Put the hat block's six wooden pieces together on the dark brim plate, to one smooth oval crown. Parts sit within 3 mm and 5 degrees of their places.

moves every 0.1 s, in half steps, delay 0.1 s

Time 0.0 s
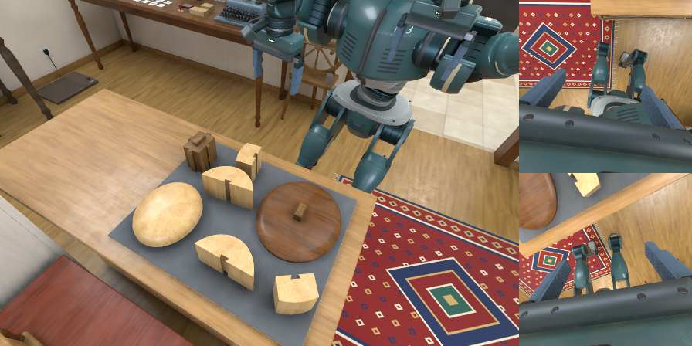C549 R512597410500600500424500565110e478554475 L588576393499600500424500565110e650538355

hold
B504497502
B513491508
B524483514
B532476519
B536474521
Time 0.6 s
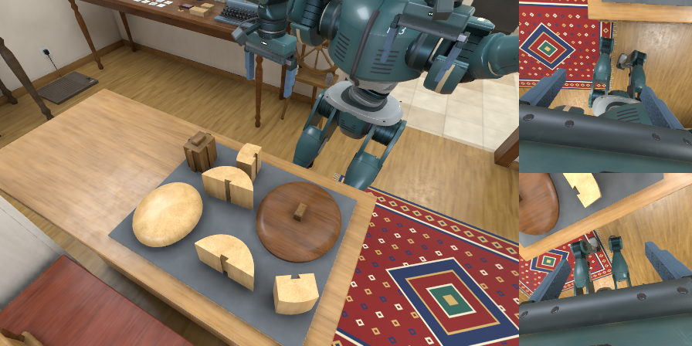C549 R502597403500600500421500561110e466554468 L578576389499600499421500561110e644538354

B534476520
B526481516
B515489509
hold
hold
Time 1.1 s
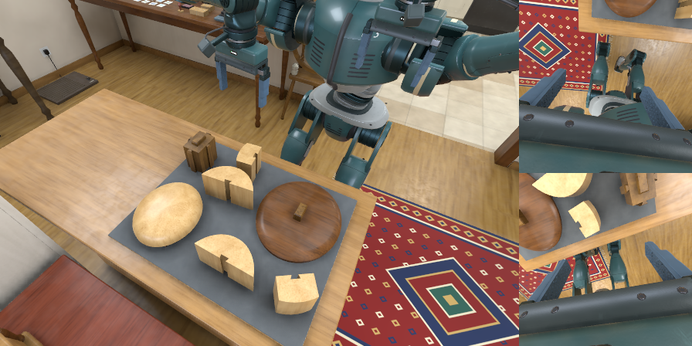C549 R492597396500600501418500558110e452554458 L569576385500600500418500558110e634538353

hold
hold
hold
hold
hold
R482516498500498500480
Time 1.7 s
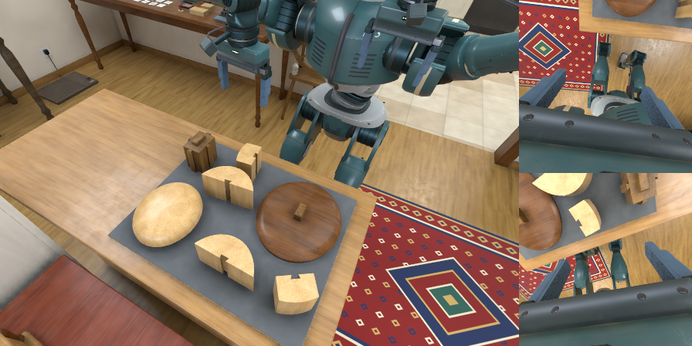C549 R493597396500600500418500558110e453554458 L569576385500600499419500558110e635538353

R463534497500496500500
R444550497500494500500
R432560495500492500500
R426566493500492500500
R424568494499492502500
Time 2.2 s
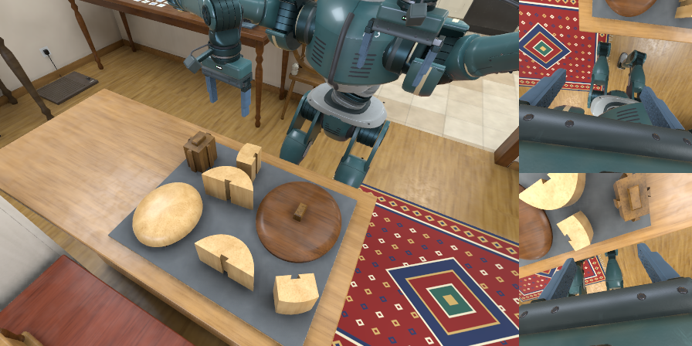C549 R479609395500600501416500554090e448564463 L569576385499600499419500558110e635538353

R425564495499490502500
R432560495500492500500
R448546496500494500500e496514511
R465532498e497508508
R482514498
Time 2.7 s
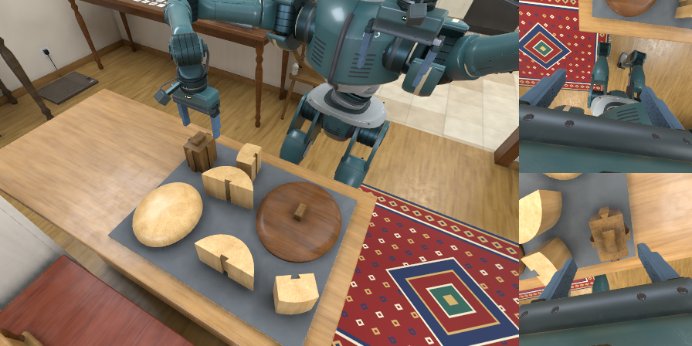C549 R462625393501600500412500547090e446570467 L569576385500600500419500558110e635539353

R494504500499500502500
hold
hold
hold
hold
R503520499
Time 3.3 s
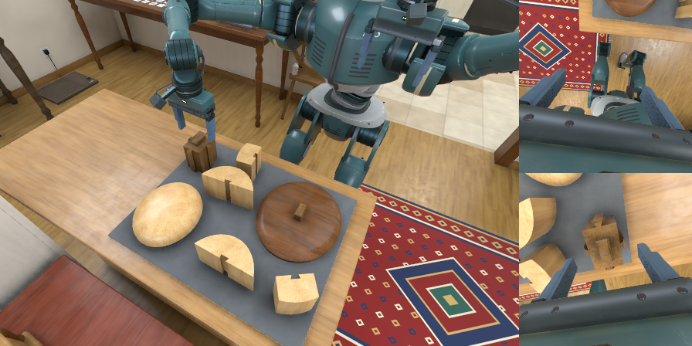C549 R460626393500600500412500547090e446571467 L569576385500600499419500558110e635538353

R505538498
R503546499
R500544500
R500540500
R500534500
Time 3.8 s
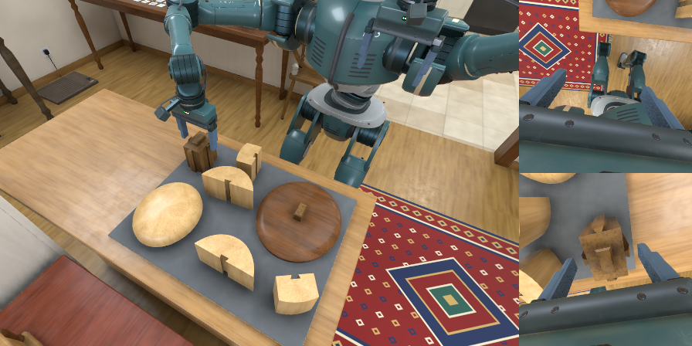C549 R461636393500600500412500547090e446575466 L569576385500600499419500558110e635538353

R500520500
hold
hold
R500500500500500500468
hold
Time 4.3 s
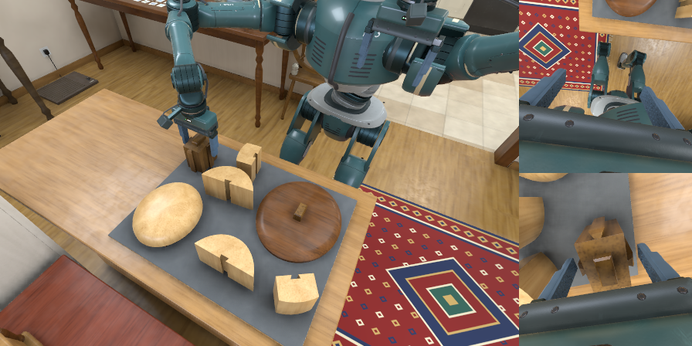C549 R461640393500600500412500547088e446577466 L569576385500600499419500558110e635538353

hold
hold
hold
hold
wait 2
R503474499
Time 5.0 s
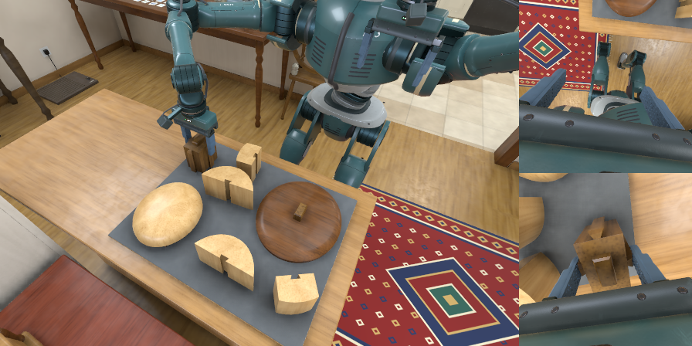C549 R461640393500600500412500547069e446577466 L569576385500600499419500558110e635538353

R505444498
R512418490
R523404483e509458480
R542410471e515456463
R559424460e522458451
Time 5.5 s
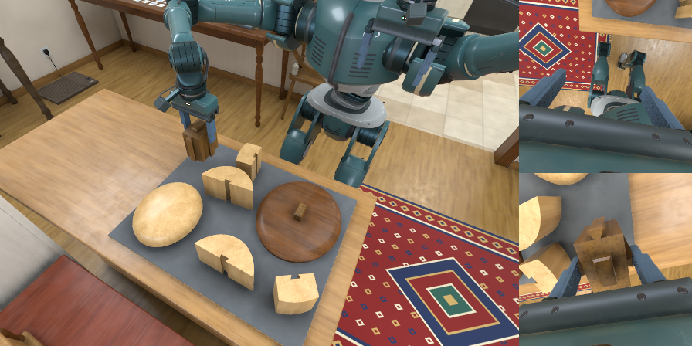C549 R465621390500600500412500547069e448568462 L569576385500600499419500558110e635538353

R573448450
R582470442
R586490439
R588502438498500499500
R588508438
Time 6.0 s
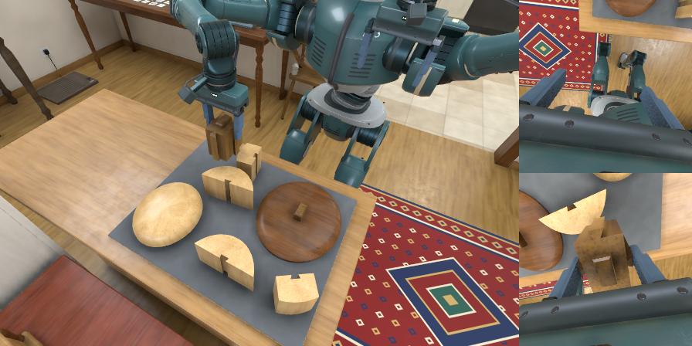C549 R489612374500600501412499547069e458563441 L569576385500600499419500558110e635538353

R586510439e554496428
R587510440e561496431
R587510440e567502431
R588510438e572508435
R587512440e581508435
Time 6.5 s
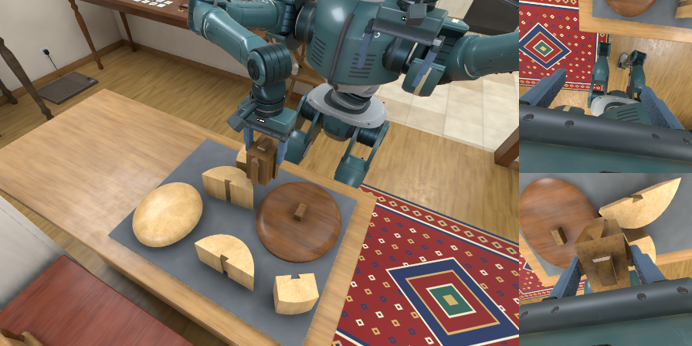C549 R511615358500600500412499547069e476563422 L569576385500600499419500558110e635538353

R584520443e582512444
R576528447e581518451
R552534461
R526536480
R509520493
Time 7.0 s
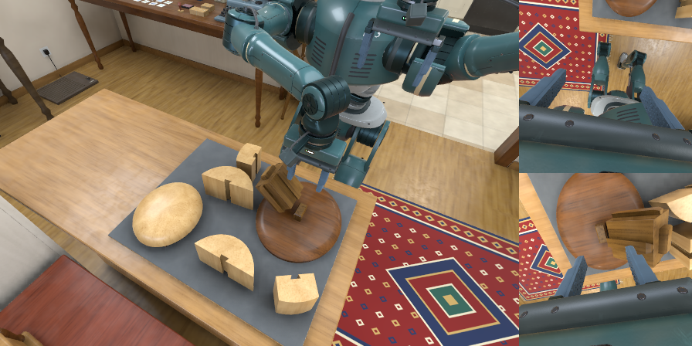C549 R530621345499600500412499547058e494568410 L569576385500600499419500558110e635538353

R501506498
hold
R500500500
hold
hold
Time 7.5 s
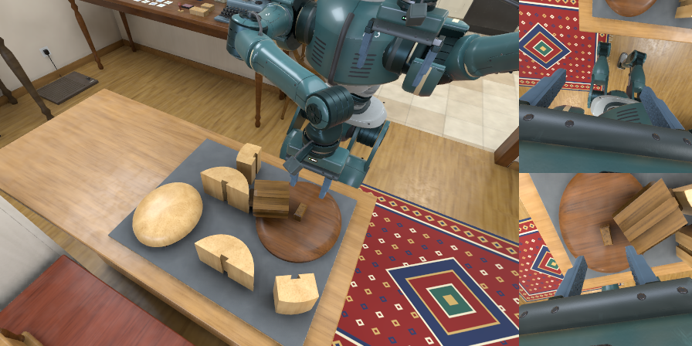C549 R530623345500600500412500547058e494568410 L569576385500600499419500558110e635538353

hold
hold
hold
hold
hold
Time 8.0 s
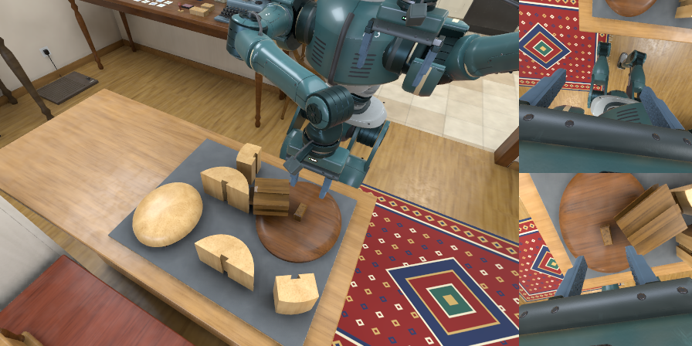C549 R530623345500600500412500547058e494568410 L569576385500600499419500558110e635538353

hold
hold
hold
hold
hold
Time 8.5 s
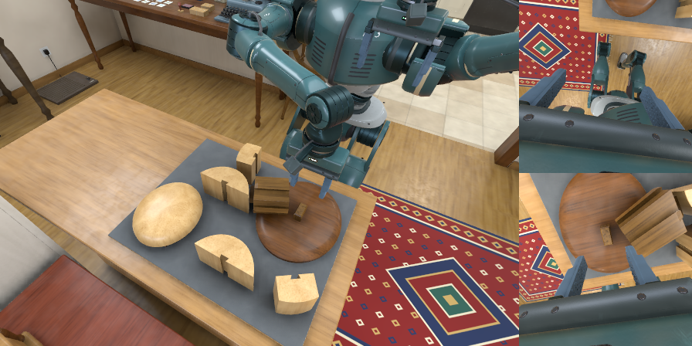C549 R530623345500600500412500547058e494568410 L569576385500600499419500558110e635538353

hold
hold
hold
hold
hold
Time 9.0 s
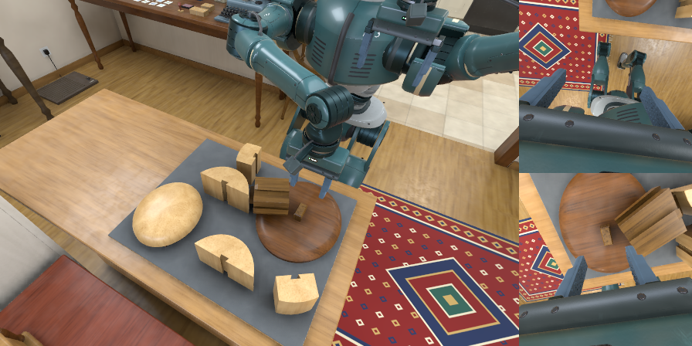C549 R530623345500600500412500547058e494568410 L569576385500600499419500558110e635538353

R490496522500502500500
R477492547500504500529
R465488568500506500500
R460486583500508500500
R457484591501510498500
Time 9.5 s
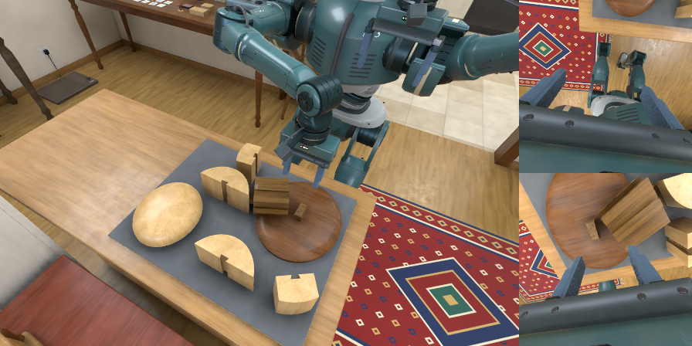C549 R525621356499600499414500550073e479565419 L569576385499600500419500558110e635538353

R455482595503512499500 L499502497500498500500
R455484595502512501500 L488514485498488499500
R455484595502512501500 L477530470497474501500
R454486594503512499500e441486581 L460544458495456502500
R454484594503512499500 L445554451493442502500
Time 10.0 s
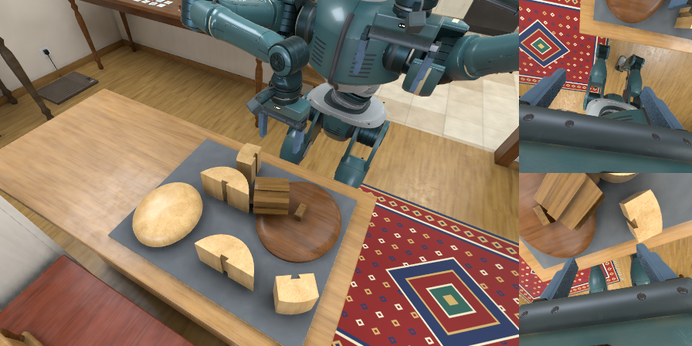C549 R513617382500600499420500559087e460561439 L566581381499600498411500546110e633540351

R455484596502512501500 L437558450492432499500
R454484594500510500500 L435558451490426499500e444488497
R454484592501510498500 L434558453490424499500e435484502
R458486587503510499500 L435556457490422499500e428488504
R467490569502506501500 L434554459490422499500e420494505
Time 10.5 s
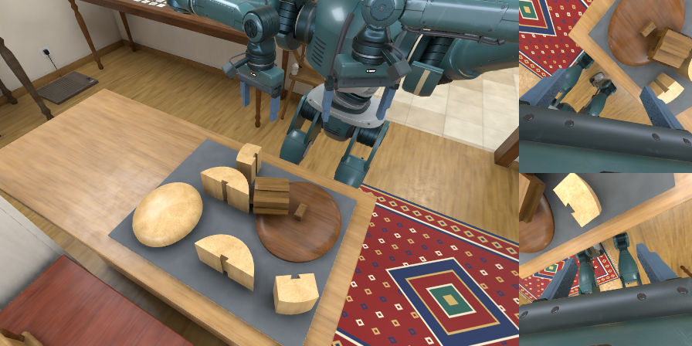C549 R499612410500600499427501568087e448561466 L547598366506599490404503472110e616537350

R479492548502504501500 L431554462491422497500e413498507
R487494523 L427556465491422497500
R495498507 L422558470491422495500
L416558472494424494500
L412560473494426494500
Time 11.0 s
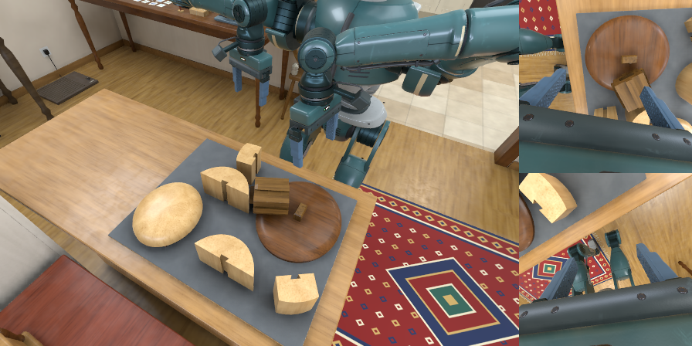C549 R496611416500600500428500569087e447562473 L529612358517598491442502419110e589541353

L411560475494432494500
L412556479496440494500
L424544488497456497500
L442530496498472499500
L468514501
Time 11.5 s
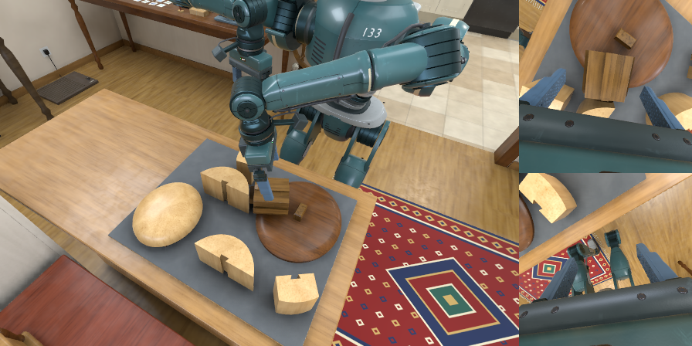C549 R496611416500600500428500569087e447562473 L507626352526597498492500400110e565557360

L489504502500496500500
hold
L500500500
L501502498
L502514494497500501500
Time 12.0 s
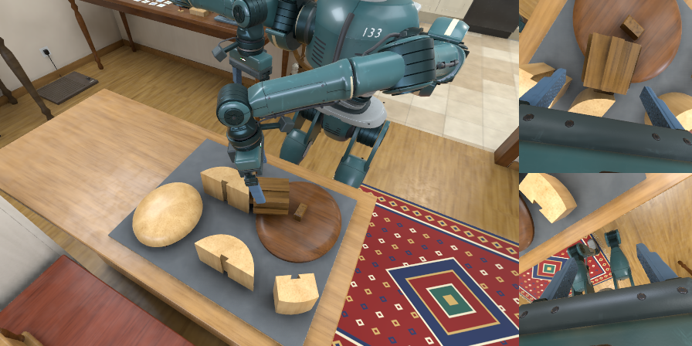C549 R496611416500600500428500569087e447562473 L505628352526597499496500400110e563558361

L505528493496500501500
L506534494496500499500
L508536496
L508538496
L510538497e501508496
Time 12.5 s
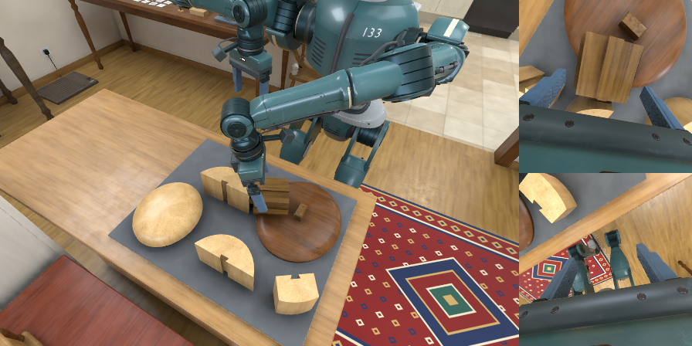C549 R496611416500600500428500569087e447562473 L506637351526596497496498400110e563561359

L511536500
L508532501
L504520499
hold
hold
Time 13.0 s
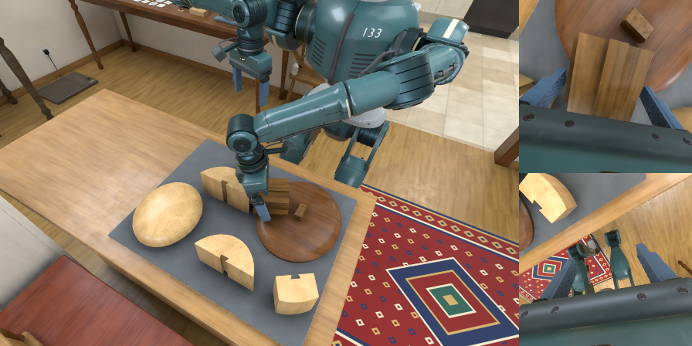C549 R496611416500600500428500569087e447562473 L508643350526596497496498400110e564563359

L500498500500500500470
hold
L500500500
hold
hold
hold
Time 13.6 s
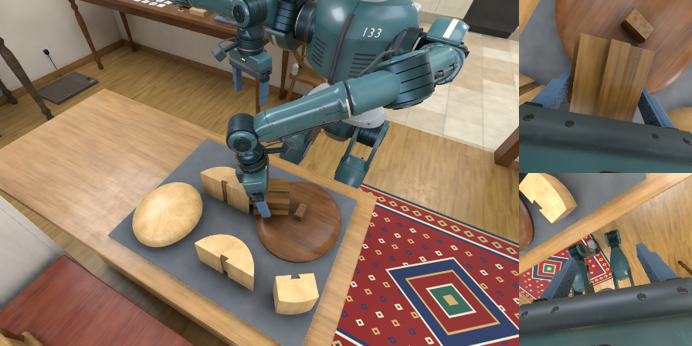C549 R496611416500600500428500569087e447562473 L508643350526596497496498400091e564563359

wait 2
L504478499499500502500
L507456498501502504500
L507452498505504521500
L507460498510508538500
L508466496514512545500
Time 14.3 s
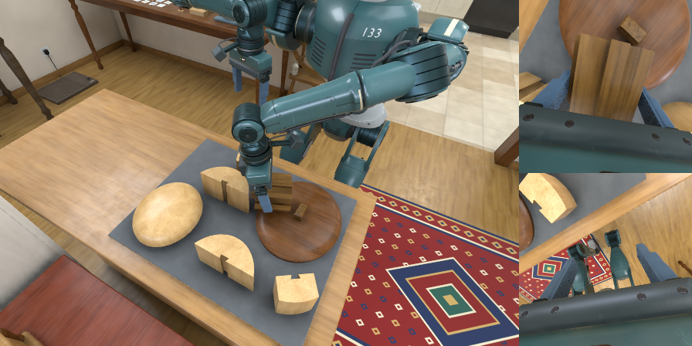C549 R496611416500600500428500569087e447562473 L509636350515599499493500400091e575555353

L510472495515512548500
L513480494515512548500
L513482492515512548500
L515486493514512550500
L517488493514512550500
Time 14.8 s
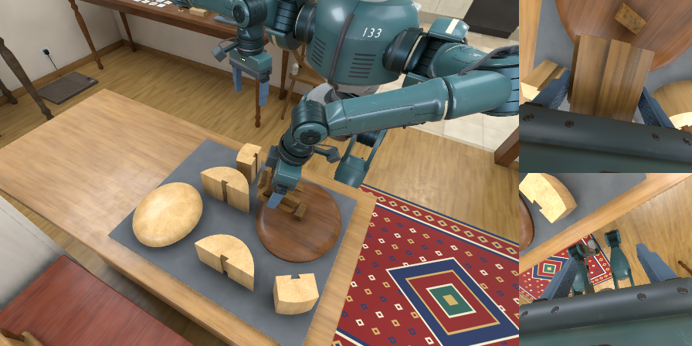C549 R496611416500600500428500569087e447562473 L513630349470595513480507402091e604558341

L517488493515512548500e599554480
L517486493517512548500e591560488
L517486493515512548500
L520486492515512548500
L522484491514512550500
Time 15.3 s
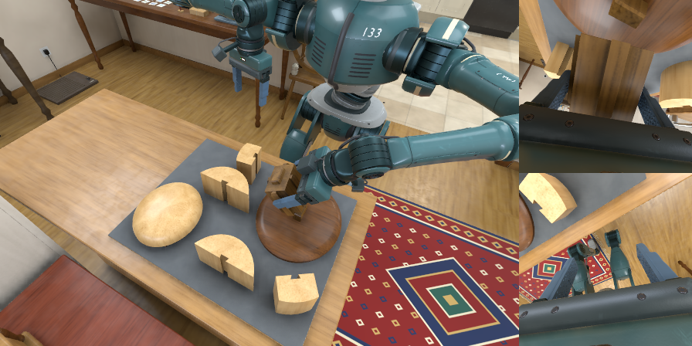C549 R496611416500600500428500569087e447562473 L517626347434569530465507407091e629576338

L525484490514512550500
L527484489513512547500
L529488489512510545500
L529498491509508533500
L522508491504504518500
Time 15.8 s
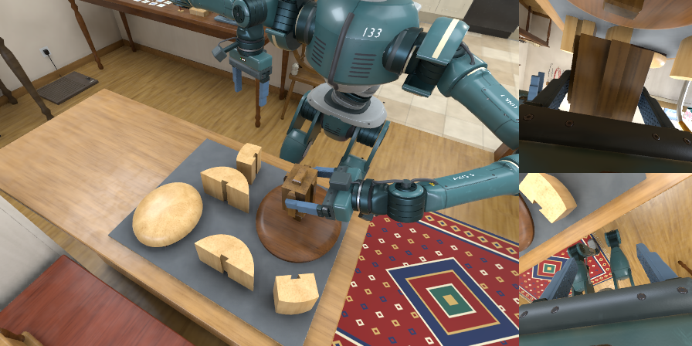C549 R496611416500600500428500569087e447562473 L525623345416531545453501412091e642595343

L510506495501502509500
hold
hold
hold
hold
L499512504
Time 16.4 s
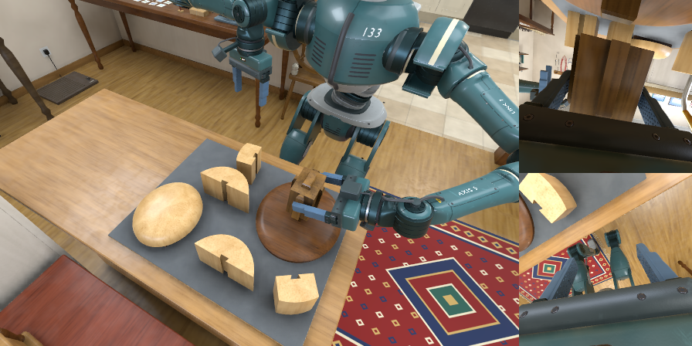C549 R496611416500600500428500569087e447562473 L527624344415526546452499412091e643597344

L500522506501498498500
L500524506499498497500
L498522506
L499520504
L500518500
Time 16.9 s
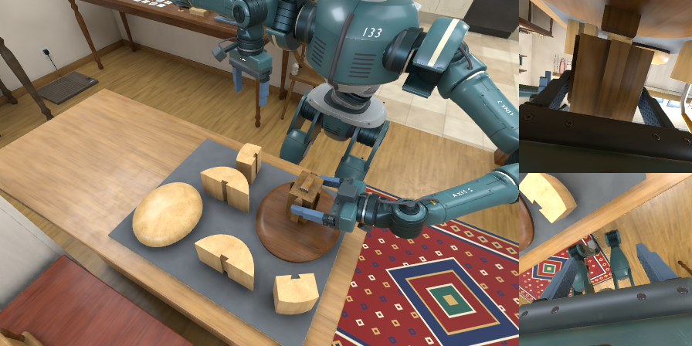C549 R496611416500600500428500569087e447562473 L527630345415527546452499412091e643599344

L500516500500498500500
L500514500
hold
hold
L500498500
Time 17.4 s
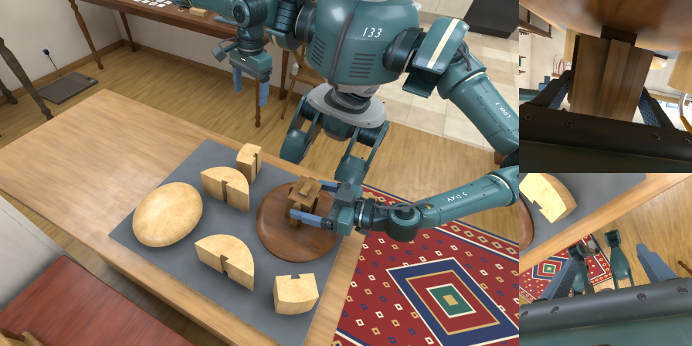C549 R496611416500600500428500569087e447562473 L527633345415527545453499412091e643600345

hold
L500500500
L500508500
L500514500
L500516500
L500516500
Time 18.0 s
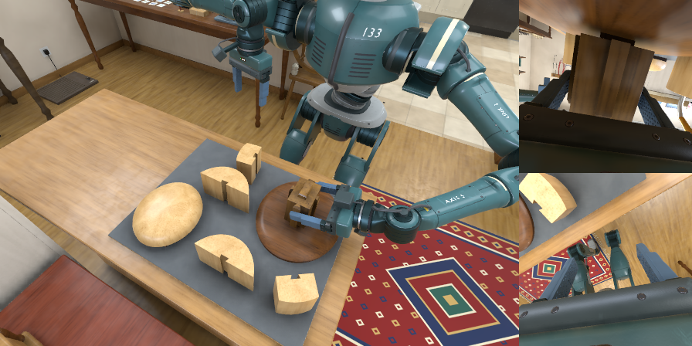C549 R496611416500600500428500569087e447562473 L527636345415527545453499412091e642602345

hold
L500502500500500500512
hold
hold
hold
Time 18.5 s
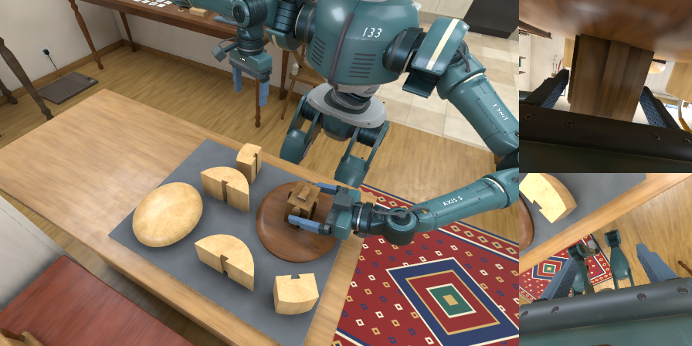C549 R496611416500600500428500569087e447562473 L527637345415527545453499412103e642602345

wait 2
R499510478500516500500 L515484493
R500520458500536500500 L529468485e523472502
R501528439500556500500 L538460477
R500534430500572500500e515496441 L539460476499502497500
R501536426500578500500 L539466469491508484500
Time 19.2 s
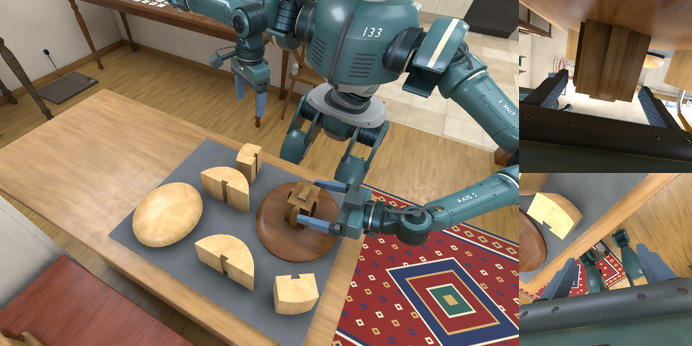C549 R496616406500600500454500589087e449561462 L533631342415527545453499412103e648596346

R501532426498580499500 L539474463483514471500
R498534427498580499500 L540478453477518462500
R498534429498574499500 L542482447471520456500
R500526441498556499500 L540486447467520454500
R500518458500536500500 L538486448467520456500
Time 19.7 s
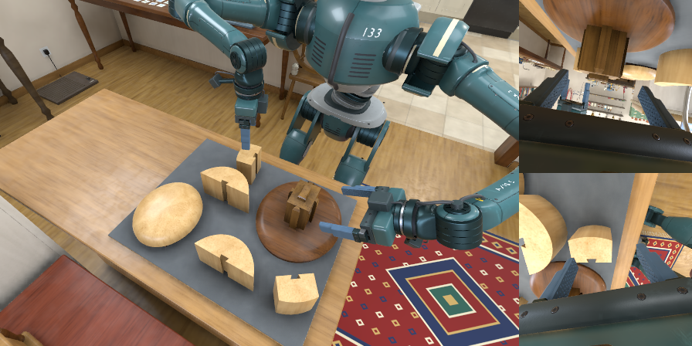C549 R496625386500600500525500597087e454564447 L545624329436561547441499420103e643584342

R499510478499516502500e511496483 L538486448464520457500
R500504494 L539484446462520459500
R500498500498500499500 L539482444461522461500e460450492
R500498500 L540482442460522462500e463452495
R500500500 L540480436458520464500
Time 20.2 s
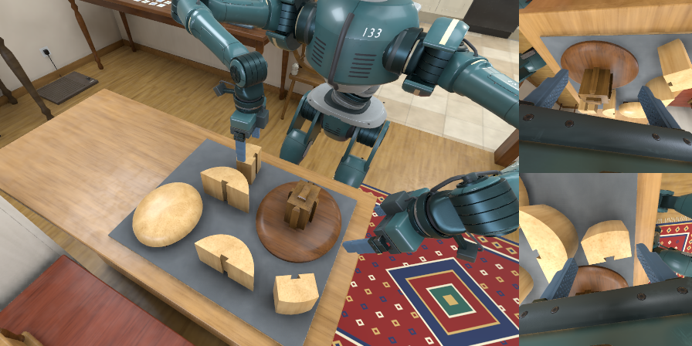C549 R496627382500600500535500594087e456563445 L556619314474592528426500433103e632572339

L540478436459520466500
L535478444467516473500
L524484458476512483500
L513492477488506492500
hold
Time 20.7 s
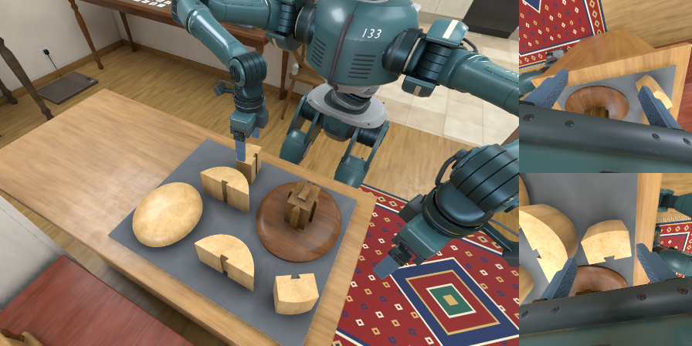C549 R496627382500600500535500594087e456564445 L565613299499600501418500443103e628566339

hold
hold
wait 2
L498502499
hold
hold
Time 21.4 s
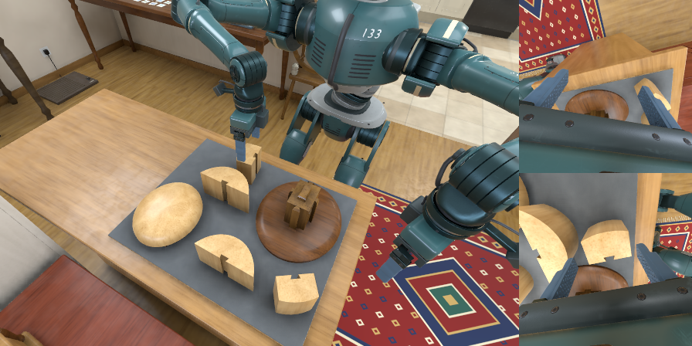C549 R496627382500600500535500594087e456564445 L565613299500600500417500444103e628566339

hold
R501516503
R503530503
R501538503
R501538503
R500534500
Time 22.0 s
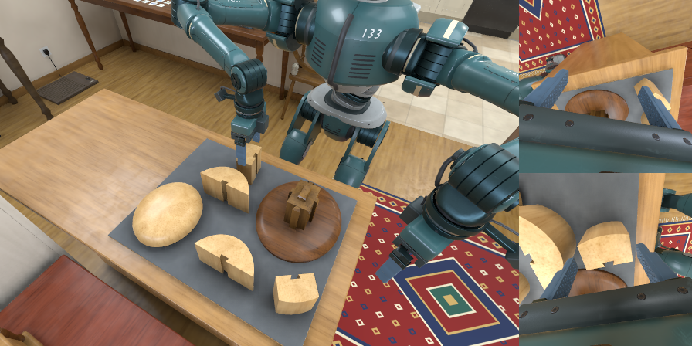C549 R496634382500600500535500594087e455567444 L565613299500600500417500444103e628567339

R500528500
R500516500
hold
hold
R500500500500500500476
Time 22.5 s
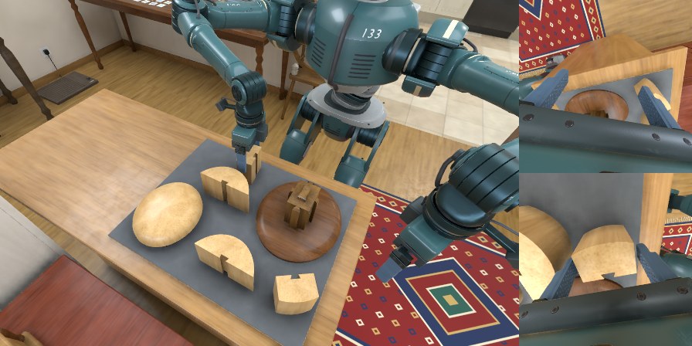C549 R496638382500600500535500594087e455569444 L565613299500600500417500444103e628567339

hold
hold
hold
hold
hold
R501474498
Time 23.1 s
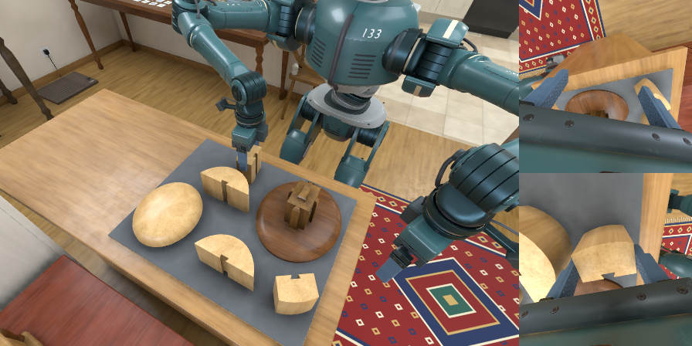C549 R496638382500600500535500594074e455569444 L565613299500600500417500444103e628567339

R503448497
R508422488500504500500e513458494
R516410478500506500500
R527412459500508500500
R539426446500508500500
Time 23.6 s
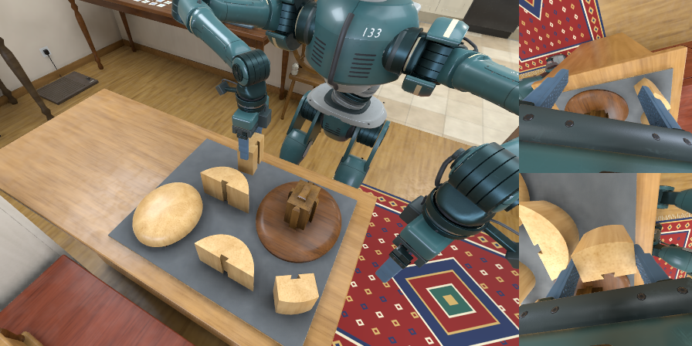C549 R499621379500600500538500592074e460559440 L565613299500600500417500444103e628566339

R548446430500508500500
R554464421500508500500
R554474420499508502500
R552480425497508501500
R542486441498506499500
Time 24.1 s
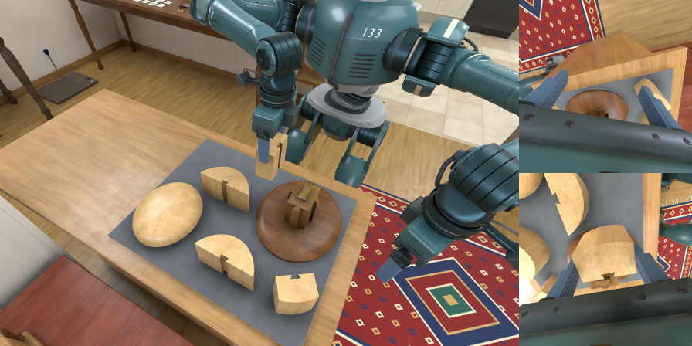C549 R513609359500600501546499589074e478556422 L565613299500600500417500444103e628566339

R527490459 L499500502
R514494479
hold
hold
hold
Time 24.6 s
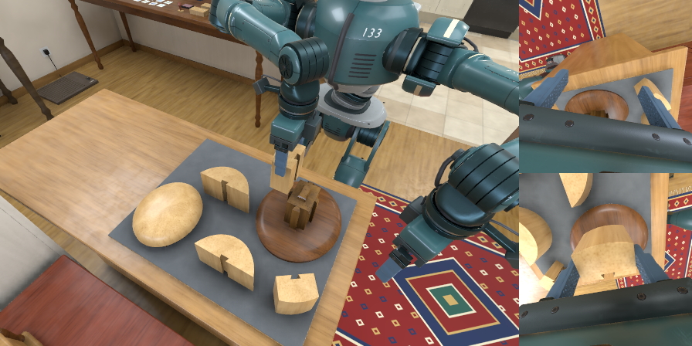C549 R518607351500600500547500588074e484557418 L565613299500600500417500444103e628566339

R499514497
R499526497497500501500
R499528497
R498522499
R500518500
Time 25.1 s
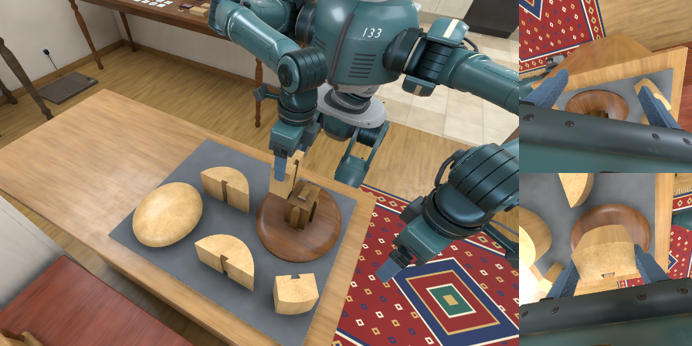C549 R518612351500600499547501588074e483559418 L565613299500600500417500444103e628566339

R500516500
R498510499
R498504499
hold
hold
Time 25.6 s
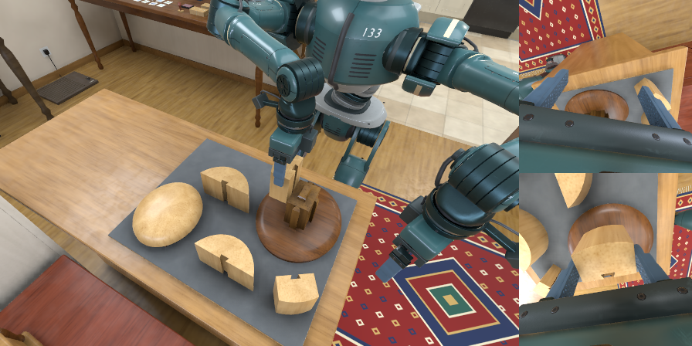C549 R518615351500600499547501588074e483560418 L565613299500600500417500444103e628566339

R498514499
R498530499
R498540499
R498542499
R498546499e499514496
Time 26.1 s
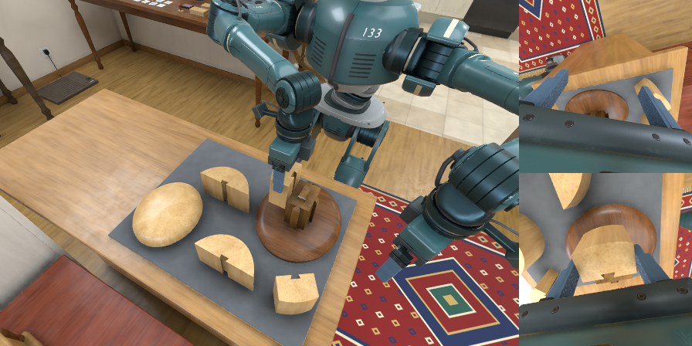C549 R518623351500600499547500588074e482564417 L565613299500600500417500444103e628566339

R501546498
R501538498
R500528500
R498520499
R498516499
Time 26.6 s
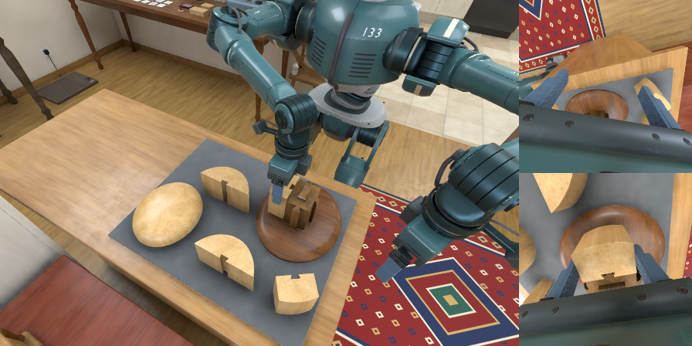C549 R518632350500600499547501588074e482568416 L565613299500600500417500444103e628566339

R498510499
R500504500499500502510
R500502500499500502508
hold
hold
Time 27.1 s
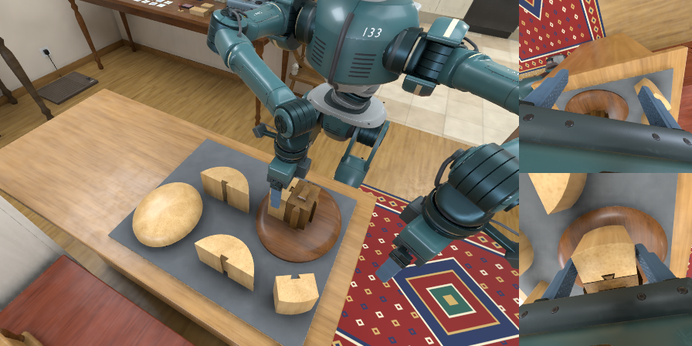C549 R518634350500600499547501588082e482569416 L565613299500600500417500444103e628566339

hold
hold
R500482500
R500462500
R498446499
R500440500
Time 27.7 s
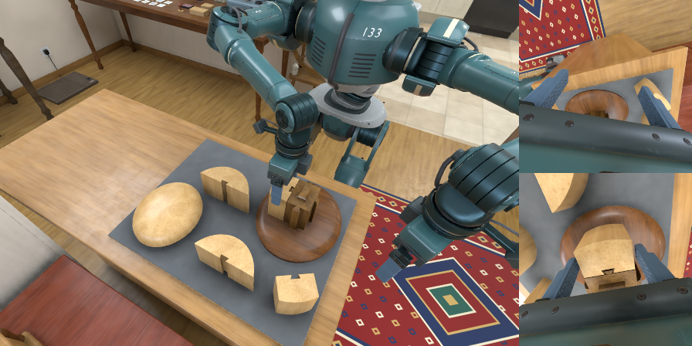C549 R518628350499600499547501588082e482565416 L565613299500600500417500444103e628566339

R500448500
R502464501
R500482500
hold
hold
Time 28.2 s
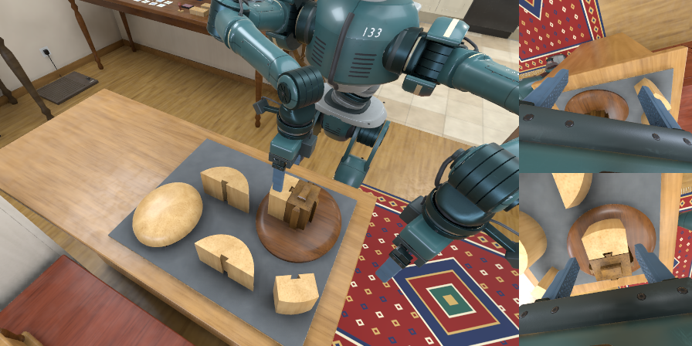C549 R518618350499600499547501588082e483561417 L565613299500600500417500444103e628566339

hold
B500498495
B502494482
B503489464
B504484449
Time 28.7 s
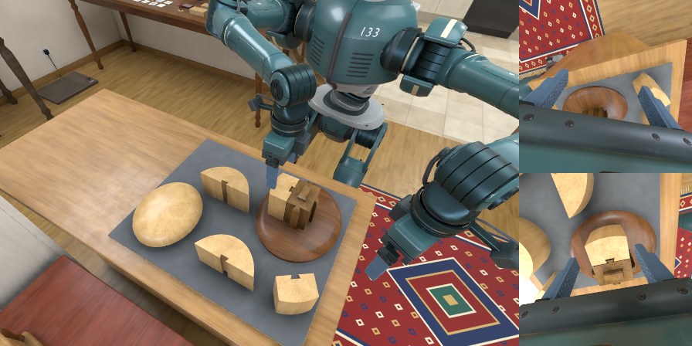C549 R510618354499600499552501585082e479561423 L554613300500600501414500448103e619566338

R497500501 B504481441
B504481442
B504483449
B503488462
B502494479
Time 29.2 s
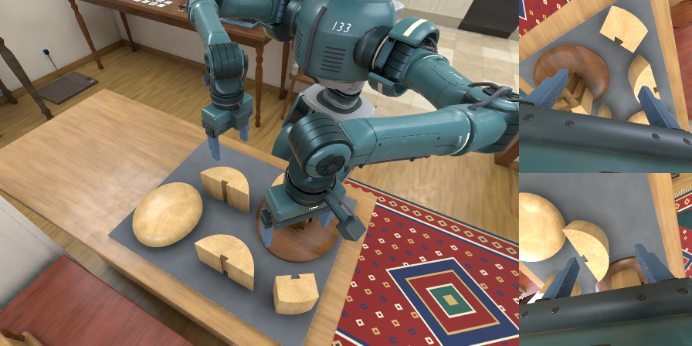C549 R482618374499600499568501573082e465561447 L514613312501600500406501466103e585566336

hold
hold
hold
hold
R499500504 L501502498500502500492
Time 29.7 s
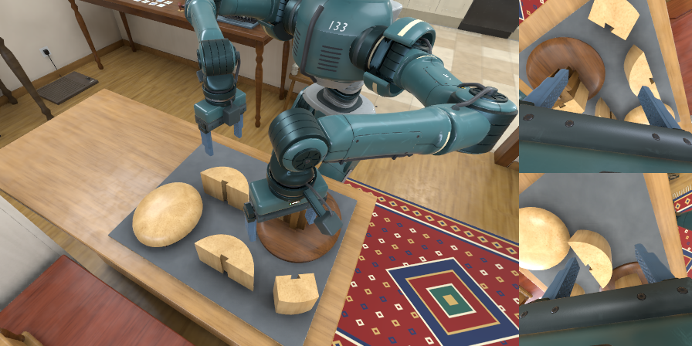C549 R481618375499600499569501573082e465561448 L513613313500600500406500467103e584566335

R500496523 L509514480500506500500
R497492550 L519528458500514500500
R495488575 L526540439499524502500
R494486593 L529546430499528502500
R493486602 L525540441497522501500
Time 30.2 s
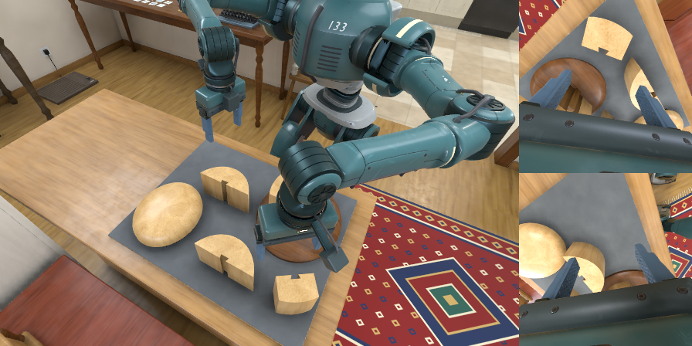C549 R480615393499600499569502573082e455558462 L519623299500600501401500485095e585570335

R494486604503500499500 L519528458498516499500
R495486602 L510512478
R493486595
R496488577
R498492554
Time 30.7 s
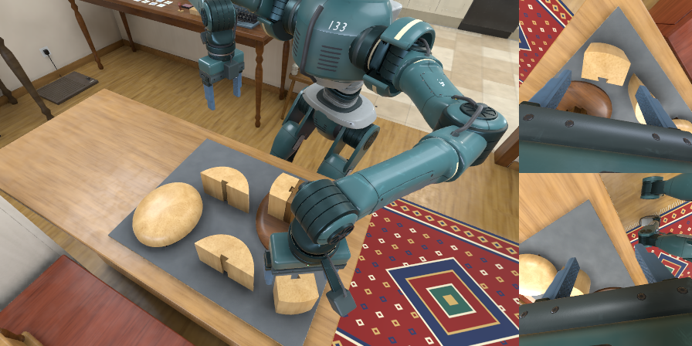C549 R478612416499600499569501573082e447555485 L521625295500600500400500490095e584572334

R499496527503500499500e498494525
hold
hold
hold
hold
hold
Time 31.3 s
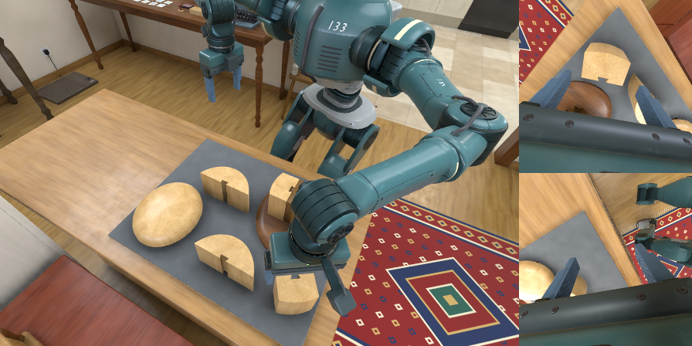C549 R478612420500600500569500573082e447555488 L521625295500600500400500490095e584572334

hold
L503500499
hold
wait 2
L501518496
L503538492
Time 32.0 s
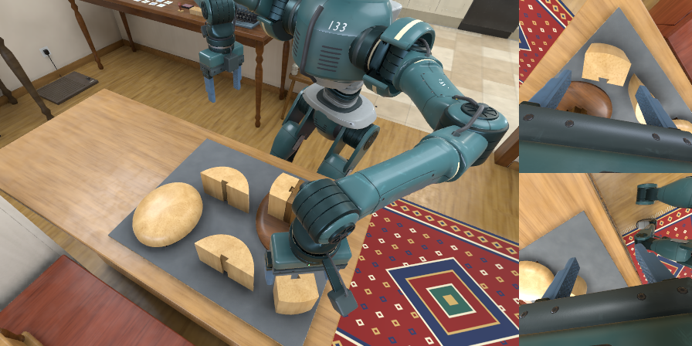C549 R478612420500600500569500573082e447555488 L521625295500600500400500490095e585573334

L503546491
L502544494
L501540498499500502500
L500534500
L500520500
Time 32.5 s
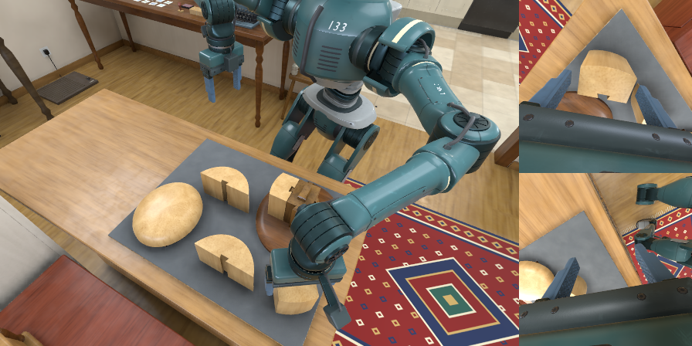C549 R478612420500600500569500573082e447555488 L522637293500600500400500490095e585578334

hold
hold
L500500500500500500467
hold
hold
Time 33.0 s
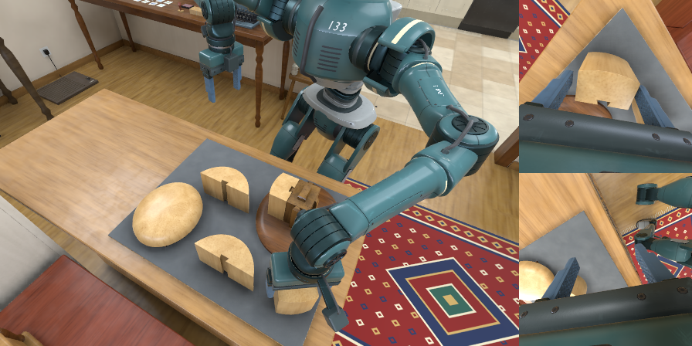C549 R478612420500600500569500573082e447555488 L522639293500600500400500490082e585578334

hold
hold
hold
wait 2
L503478503
L505454510
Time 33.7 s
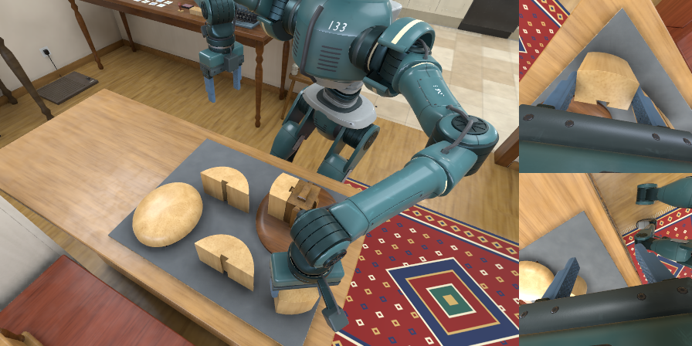C549 R478612420500600500569500573082e447555488 L522637294500600500400500490074e585577334

L511436527
L522430546500496500500e544468501
L529432561501478498500e554470504
L532442571503458499500e556480505
L534452576503444499500e555486507
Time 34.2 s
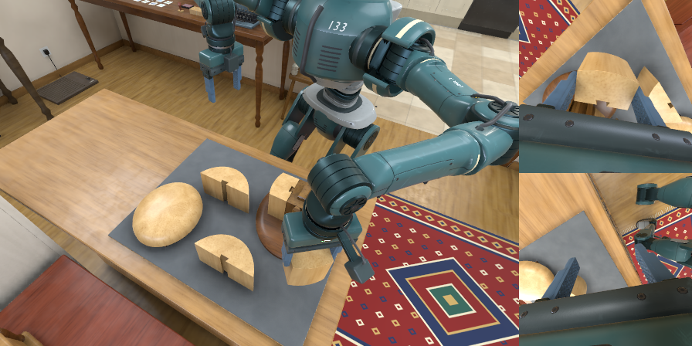C549 R478612420500600500569500573082e447555488 L528620307500600500403500474074e597570335

L536456577503436499500
L536460577503432499500
L534462576503432499500
L534464578501436498500
L533470573501444498500
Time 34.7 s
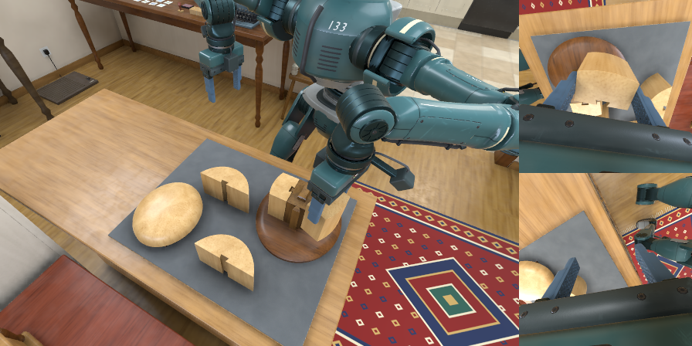C549 R478612420500600500569500573082e447555488 L537609328500600499436499423074e610569337

L526484558503460499500
L517496540503478499500
L510502520500490500500
hold
hold
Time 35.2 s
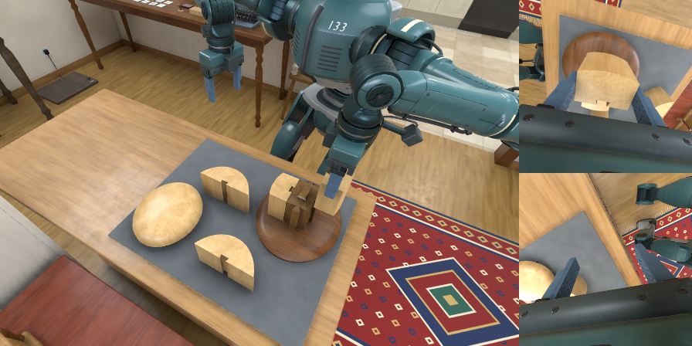C549 R478612420500600500569500573082e447555488 L541608337500600500453499411074e615569338

hold
L496512501
L493524502500498500500
L495526502
L499522502
L500520500501500503500
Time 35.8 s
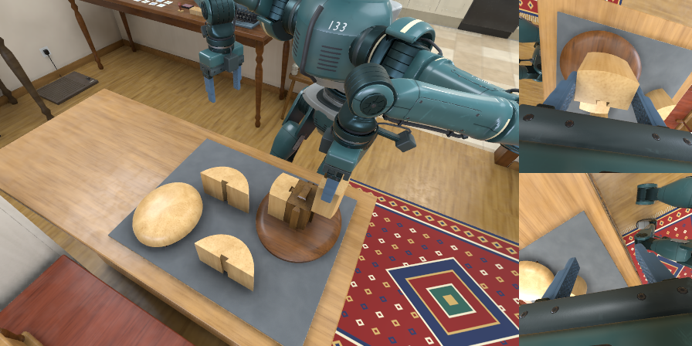C549 R478612420500600500569500573082e447555488 L540612337500600500454499411074e615571338

L500518500
L500510500500500500500
hold
hold
L501514498
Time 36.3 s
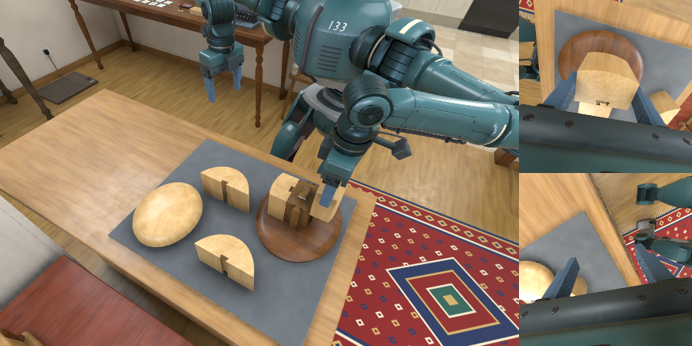C549 R478612420500600500569500573082e447555488 L540616337499600500454500411074e615572338

L501528498
L500538500e504502501
L498542499
L498544499
L499546497
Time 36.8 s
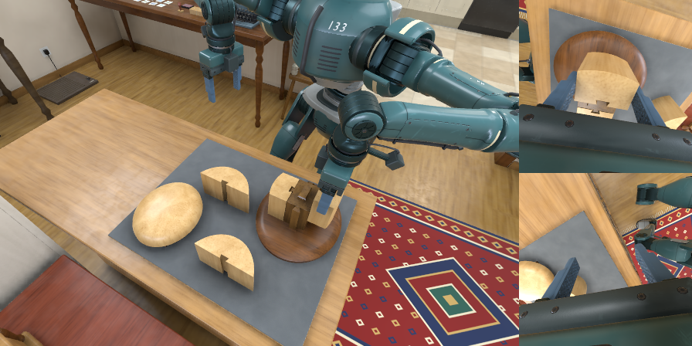C549 R478612420500600500569500573082e447555488 L540625337499600500454500411074e616573338

L499538497
L499526497
L498520499
L499518497
hold
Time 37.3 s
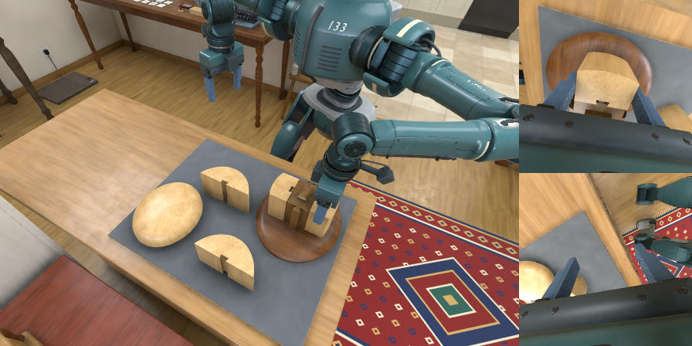C549 R478612420500600500569500573082e447555488 L540633337499600500454500411074e616575338

L499504497500498500510
L499504497500498500508
hold
hold
L501498503
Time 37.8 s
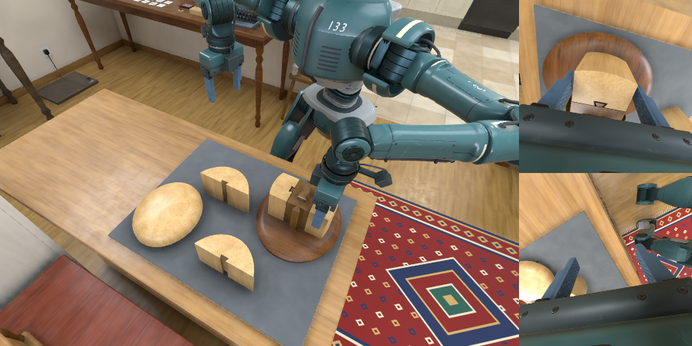C549 R478612420500600500569500573082e447555488 L540634337499600500454500411082e615576338

hold
hold
L500476500
L500448500
L497424501
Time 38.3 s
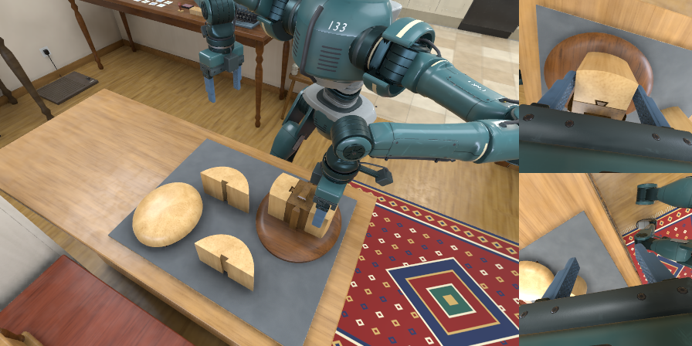C549 R478612420500600500569500573082e447555488 L540631337499600500454500411082e616574338

L487418506
L455444518
L425480531500502500492e424468486
L410504538501502498500
L407514539
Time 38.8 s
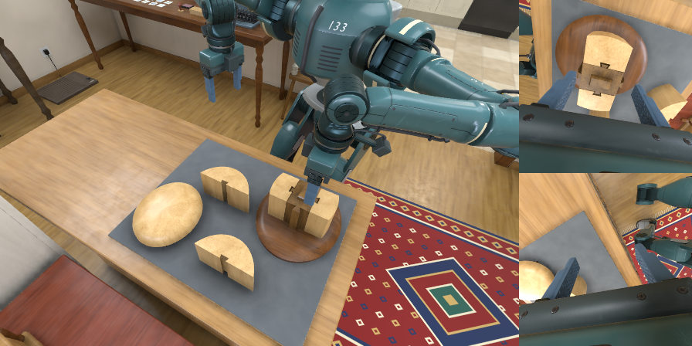C549 R478612420500600500569500573082e447554488 L528617342499600500454500411077e600567336

L406520538
L406520536
L408520537
L408520537e405496517
L408520537e406494524
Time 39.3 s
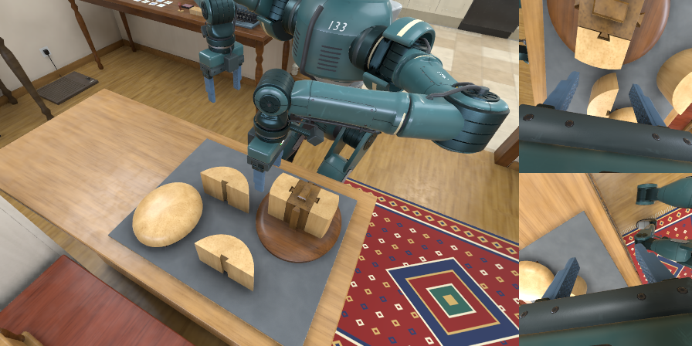C549 R478612420500600500569500573082e447554488 L502622352500600500454500411074e573566337

L415518535500500500500e414502527
L435514528
L455510518
L478506509
L493500502
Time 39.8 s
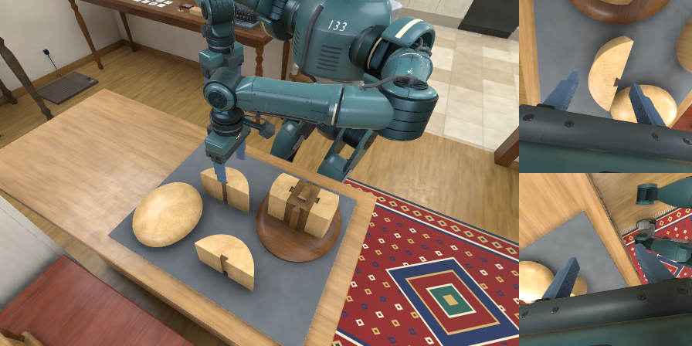C549 R478612420500600500569500573082e447554488 L484626360501600500454500411074e557567343

hold
hold
L500500500
hold
L500508500
L499522502
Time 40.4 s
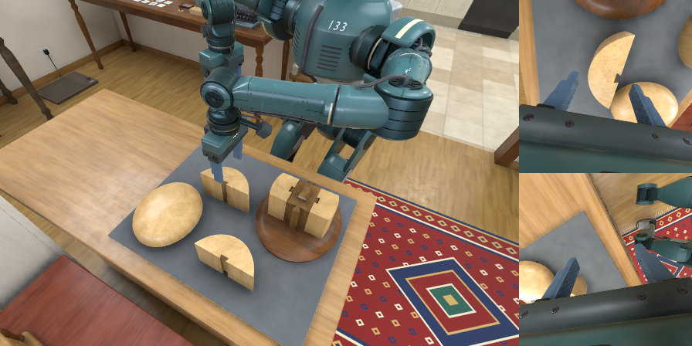C549 R478612420500600500569500573082e447554488 L484626360500600500454500411074e557567343

L499530502
L499530502
L500526500
L500522500
L500516500
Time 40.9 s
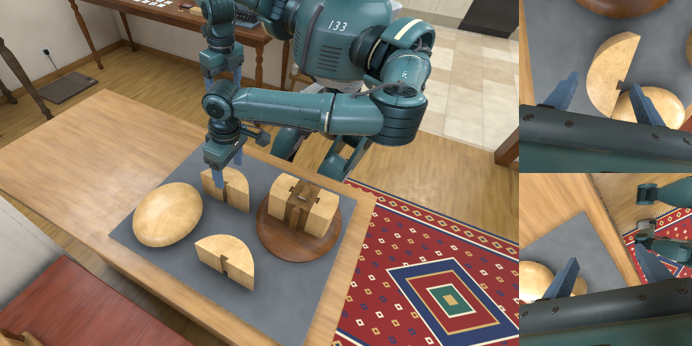C549 R478612420500600500569500573082e447554488 L484633360500600500454500411074e556571342

hold
hold
L500500500500500500468
hold
hold
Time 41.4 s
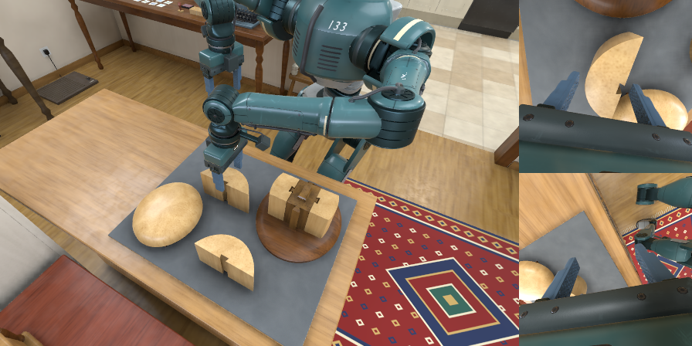C549 R478612420500600500569500573082e447554488 L484635360500600500453500411065e556571342

hold
hold
hold
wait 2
L502476501
L503448499
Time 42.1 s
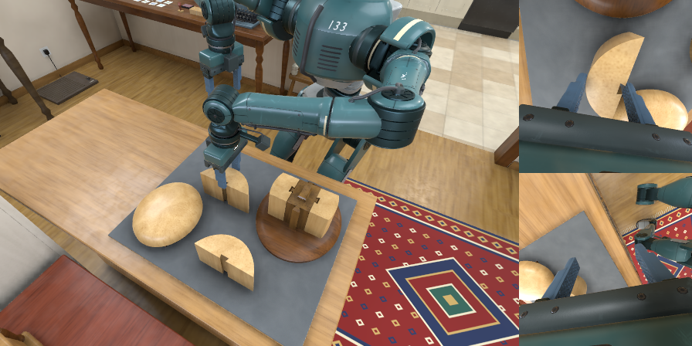C549 R478612420500600500569500573082e447554488 L484635360500600500453500411054e557570342

L506420500
L515404499
L526400499
L539406499
L558420499e554462492
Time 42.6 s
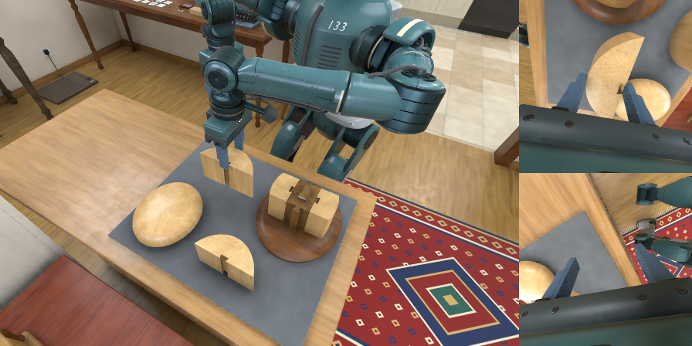C549 R478612420500600500569500573082e447554488 L488611360500600500454500411054e563560342

L575438497e569470486
L591464496e583488481
L599486497
L603502497
L603510497
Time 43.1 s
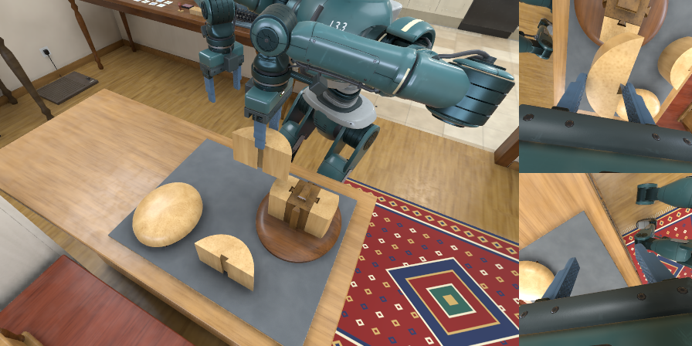C549 R478612420500600500569500573082e447555488 L512600359500600500454500411054e585558337

L599514495
L592514497
L573512498
L551508499
L526502499
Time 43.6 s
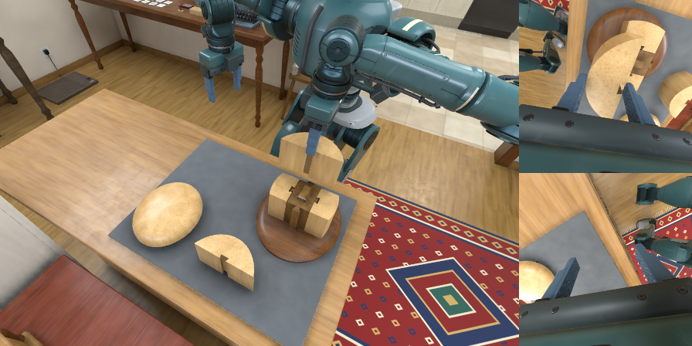C549 R478612420500600500569500573082e447554488 L535603359500600500454500411054e607564337

hold
hold
hold
L498512499
L495524496497500501500
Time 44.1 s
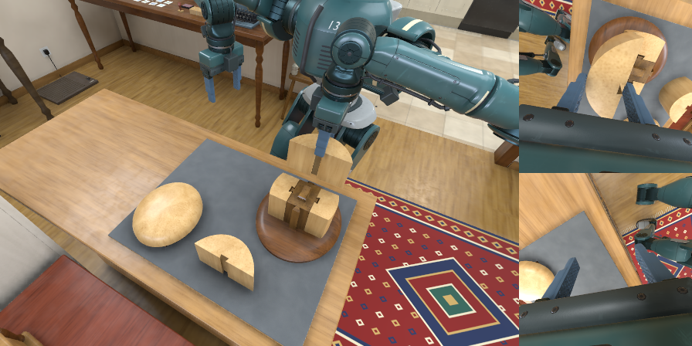C549 R478612420500600500569500573082e447554488 L537604358500600500454500411054e608565337

L497526497
L498520499
L500518500
L500516500
L500510500e504498501
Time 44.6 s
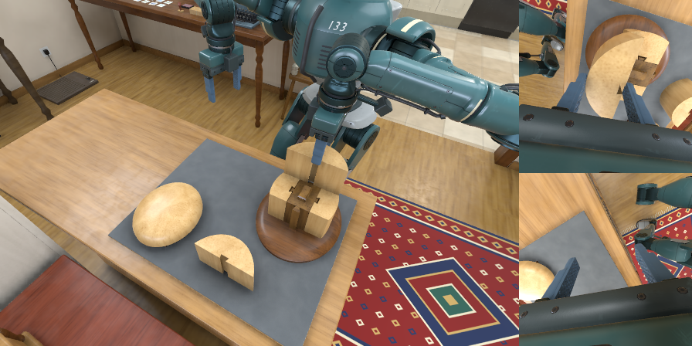C549 R478612420500600500569500573082e447554488 L537610358500600499454499411054e608567337

Le504494501
hold
hold
L500516500
L500532500
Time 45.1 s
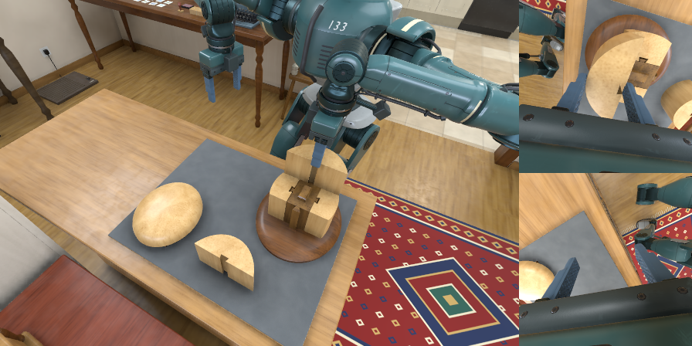C549 R478612420500600500569500573082e447554488 L537612358499600499454499411054e608567337

L501544498
L499550497
L499546497
L499536497
L499528497
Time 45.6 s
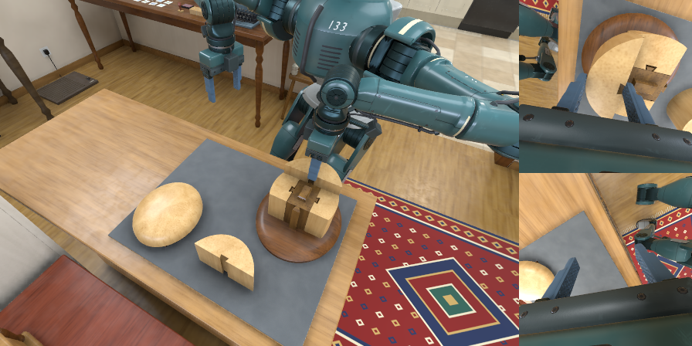C549 R478612420500600500569500573082e447554488 L537624358500600500453500411054e609572336

L498522499
L499512497
L499504497500500500510
L499500497500500500507
hold
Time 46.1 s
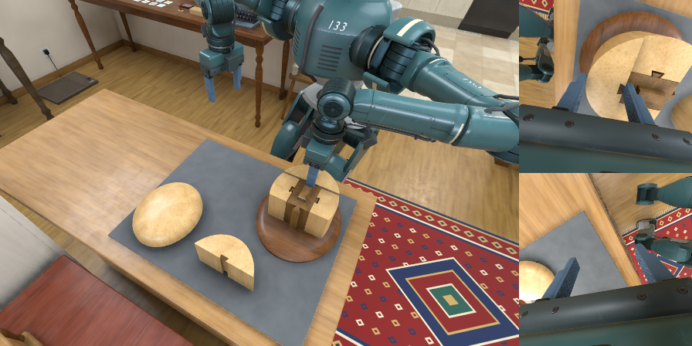C549 R478612420500600500569500573082e447554488 L537628357500600500453500411060e609573336

hold
hold
hold
L500476500
L497450497
L481438482e487474500
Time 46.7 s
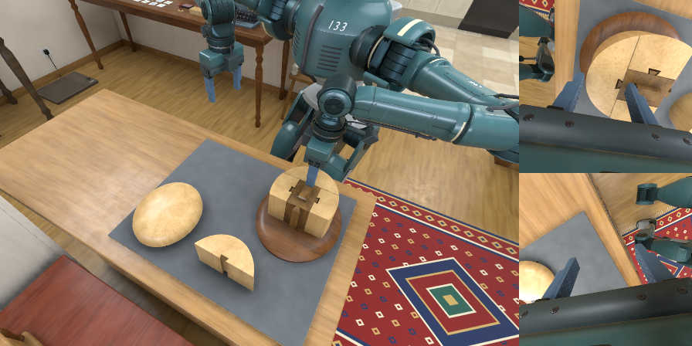C549 R478612420500600500569500573082e447554488 L536623357500600500454499411061e608571336

L463442466500500500513e471470498
L445468446
L432496435
L425514431
L425520431
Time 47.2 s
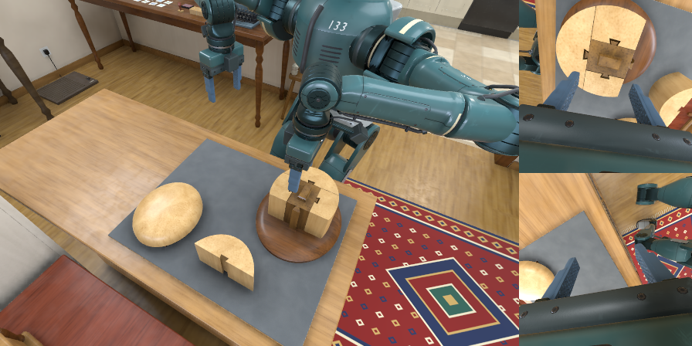C549 R478612420500600500569500573082e447554488 L519617340500600500454500411074e595567335

L428522429499502502500
L428522429e431500503
L426522429499500502500
L426522429
L429522432
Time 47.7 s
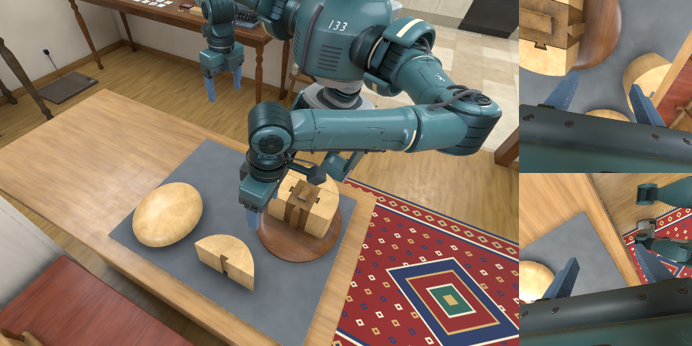C549 R478612420500600500569500573082e447554488 L501622323500600501453501412074e575568336

L434522436
L446518449499500502500
L462512465
L481508481
hold
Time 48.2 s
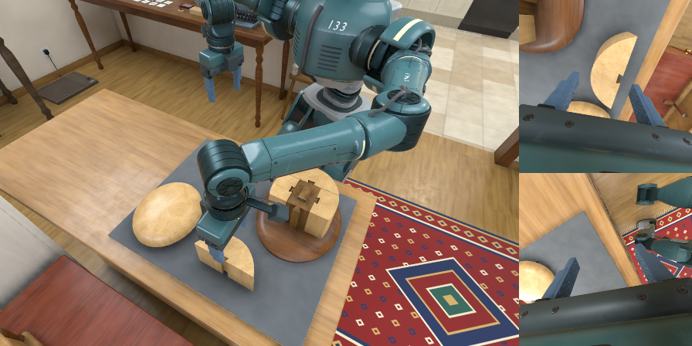C549 R478612420500600500569500573082e447554488 L489626311500600501453501412074e557572342

hold
hold
L499516502
L499530504
L501532503
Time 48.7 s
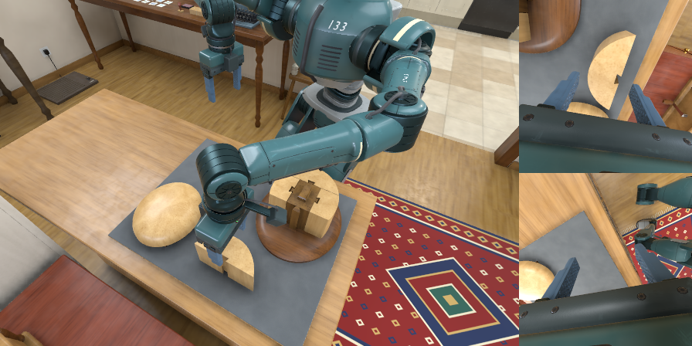C549 R478612420500600500569500573082e447554488 L489629311500600500453500412074e558573341

L499526502
L499524502
L499520502
L500510500
hold
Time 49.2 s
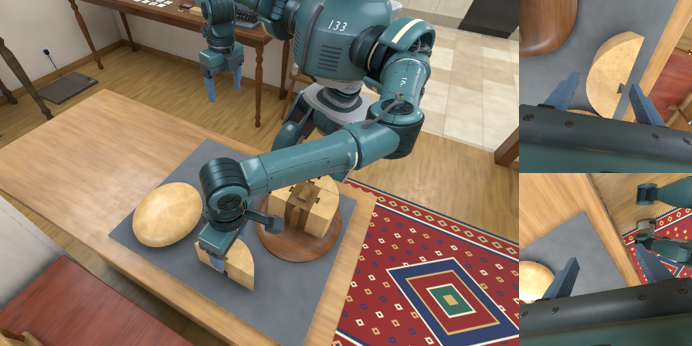C549 R478612420500600500569500573082e447554488 L489635312500600500453500412074e558576341

hold
L500500500500500500468
hold
hold
hold
hold
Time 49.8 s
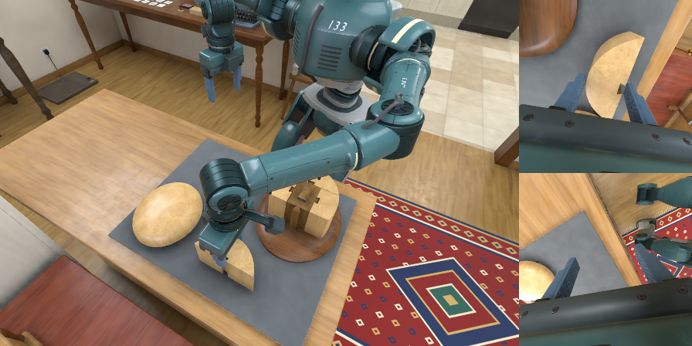C549 R478612420500600500569500573082e447554488 L489635312500600500453500412054e558576341

hold
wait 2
L502476501
L502452501500496500500
L504440501500472500500
L507442505501444498500
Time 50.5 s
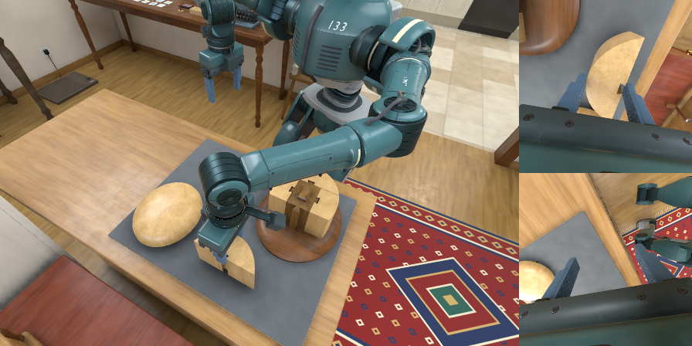C549 R478612420500600500569500573082e447554488 L489628312500600500457500410054e558572341

L509448505501432498500
L511456506501430498500
L513460507501428498500
L514462507500428500500
L516466508500428500500e522474497
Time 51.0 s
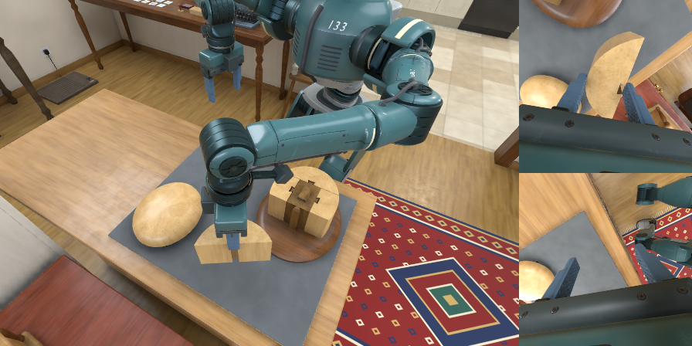C549 R478612420500600500569500573082e447554488 L492616313500600500521500402054e562566341

L518470509501428498500
L519472511501428498500
L524476511501428498500
L528478512501426498500
L527482514500428500500
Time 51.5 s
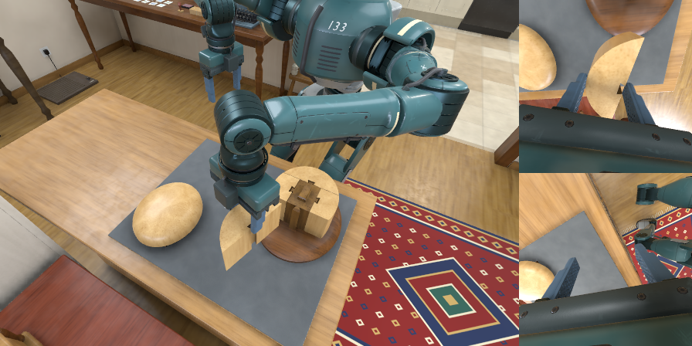C549 R478612420500600500569500573082e447555488 L498608316500600500579500439054e569561339

L526486516500428500500
L529488515501428498500
L531492515501428498500
L531494515501428498500
L533494516501428498500
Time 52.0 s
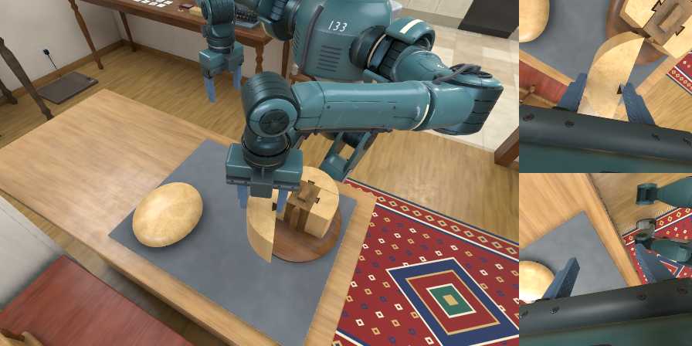C549 R478612420500600500569500573082e447555488 L505605320500600500600500504054e579559338

L534494517501428498500e537490498
L534494518500428500500e539490499
L536494519502428501500e539492499
L538494520503428499500
L538494518501434498500
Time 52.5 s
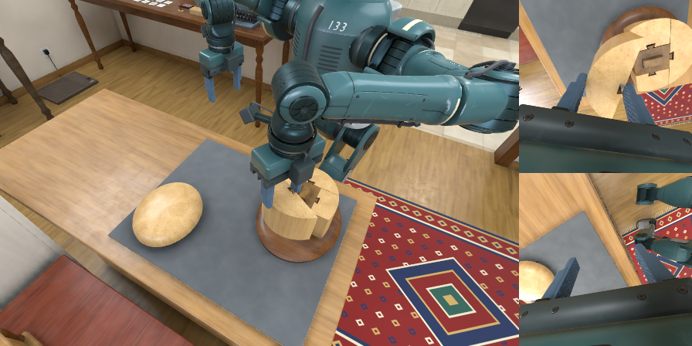C549 R478612420500600500569500573082e447554488 L515604325500600500575500567054e590557337

L533496516501448498500
L523496513501464498500
L513496507500482500500
L504498501500494500500
L500498500
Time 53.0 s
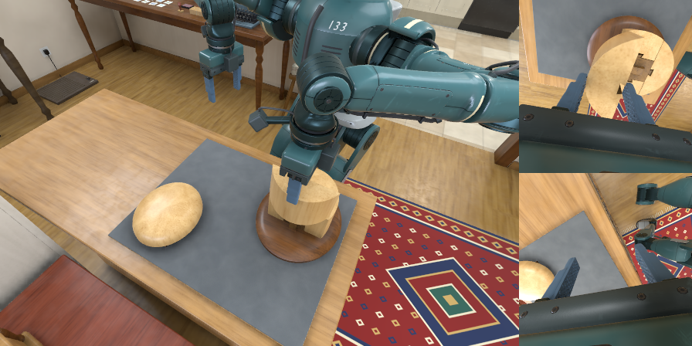C549 R478612420500600500569500573082e447554488 L521604328500600500546500589054e595558337

hold
L497500501
L497512501499500497500
L499524502498500495500
L499526502
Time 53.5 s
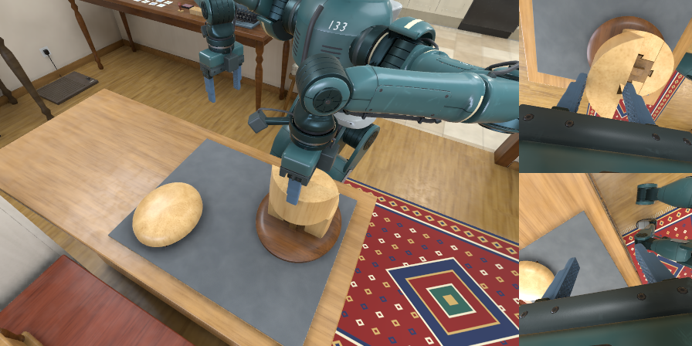C549 R478612420500600500569500573082e447554488 L521607328502600499546500589054e594558337

L500520500
L500518500
L500516500
L500510500
hold
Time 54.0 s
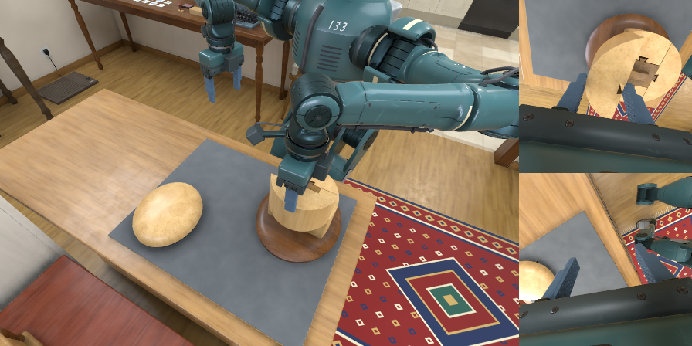C549 R478612420500600500569500573082e447554488 L521612328502600499546500589054e594560337

hold
hold
L500510500
L500526500
L502536501
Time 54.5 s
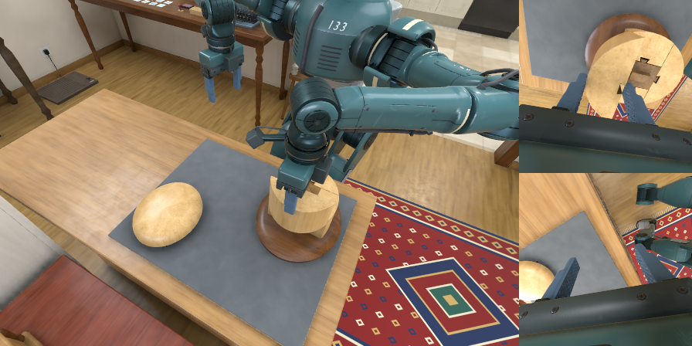C549 R478612420500600500569500573082e447554488 L521615328502600499546500589054e594561336

L502538501500498500500
L502540501
L502540501
L502534501
L502522501e500500500
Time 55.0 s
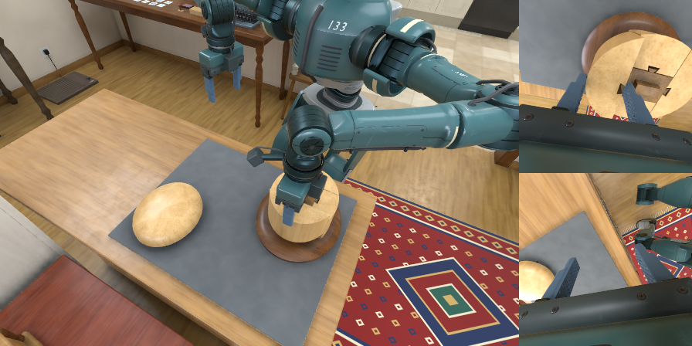C549 R478612420500600500569500573082e447554488 L521626329502600499546500589054e595565335

L502518501
L502516501
hold
L500502500501500498510
L500502500501500498507
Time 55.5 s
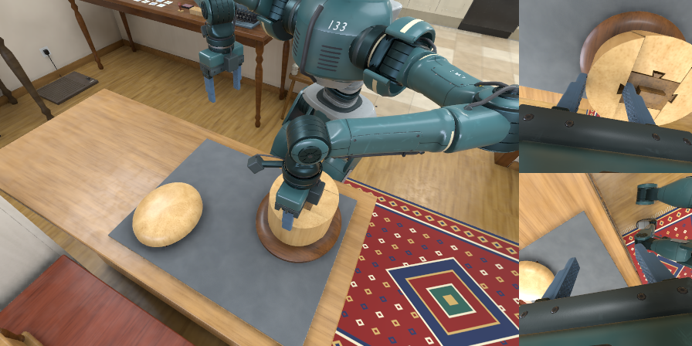C549 R478612420500600500569500573082e447554488 L521628329502600499546500589058e595565335

hold
hold
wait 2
L500482500
L502460501
L500454500
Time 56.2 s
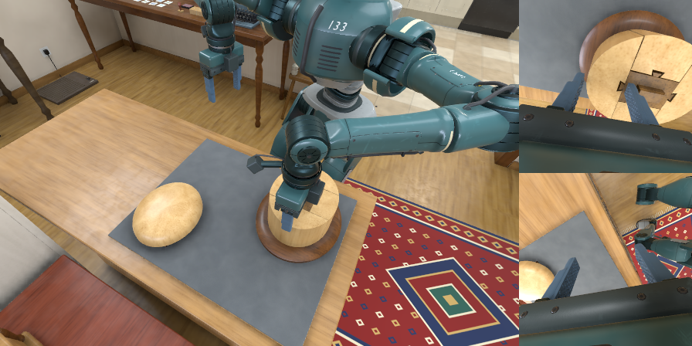C549 R478612420500600500569500573082e447554488 L521626329503600499546499589061e595564336

L500460500
L500478500
hold
hold
B500500501
B500497507
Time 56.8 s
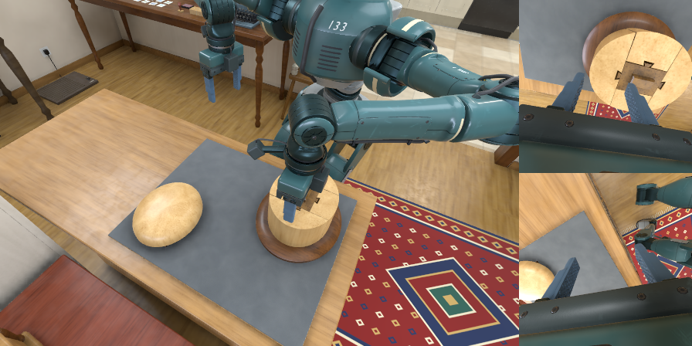C549 R478612420500600500569500573082e447554488 L522619329503600499546500589061e595562336

L500500500 B501491518
B503484531
B505478542
B506474552
B506470559
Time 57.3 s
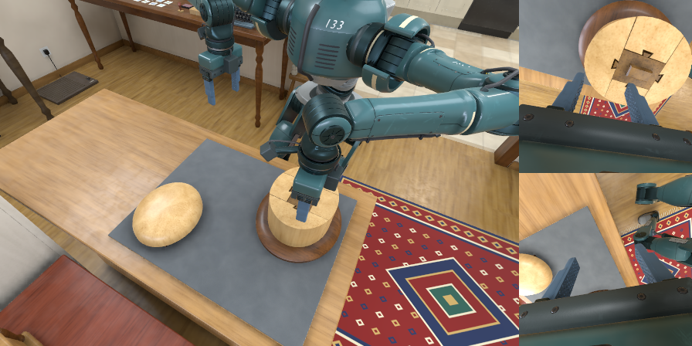C549 R477612416500600500560500580082e437554478 L530619330503600499536500593061e604562347

B506468564
B507467566
B508467566
B507468563
B506471558
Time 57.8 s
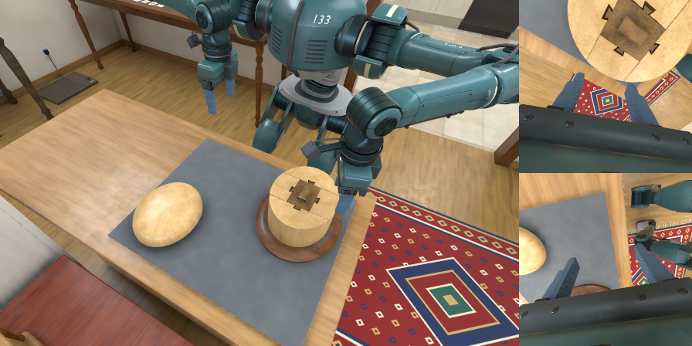C549 R477612406500600500539500592082e422554457 L549619336503600500512500599061e616562371

B505475550
B504480541
B503485530
B502492517
hold
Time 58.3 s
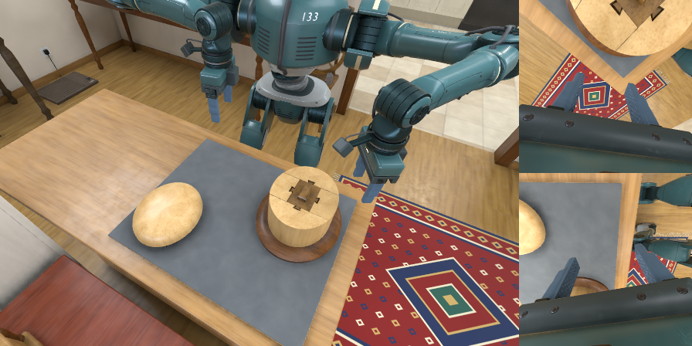C549 R478612400500600500523500597082e417554443 L560619343503600500496500600061e621562386

hold
hold
hold
hold
hold
R485508484500520500517 L485490501499500502539
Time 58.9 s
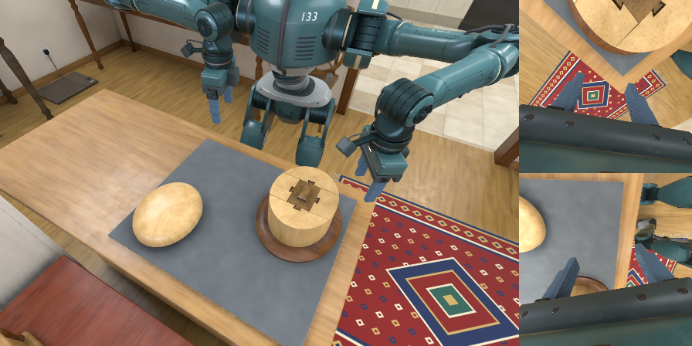C549 R478612400500600500523500597082e417554443 L561619343503600501495500600061e621562385

R467514469501544503500 L464482500
R452520457503566503500 L439486499501502504500
R447524451503580503500 L422496499501502509500
R449524452503584503500 L413504499500502511500
R453522453503586503500e507500492 L409508499499502510500
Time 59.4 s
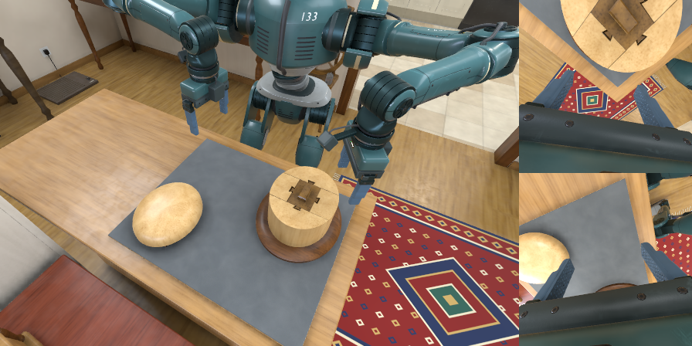C549 R467616390498600503571499571099e417557442 L546617342498600501496499600098e610561380

R454520456503586503500 L408510501499502510500
R455518459503586503500 L408512501500502511500
R458518462504586501500 L409512499500502513500
R459518460504586501500 L409514499500502513500
R459520460504586501500 L409512499500502513500
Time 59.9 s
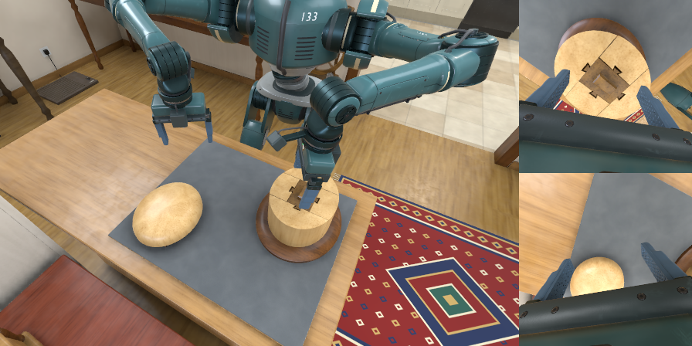C549 R455622378501600508600500495099e419559438 L521620342488599500499500600100e593562374

R461518461503586499500 L409512499500502513500
R461518461503586499500 L409512499500502513500e434506493
R461520461503586499500 L409512499498504512500e433506497
R461520456501586496500 L409512499498504512500e430514498
R459520455501588496500 L411514500500502511500e432524501
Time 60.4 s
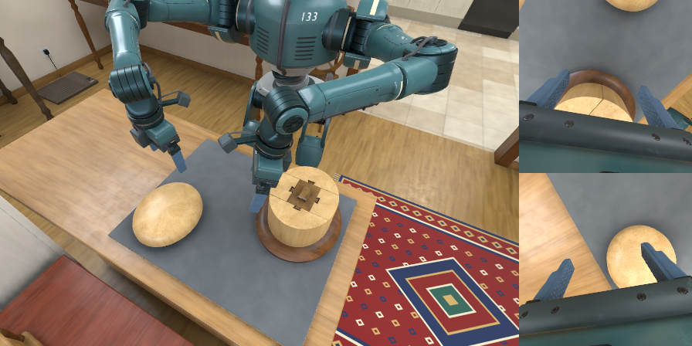C549 R444627366509599508564500423099e422564434 L495623342477597500502500600100e574565373

R457520455501586496500 L413518501500502511500e428524504
R456522450499586496500 L415526499499502510500
R451526448499584496500 L428540500499500508500
R451528448499578497500 L445552499499500508500
R462530459499560497500 L469548497
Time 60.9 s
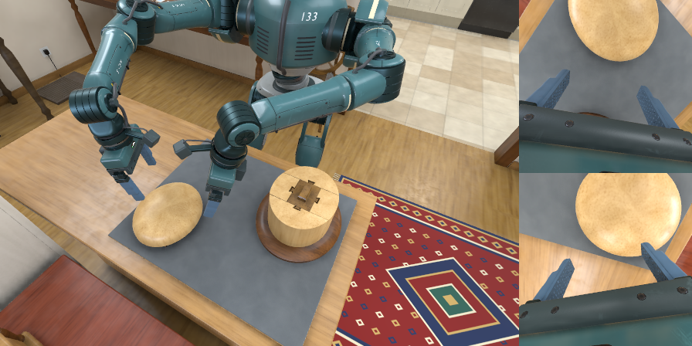C549 R432633353516599498487500401099e428572427 L473631342469595501503499600100e556574375

R473528473498538499500 L488536498
R486516486500518500500 L498518499
L499506502
hold
hold
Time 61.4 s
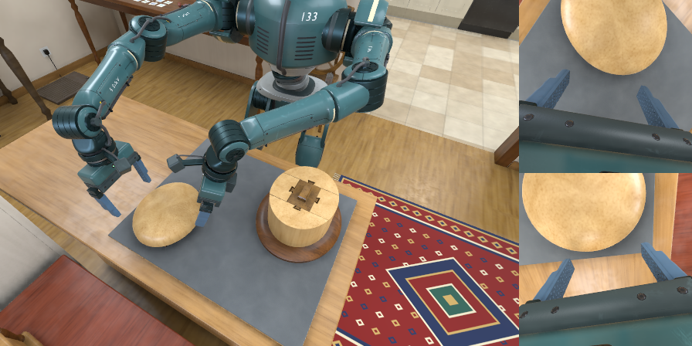C549 R427638347517598494462501407099e432576424 L470638342468595501503500600100e555577375

R501518504 L495518502500502500500
R503536510499500502500 L492538506
R504546512 L489548507500502500500
R504542512 L487548506500502500500
R507534509 L488538504
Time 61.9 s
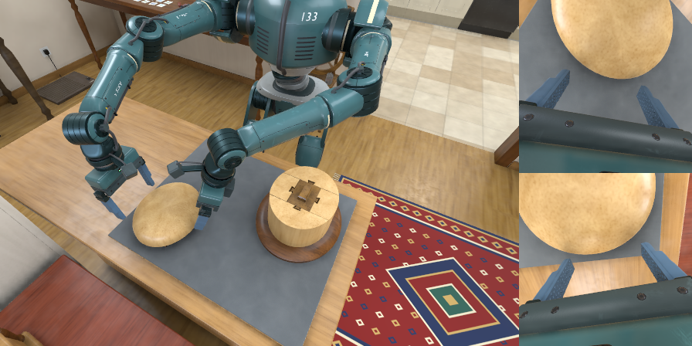C549 R428645350516599494462500407099e428579427 L468646343468595501505500600100e552582376

R511522504 L488528504
R515510501 L486514503
R515502499 L482504504
R520500499 L478498503
R527500497 L476498502
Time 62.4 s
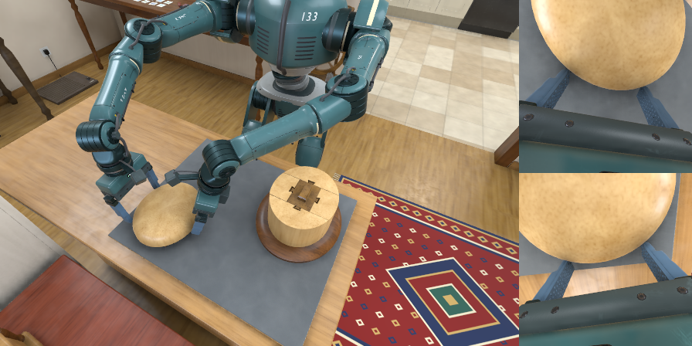C549 R429649350514599493461499408101e427579427 L466651344469595502506500600100e547585378

R529500497 L475498504
R531500496
hold
hold
R531482496 L481478506
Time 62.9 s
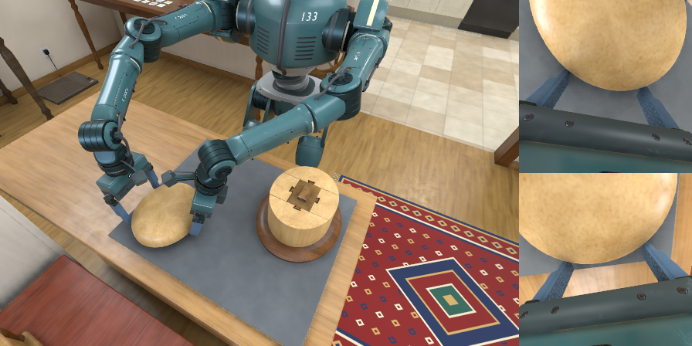C549 R429649350512599494460499408101e427579427 L465651344471596502506500600101e546585379

R533460497499496491500e499474502 L485458505
R543438498e499462504 L498434506500498506500
R558430499e503456503 L511424506501498504500
R573432498 L525426507499498504500
R585440499 L540434508499498504500
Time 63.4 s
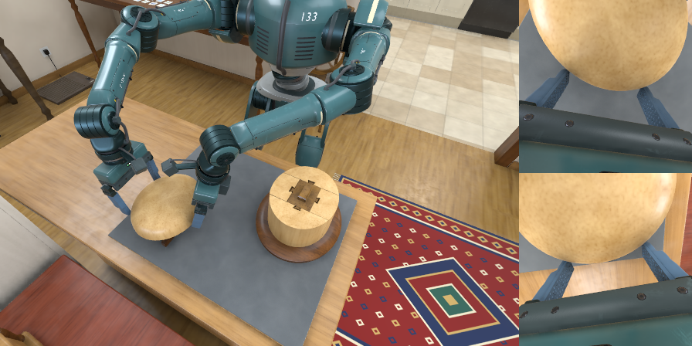C549 R434637351512599493460499408101e427569428 L470639344472596502506500600101e554576376

R596448498 L550442507501498504500
R602456500 L557452508501498504500
R606466500 L561462509501498503500
R608472501 L562468510
R610476501 L563472508501500504500
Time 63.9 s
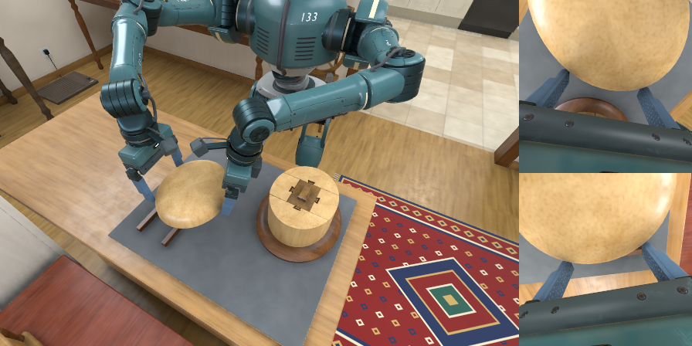C549 R453626351512599494461499408101e432561427 L490628344476597501505500600101e574567372

R612478502 L565474508501500503500
R613480500 L565474508501500503500
R610480501 L563476508501500504500
R612480502 L563476508501500504500
R612480502 L564476510499500504500
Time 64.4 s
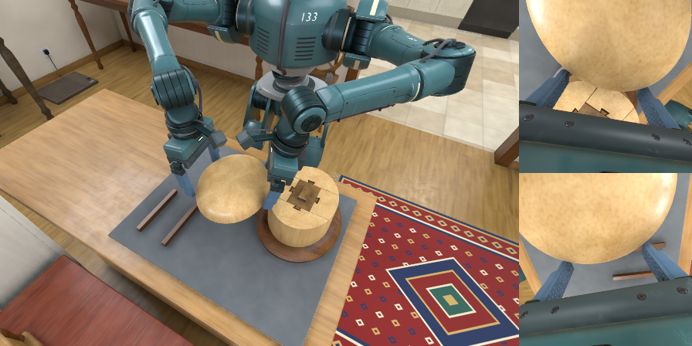C549 R476621352512599494461499408101e442557423 L512623345479598501505500600101e595564374

R612480502 L564474510499500504500
R612480502497496490500 L565476508501500503500
R612480502 L565478508
R612484502 L563482508501500504500e559498525
R607494504 L557490508501502504500e553500525
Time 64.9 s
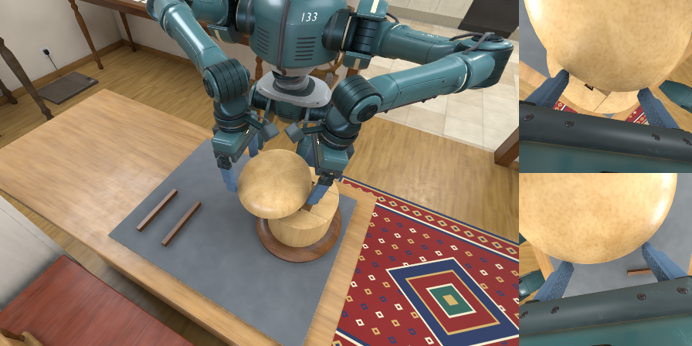C549 R499617352512599494461499408101e455554419 L535619346483599501504500600101e613564381

R597504503 L548498509501502504500
R576514502 L527510508501500504500
R552518502 L504514506501502504500
R535512502 L487508506
hold
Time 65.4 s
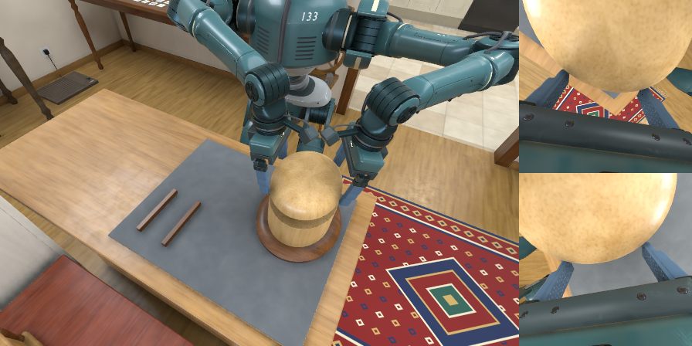C549 R512620352512599494461499408101e463556417 L549622346486599501504500600101e621566384

R529498502
hold
hold
R528504499 L478500503
R527512495 L477506498
R527514497 L477508498
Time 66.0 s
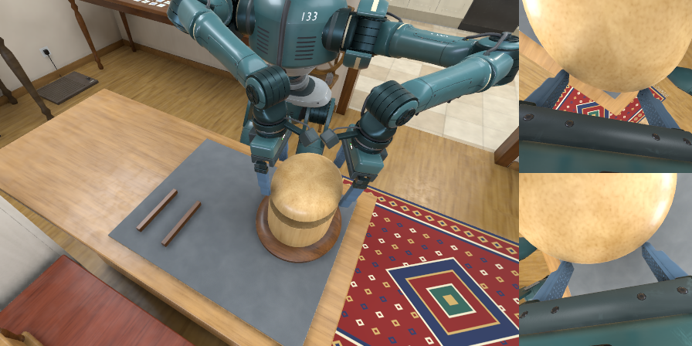C549 R512621352512599494461499408101e463558416 L549623346487599501504500600101e620566384

R528512499497498490500 L478506503
R527512501 L479506505
R527510501 L479506505
R527506501
L479496505
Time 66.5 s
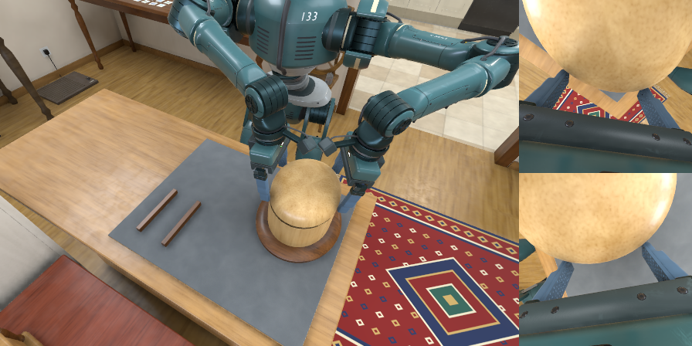C549 R512625351513599494461499408101e463559416 L549627345487599501504500600101e620567384

hold
hold
R527502501 L479496505
R527506501 L479502505
R527508501 L479504505
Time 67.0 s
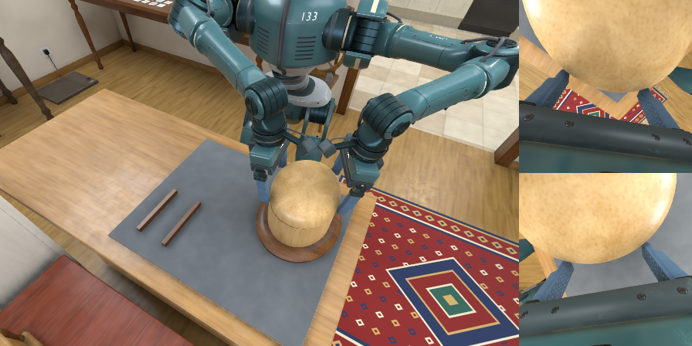C549 R512626351513599494461499408101e463560416 L549628345487599501504500600101e620568384

R526506503 L481500506
R520504503 L488500504
R509502503498498493509 L497500503502502507509
R495502507 L511498500
R479496505 L524494498
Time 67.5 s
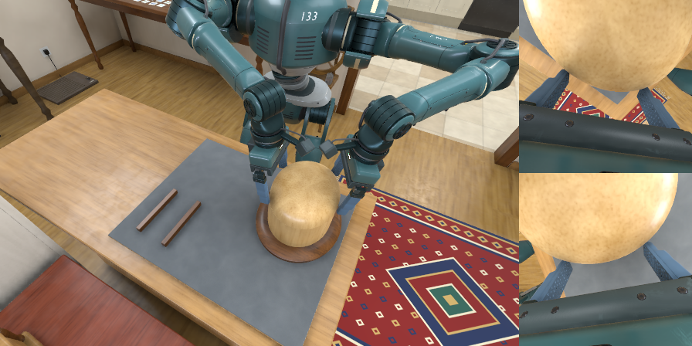C549 R512627352515599493461499408110e460560416 L549628345484599501505500600110e622568384

R470480502 L529482497
R476466502 L524466498
R482454502 L520452499
R484446503 L516446497
R487446502 L513446498
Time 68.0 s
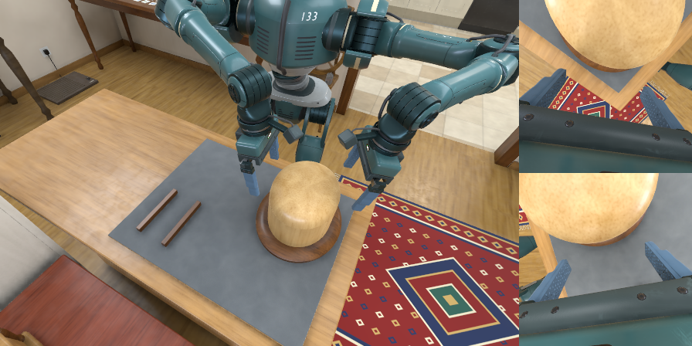C549 R506617353516598493462499408110e455555419 L556618344483599501505500600110e626567388

R489454502 L511454500
R491464501 L509464499
R496474501 L504474499
R497486501 L503486499e501488504
hold
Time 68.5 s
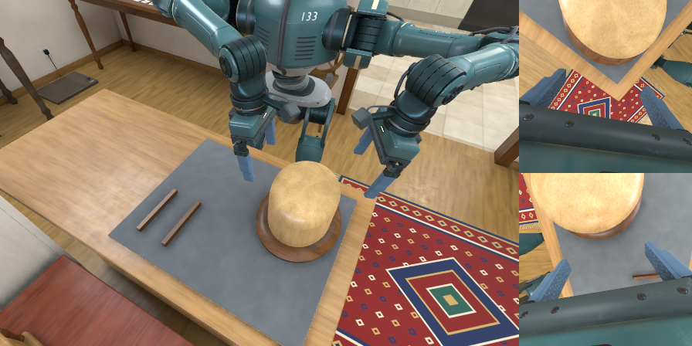C549 R504608353516598493462499408110e455551421 L558609344483599501505499600110e626564389

hold
hold
hold
hold
hold
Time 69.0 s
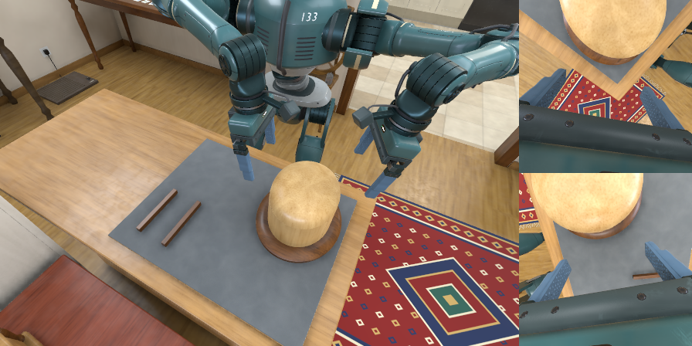C549 R503608353516598493462499408110e455551421 L558609344483599501505500600110e626564389

hold
hold
hold
hold
hold
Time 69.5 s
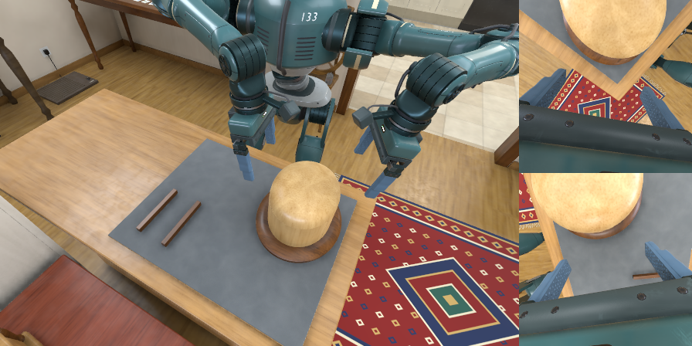C549 R503608353516598493462499408110e455551421 L558609344483599501505500600110e626564389

done
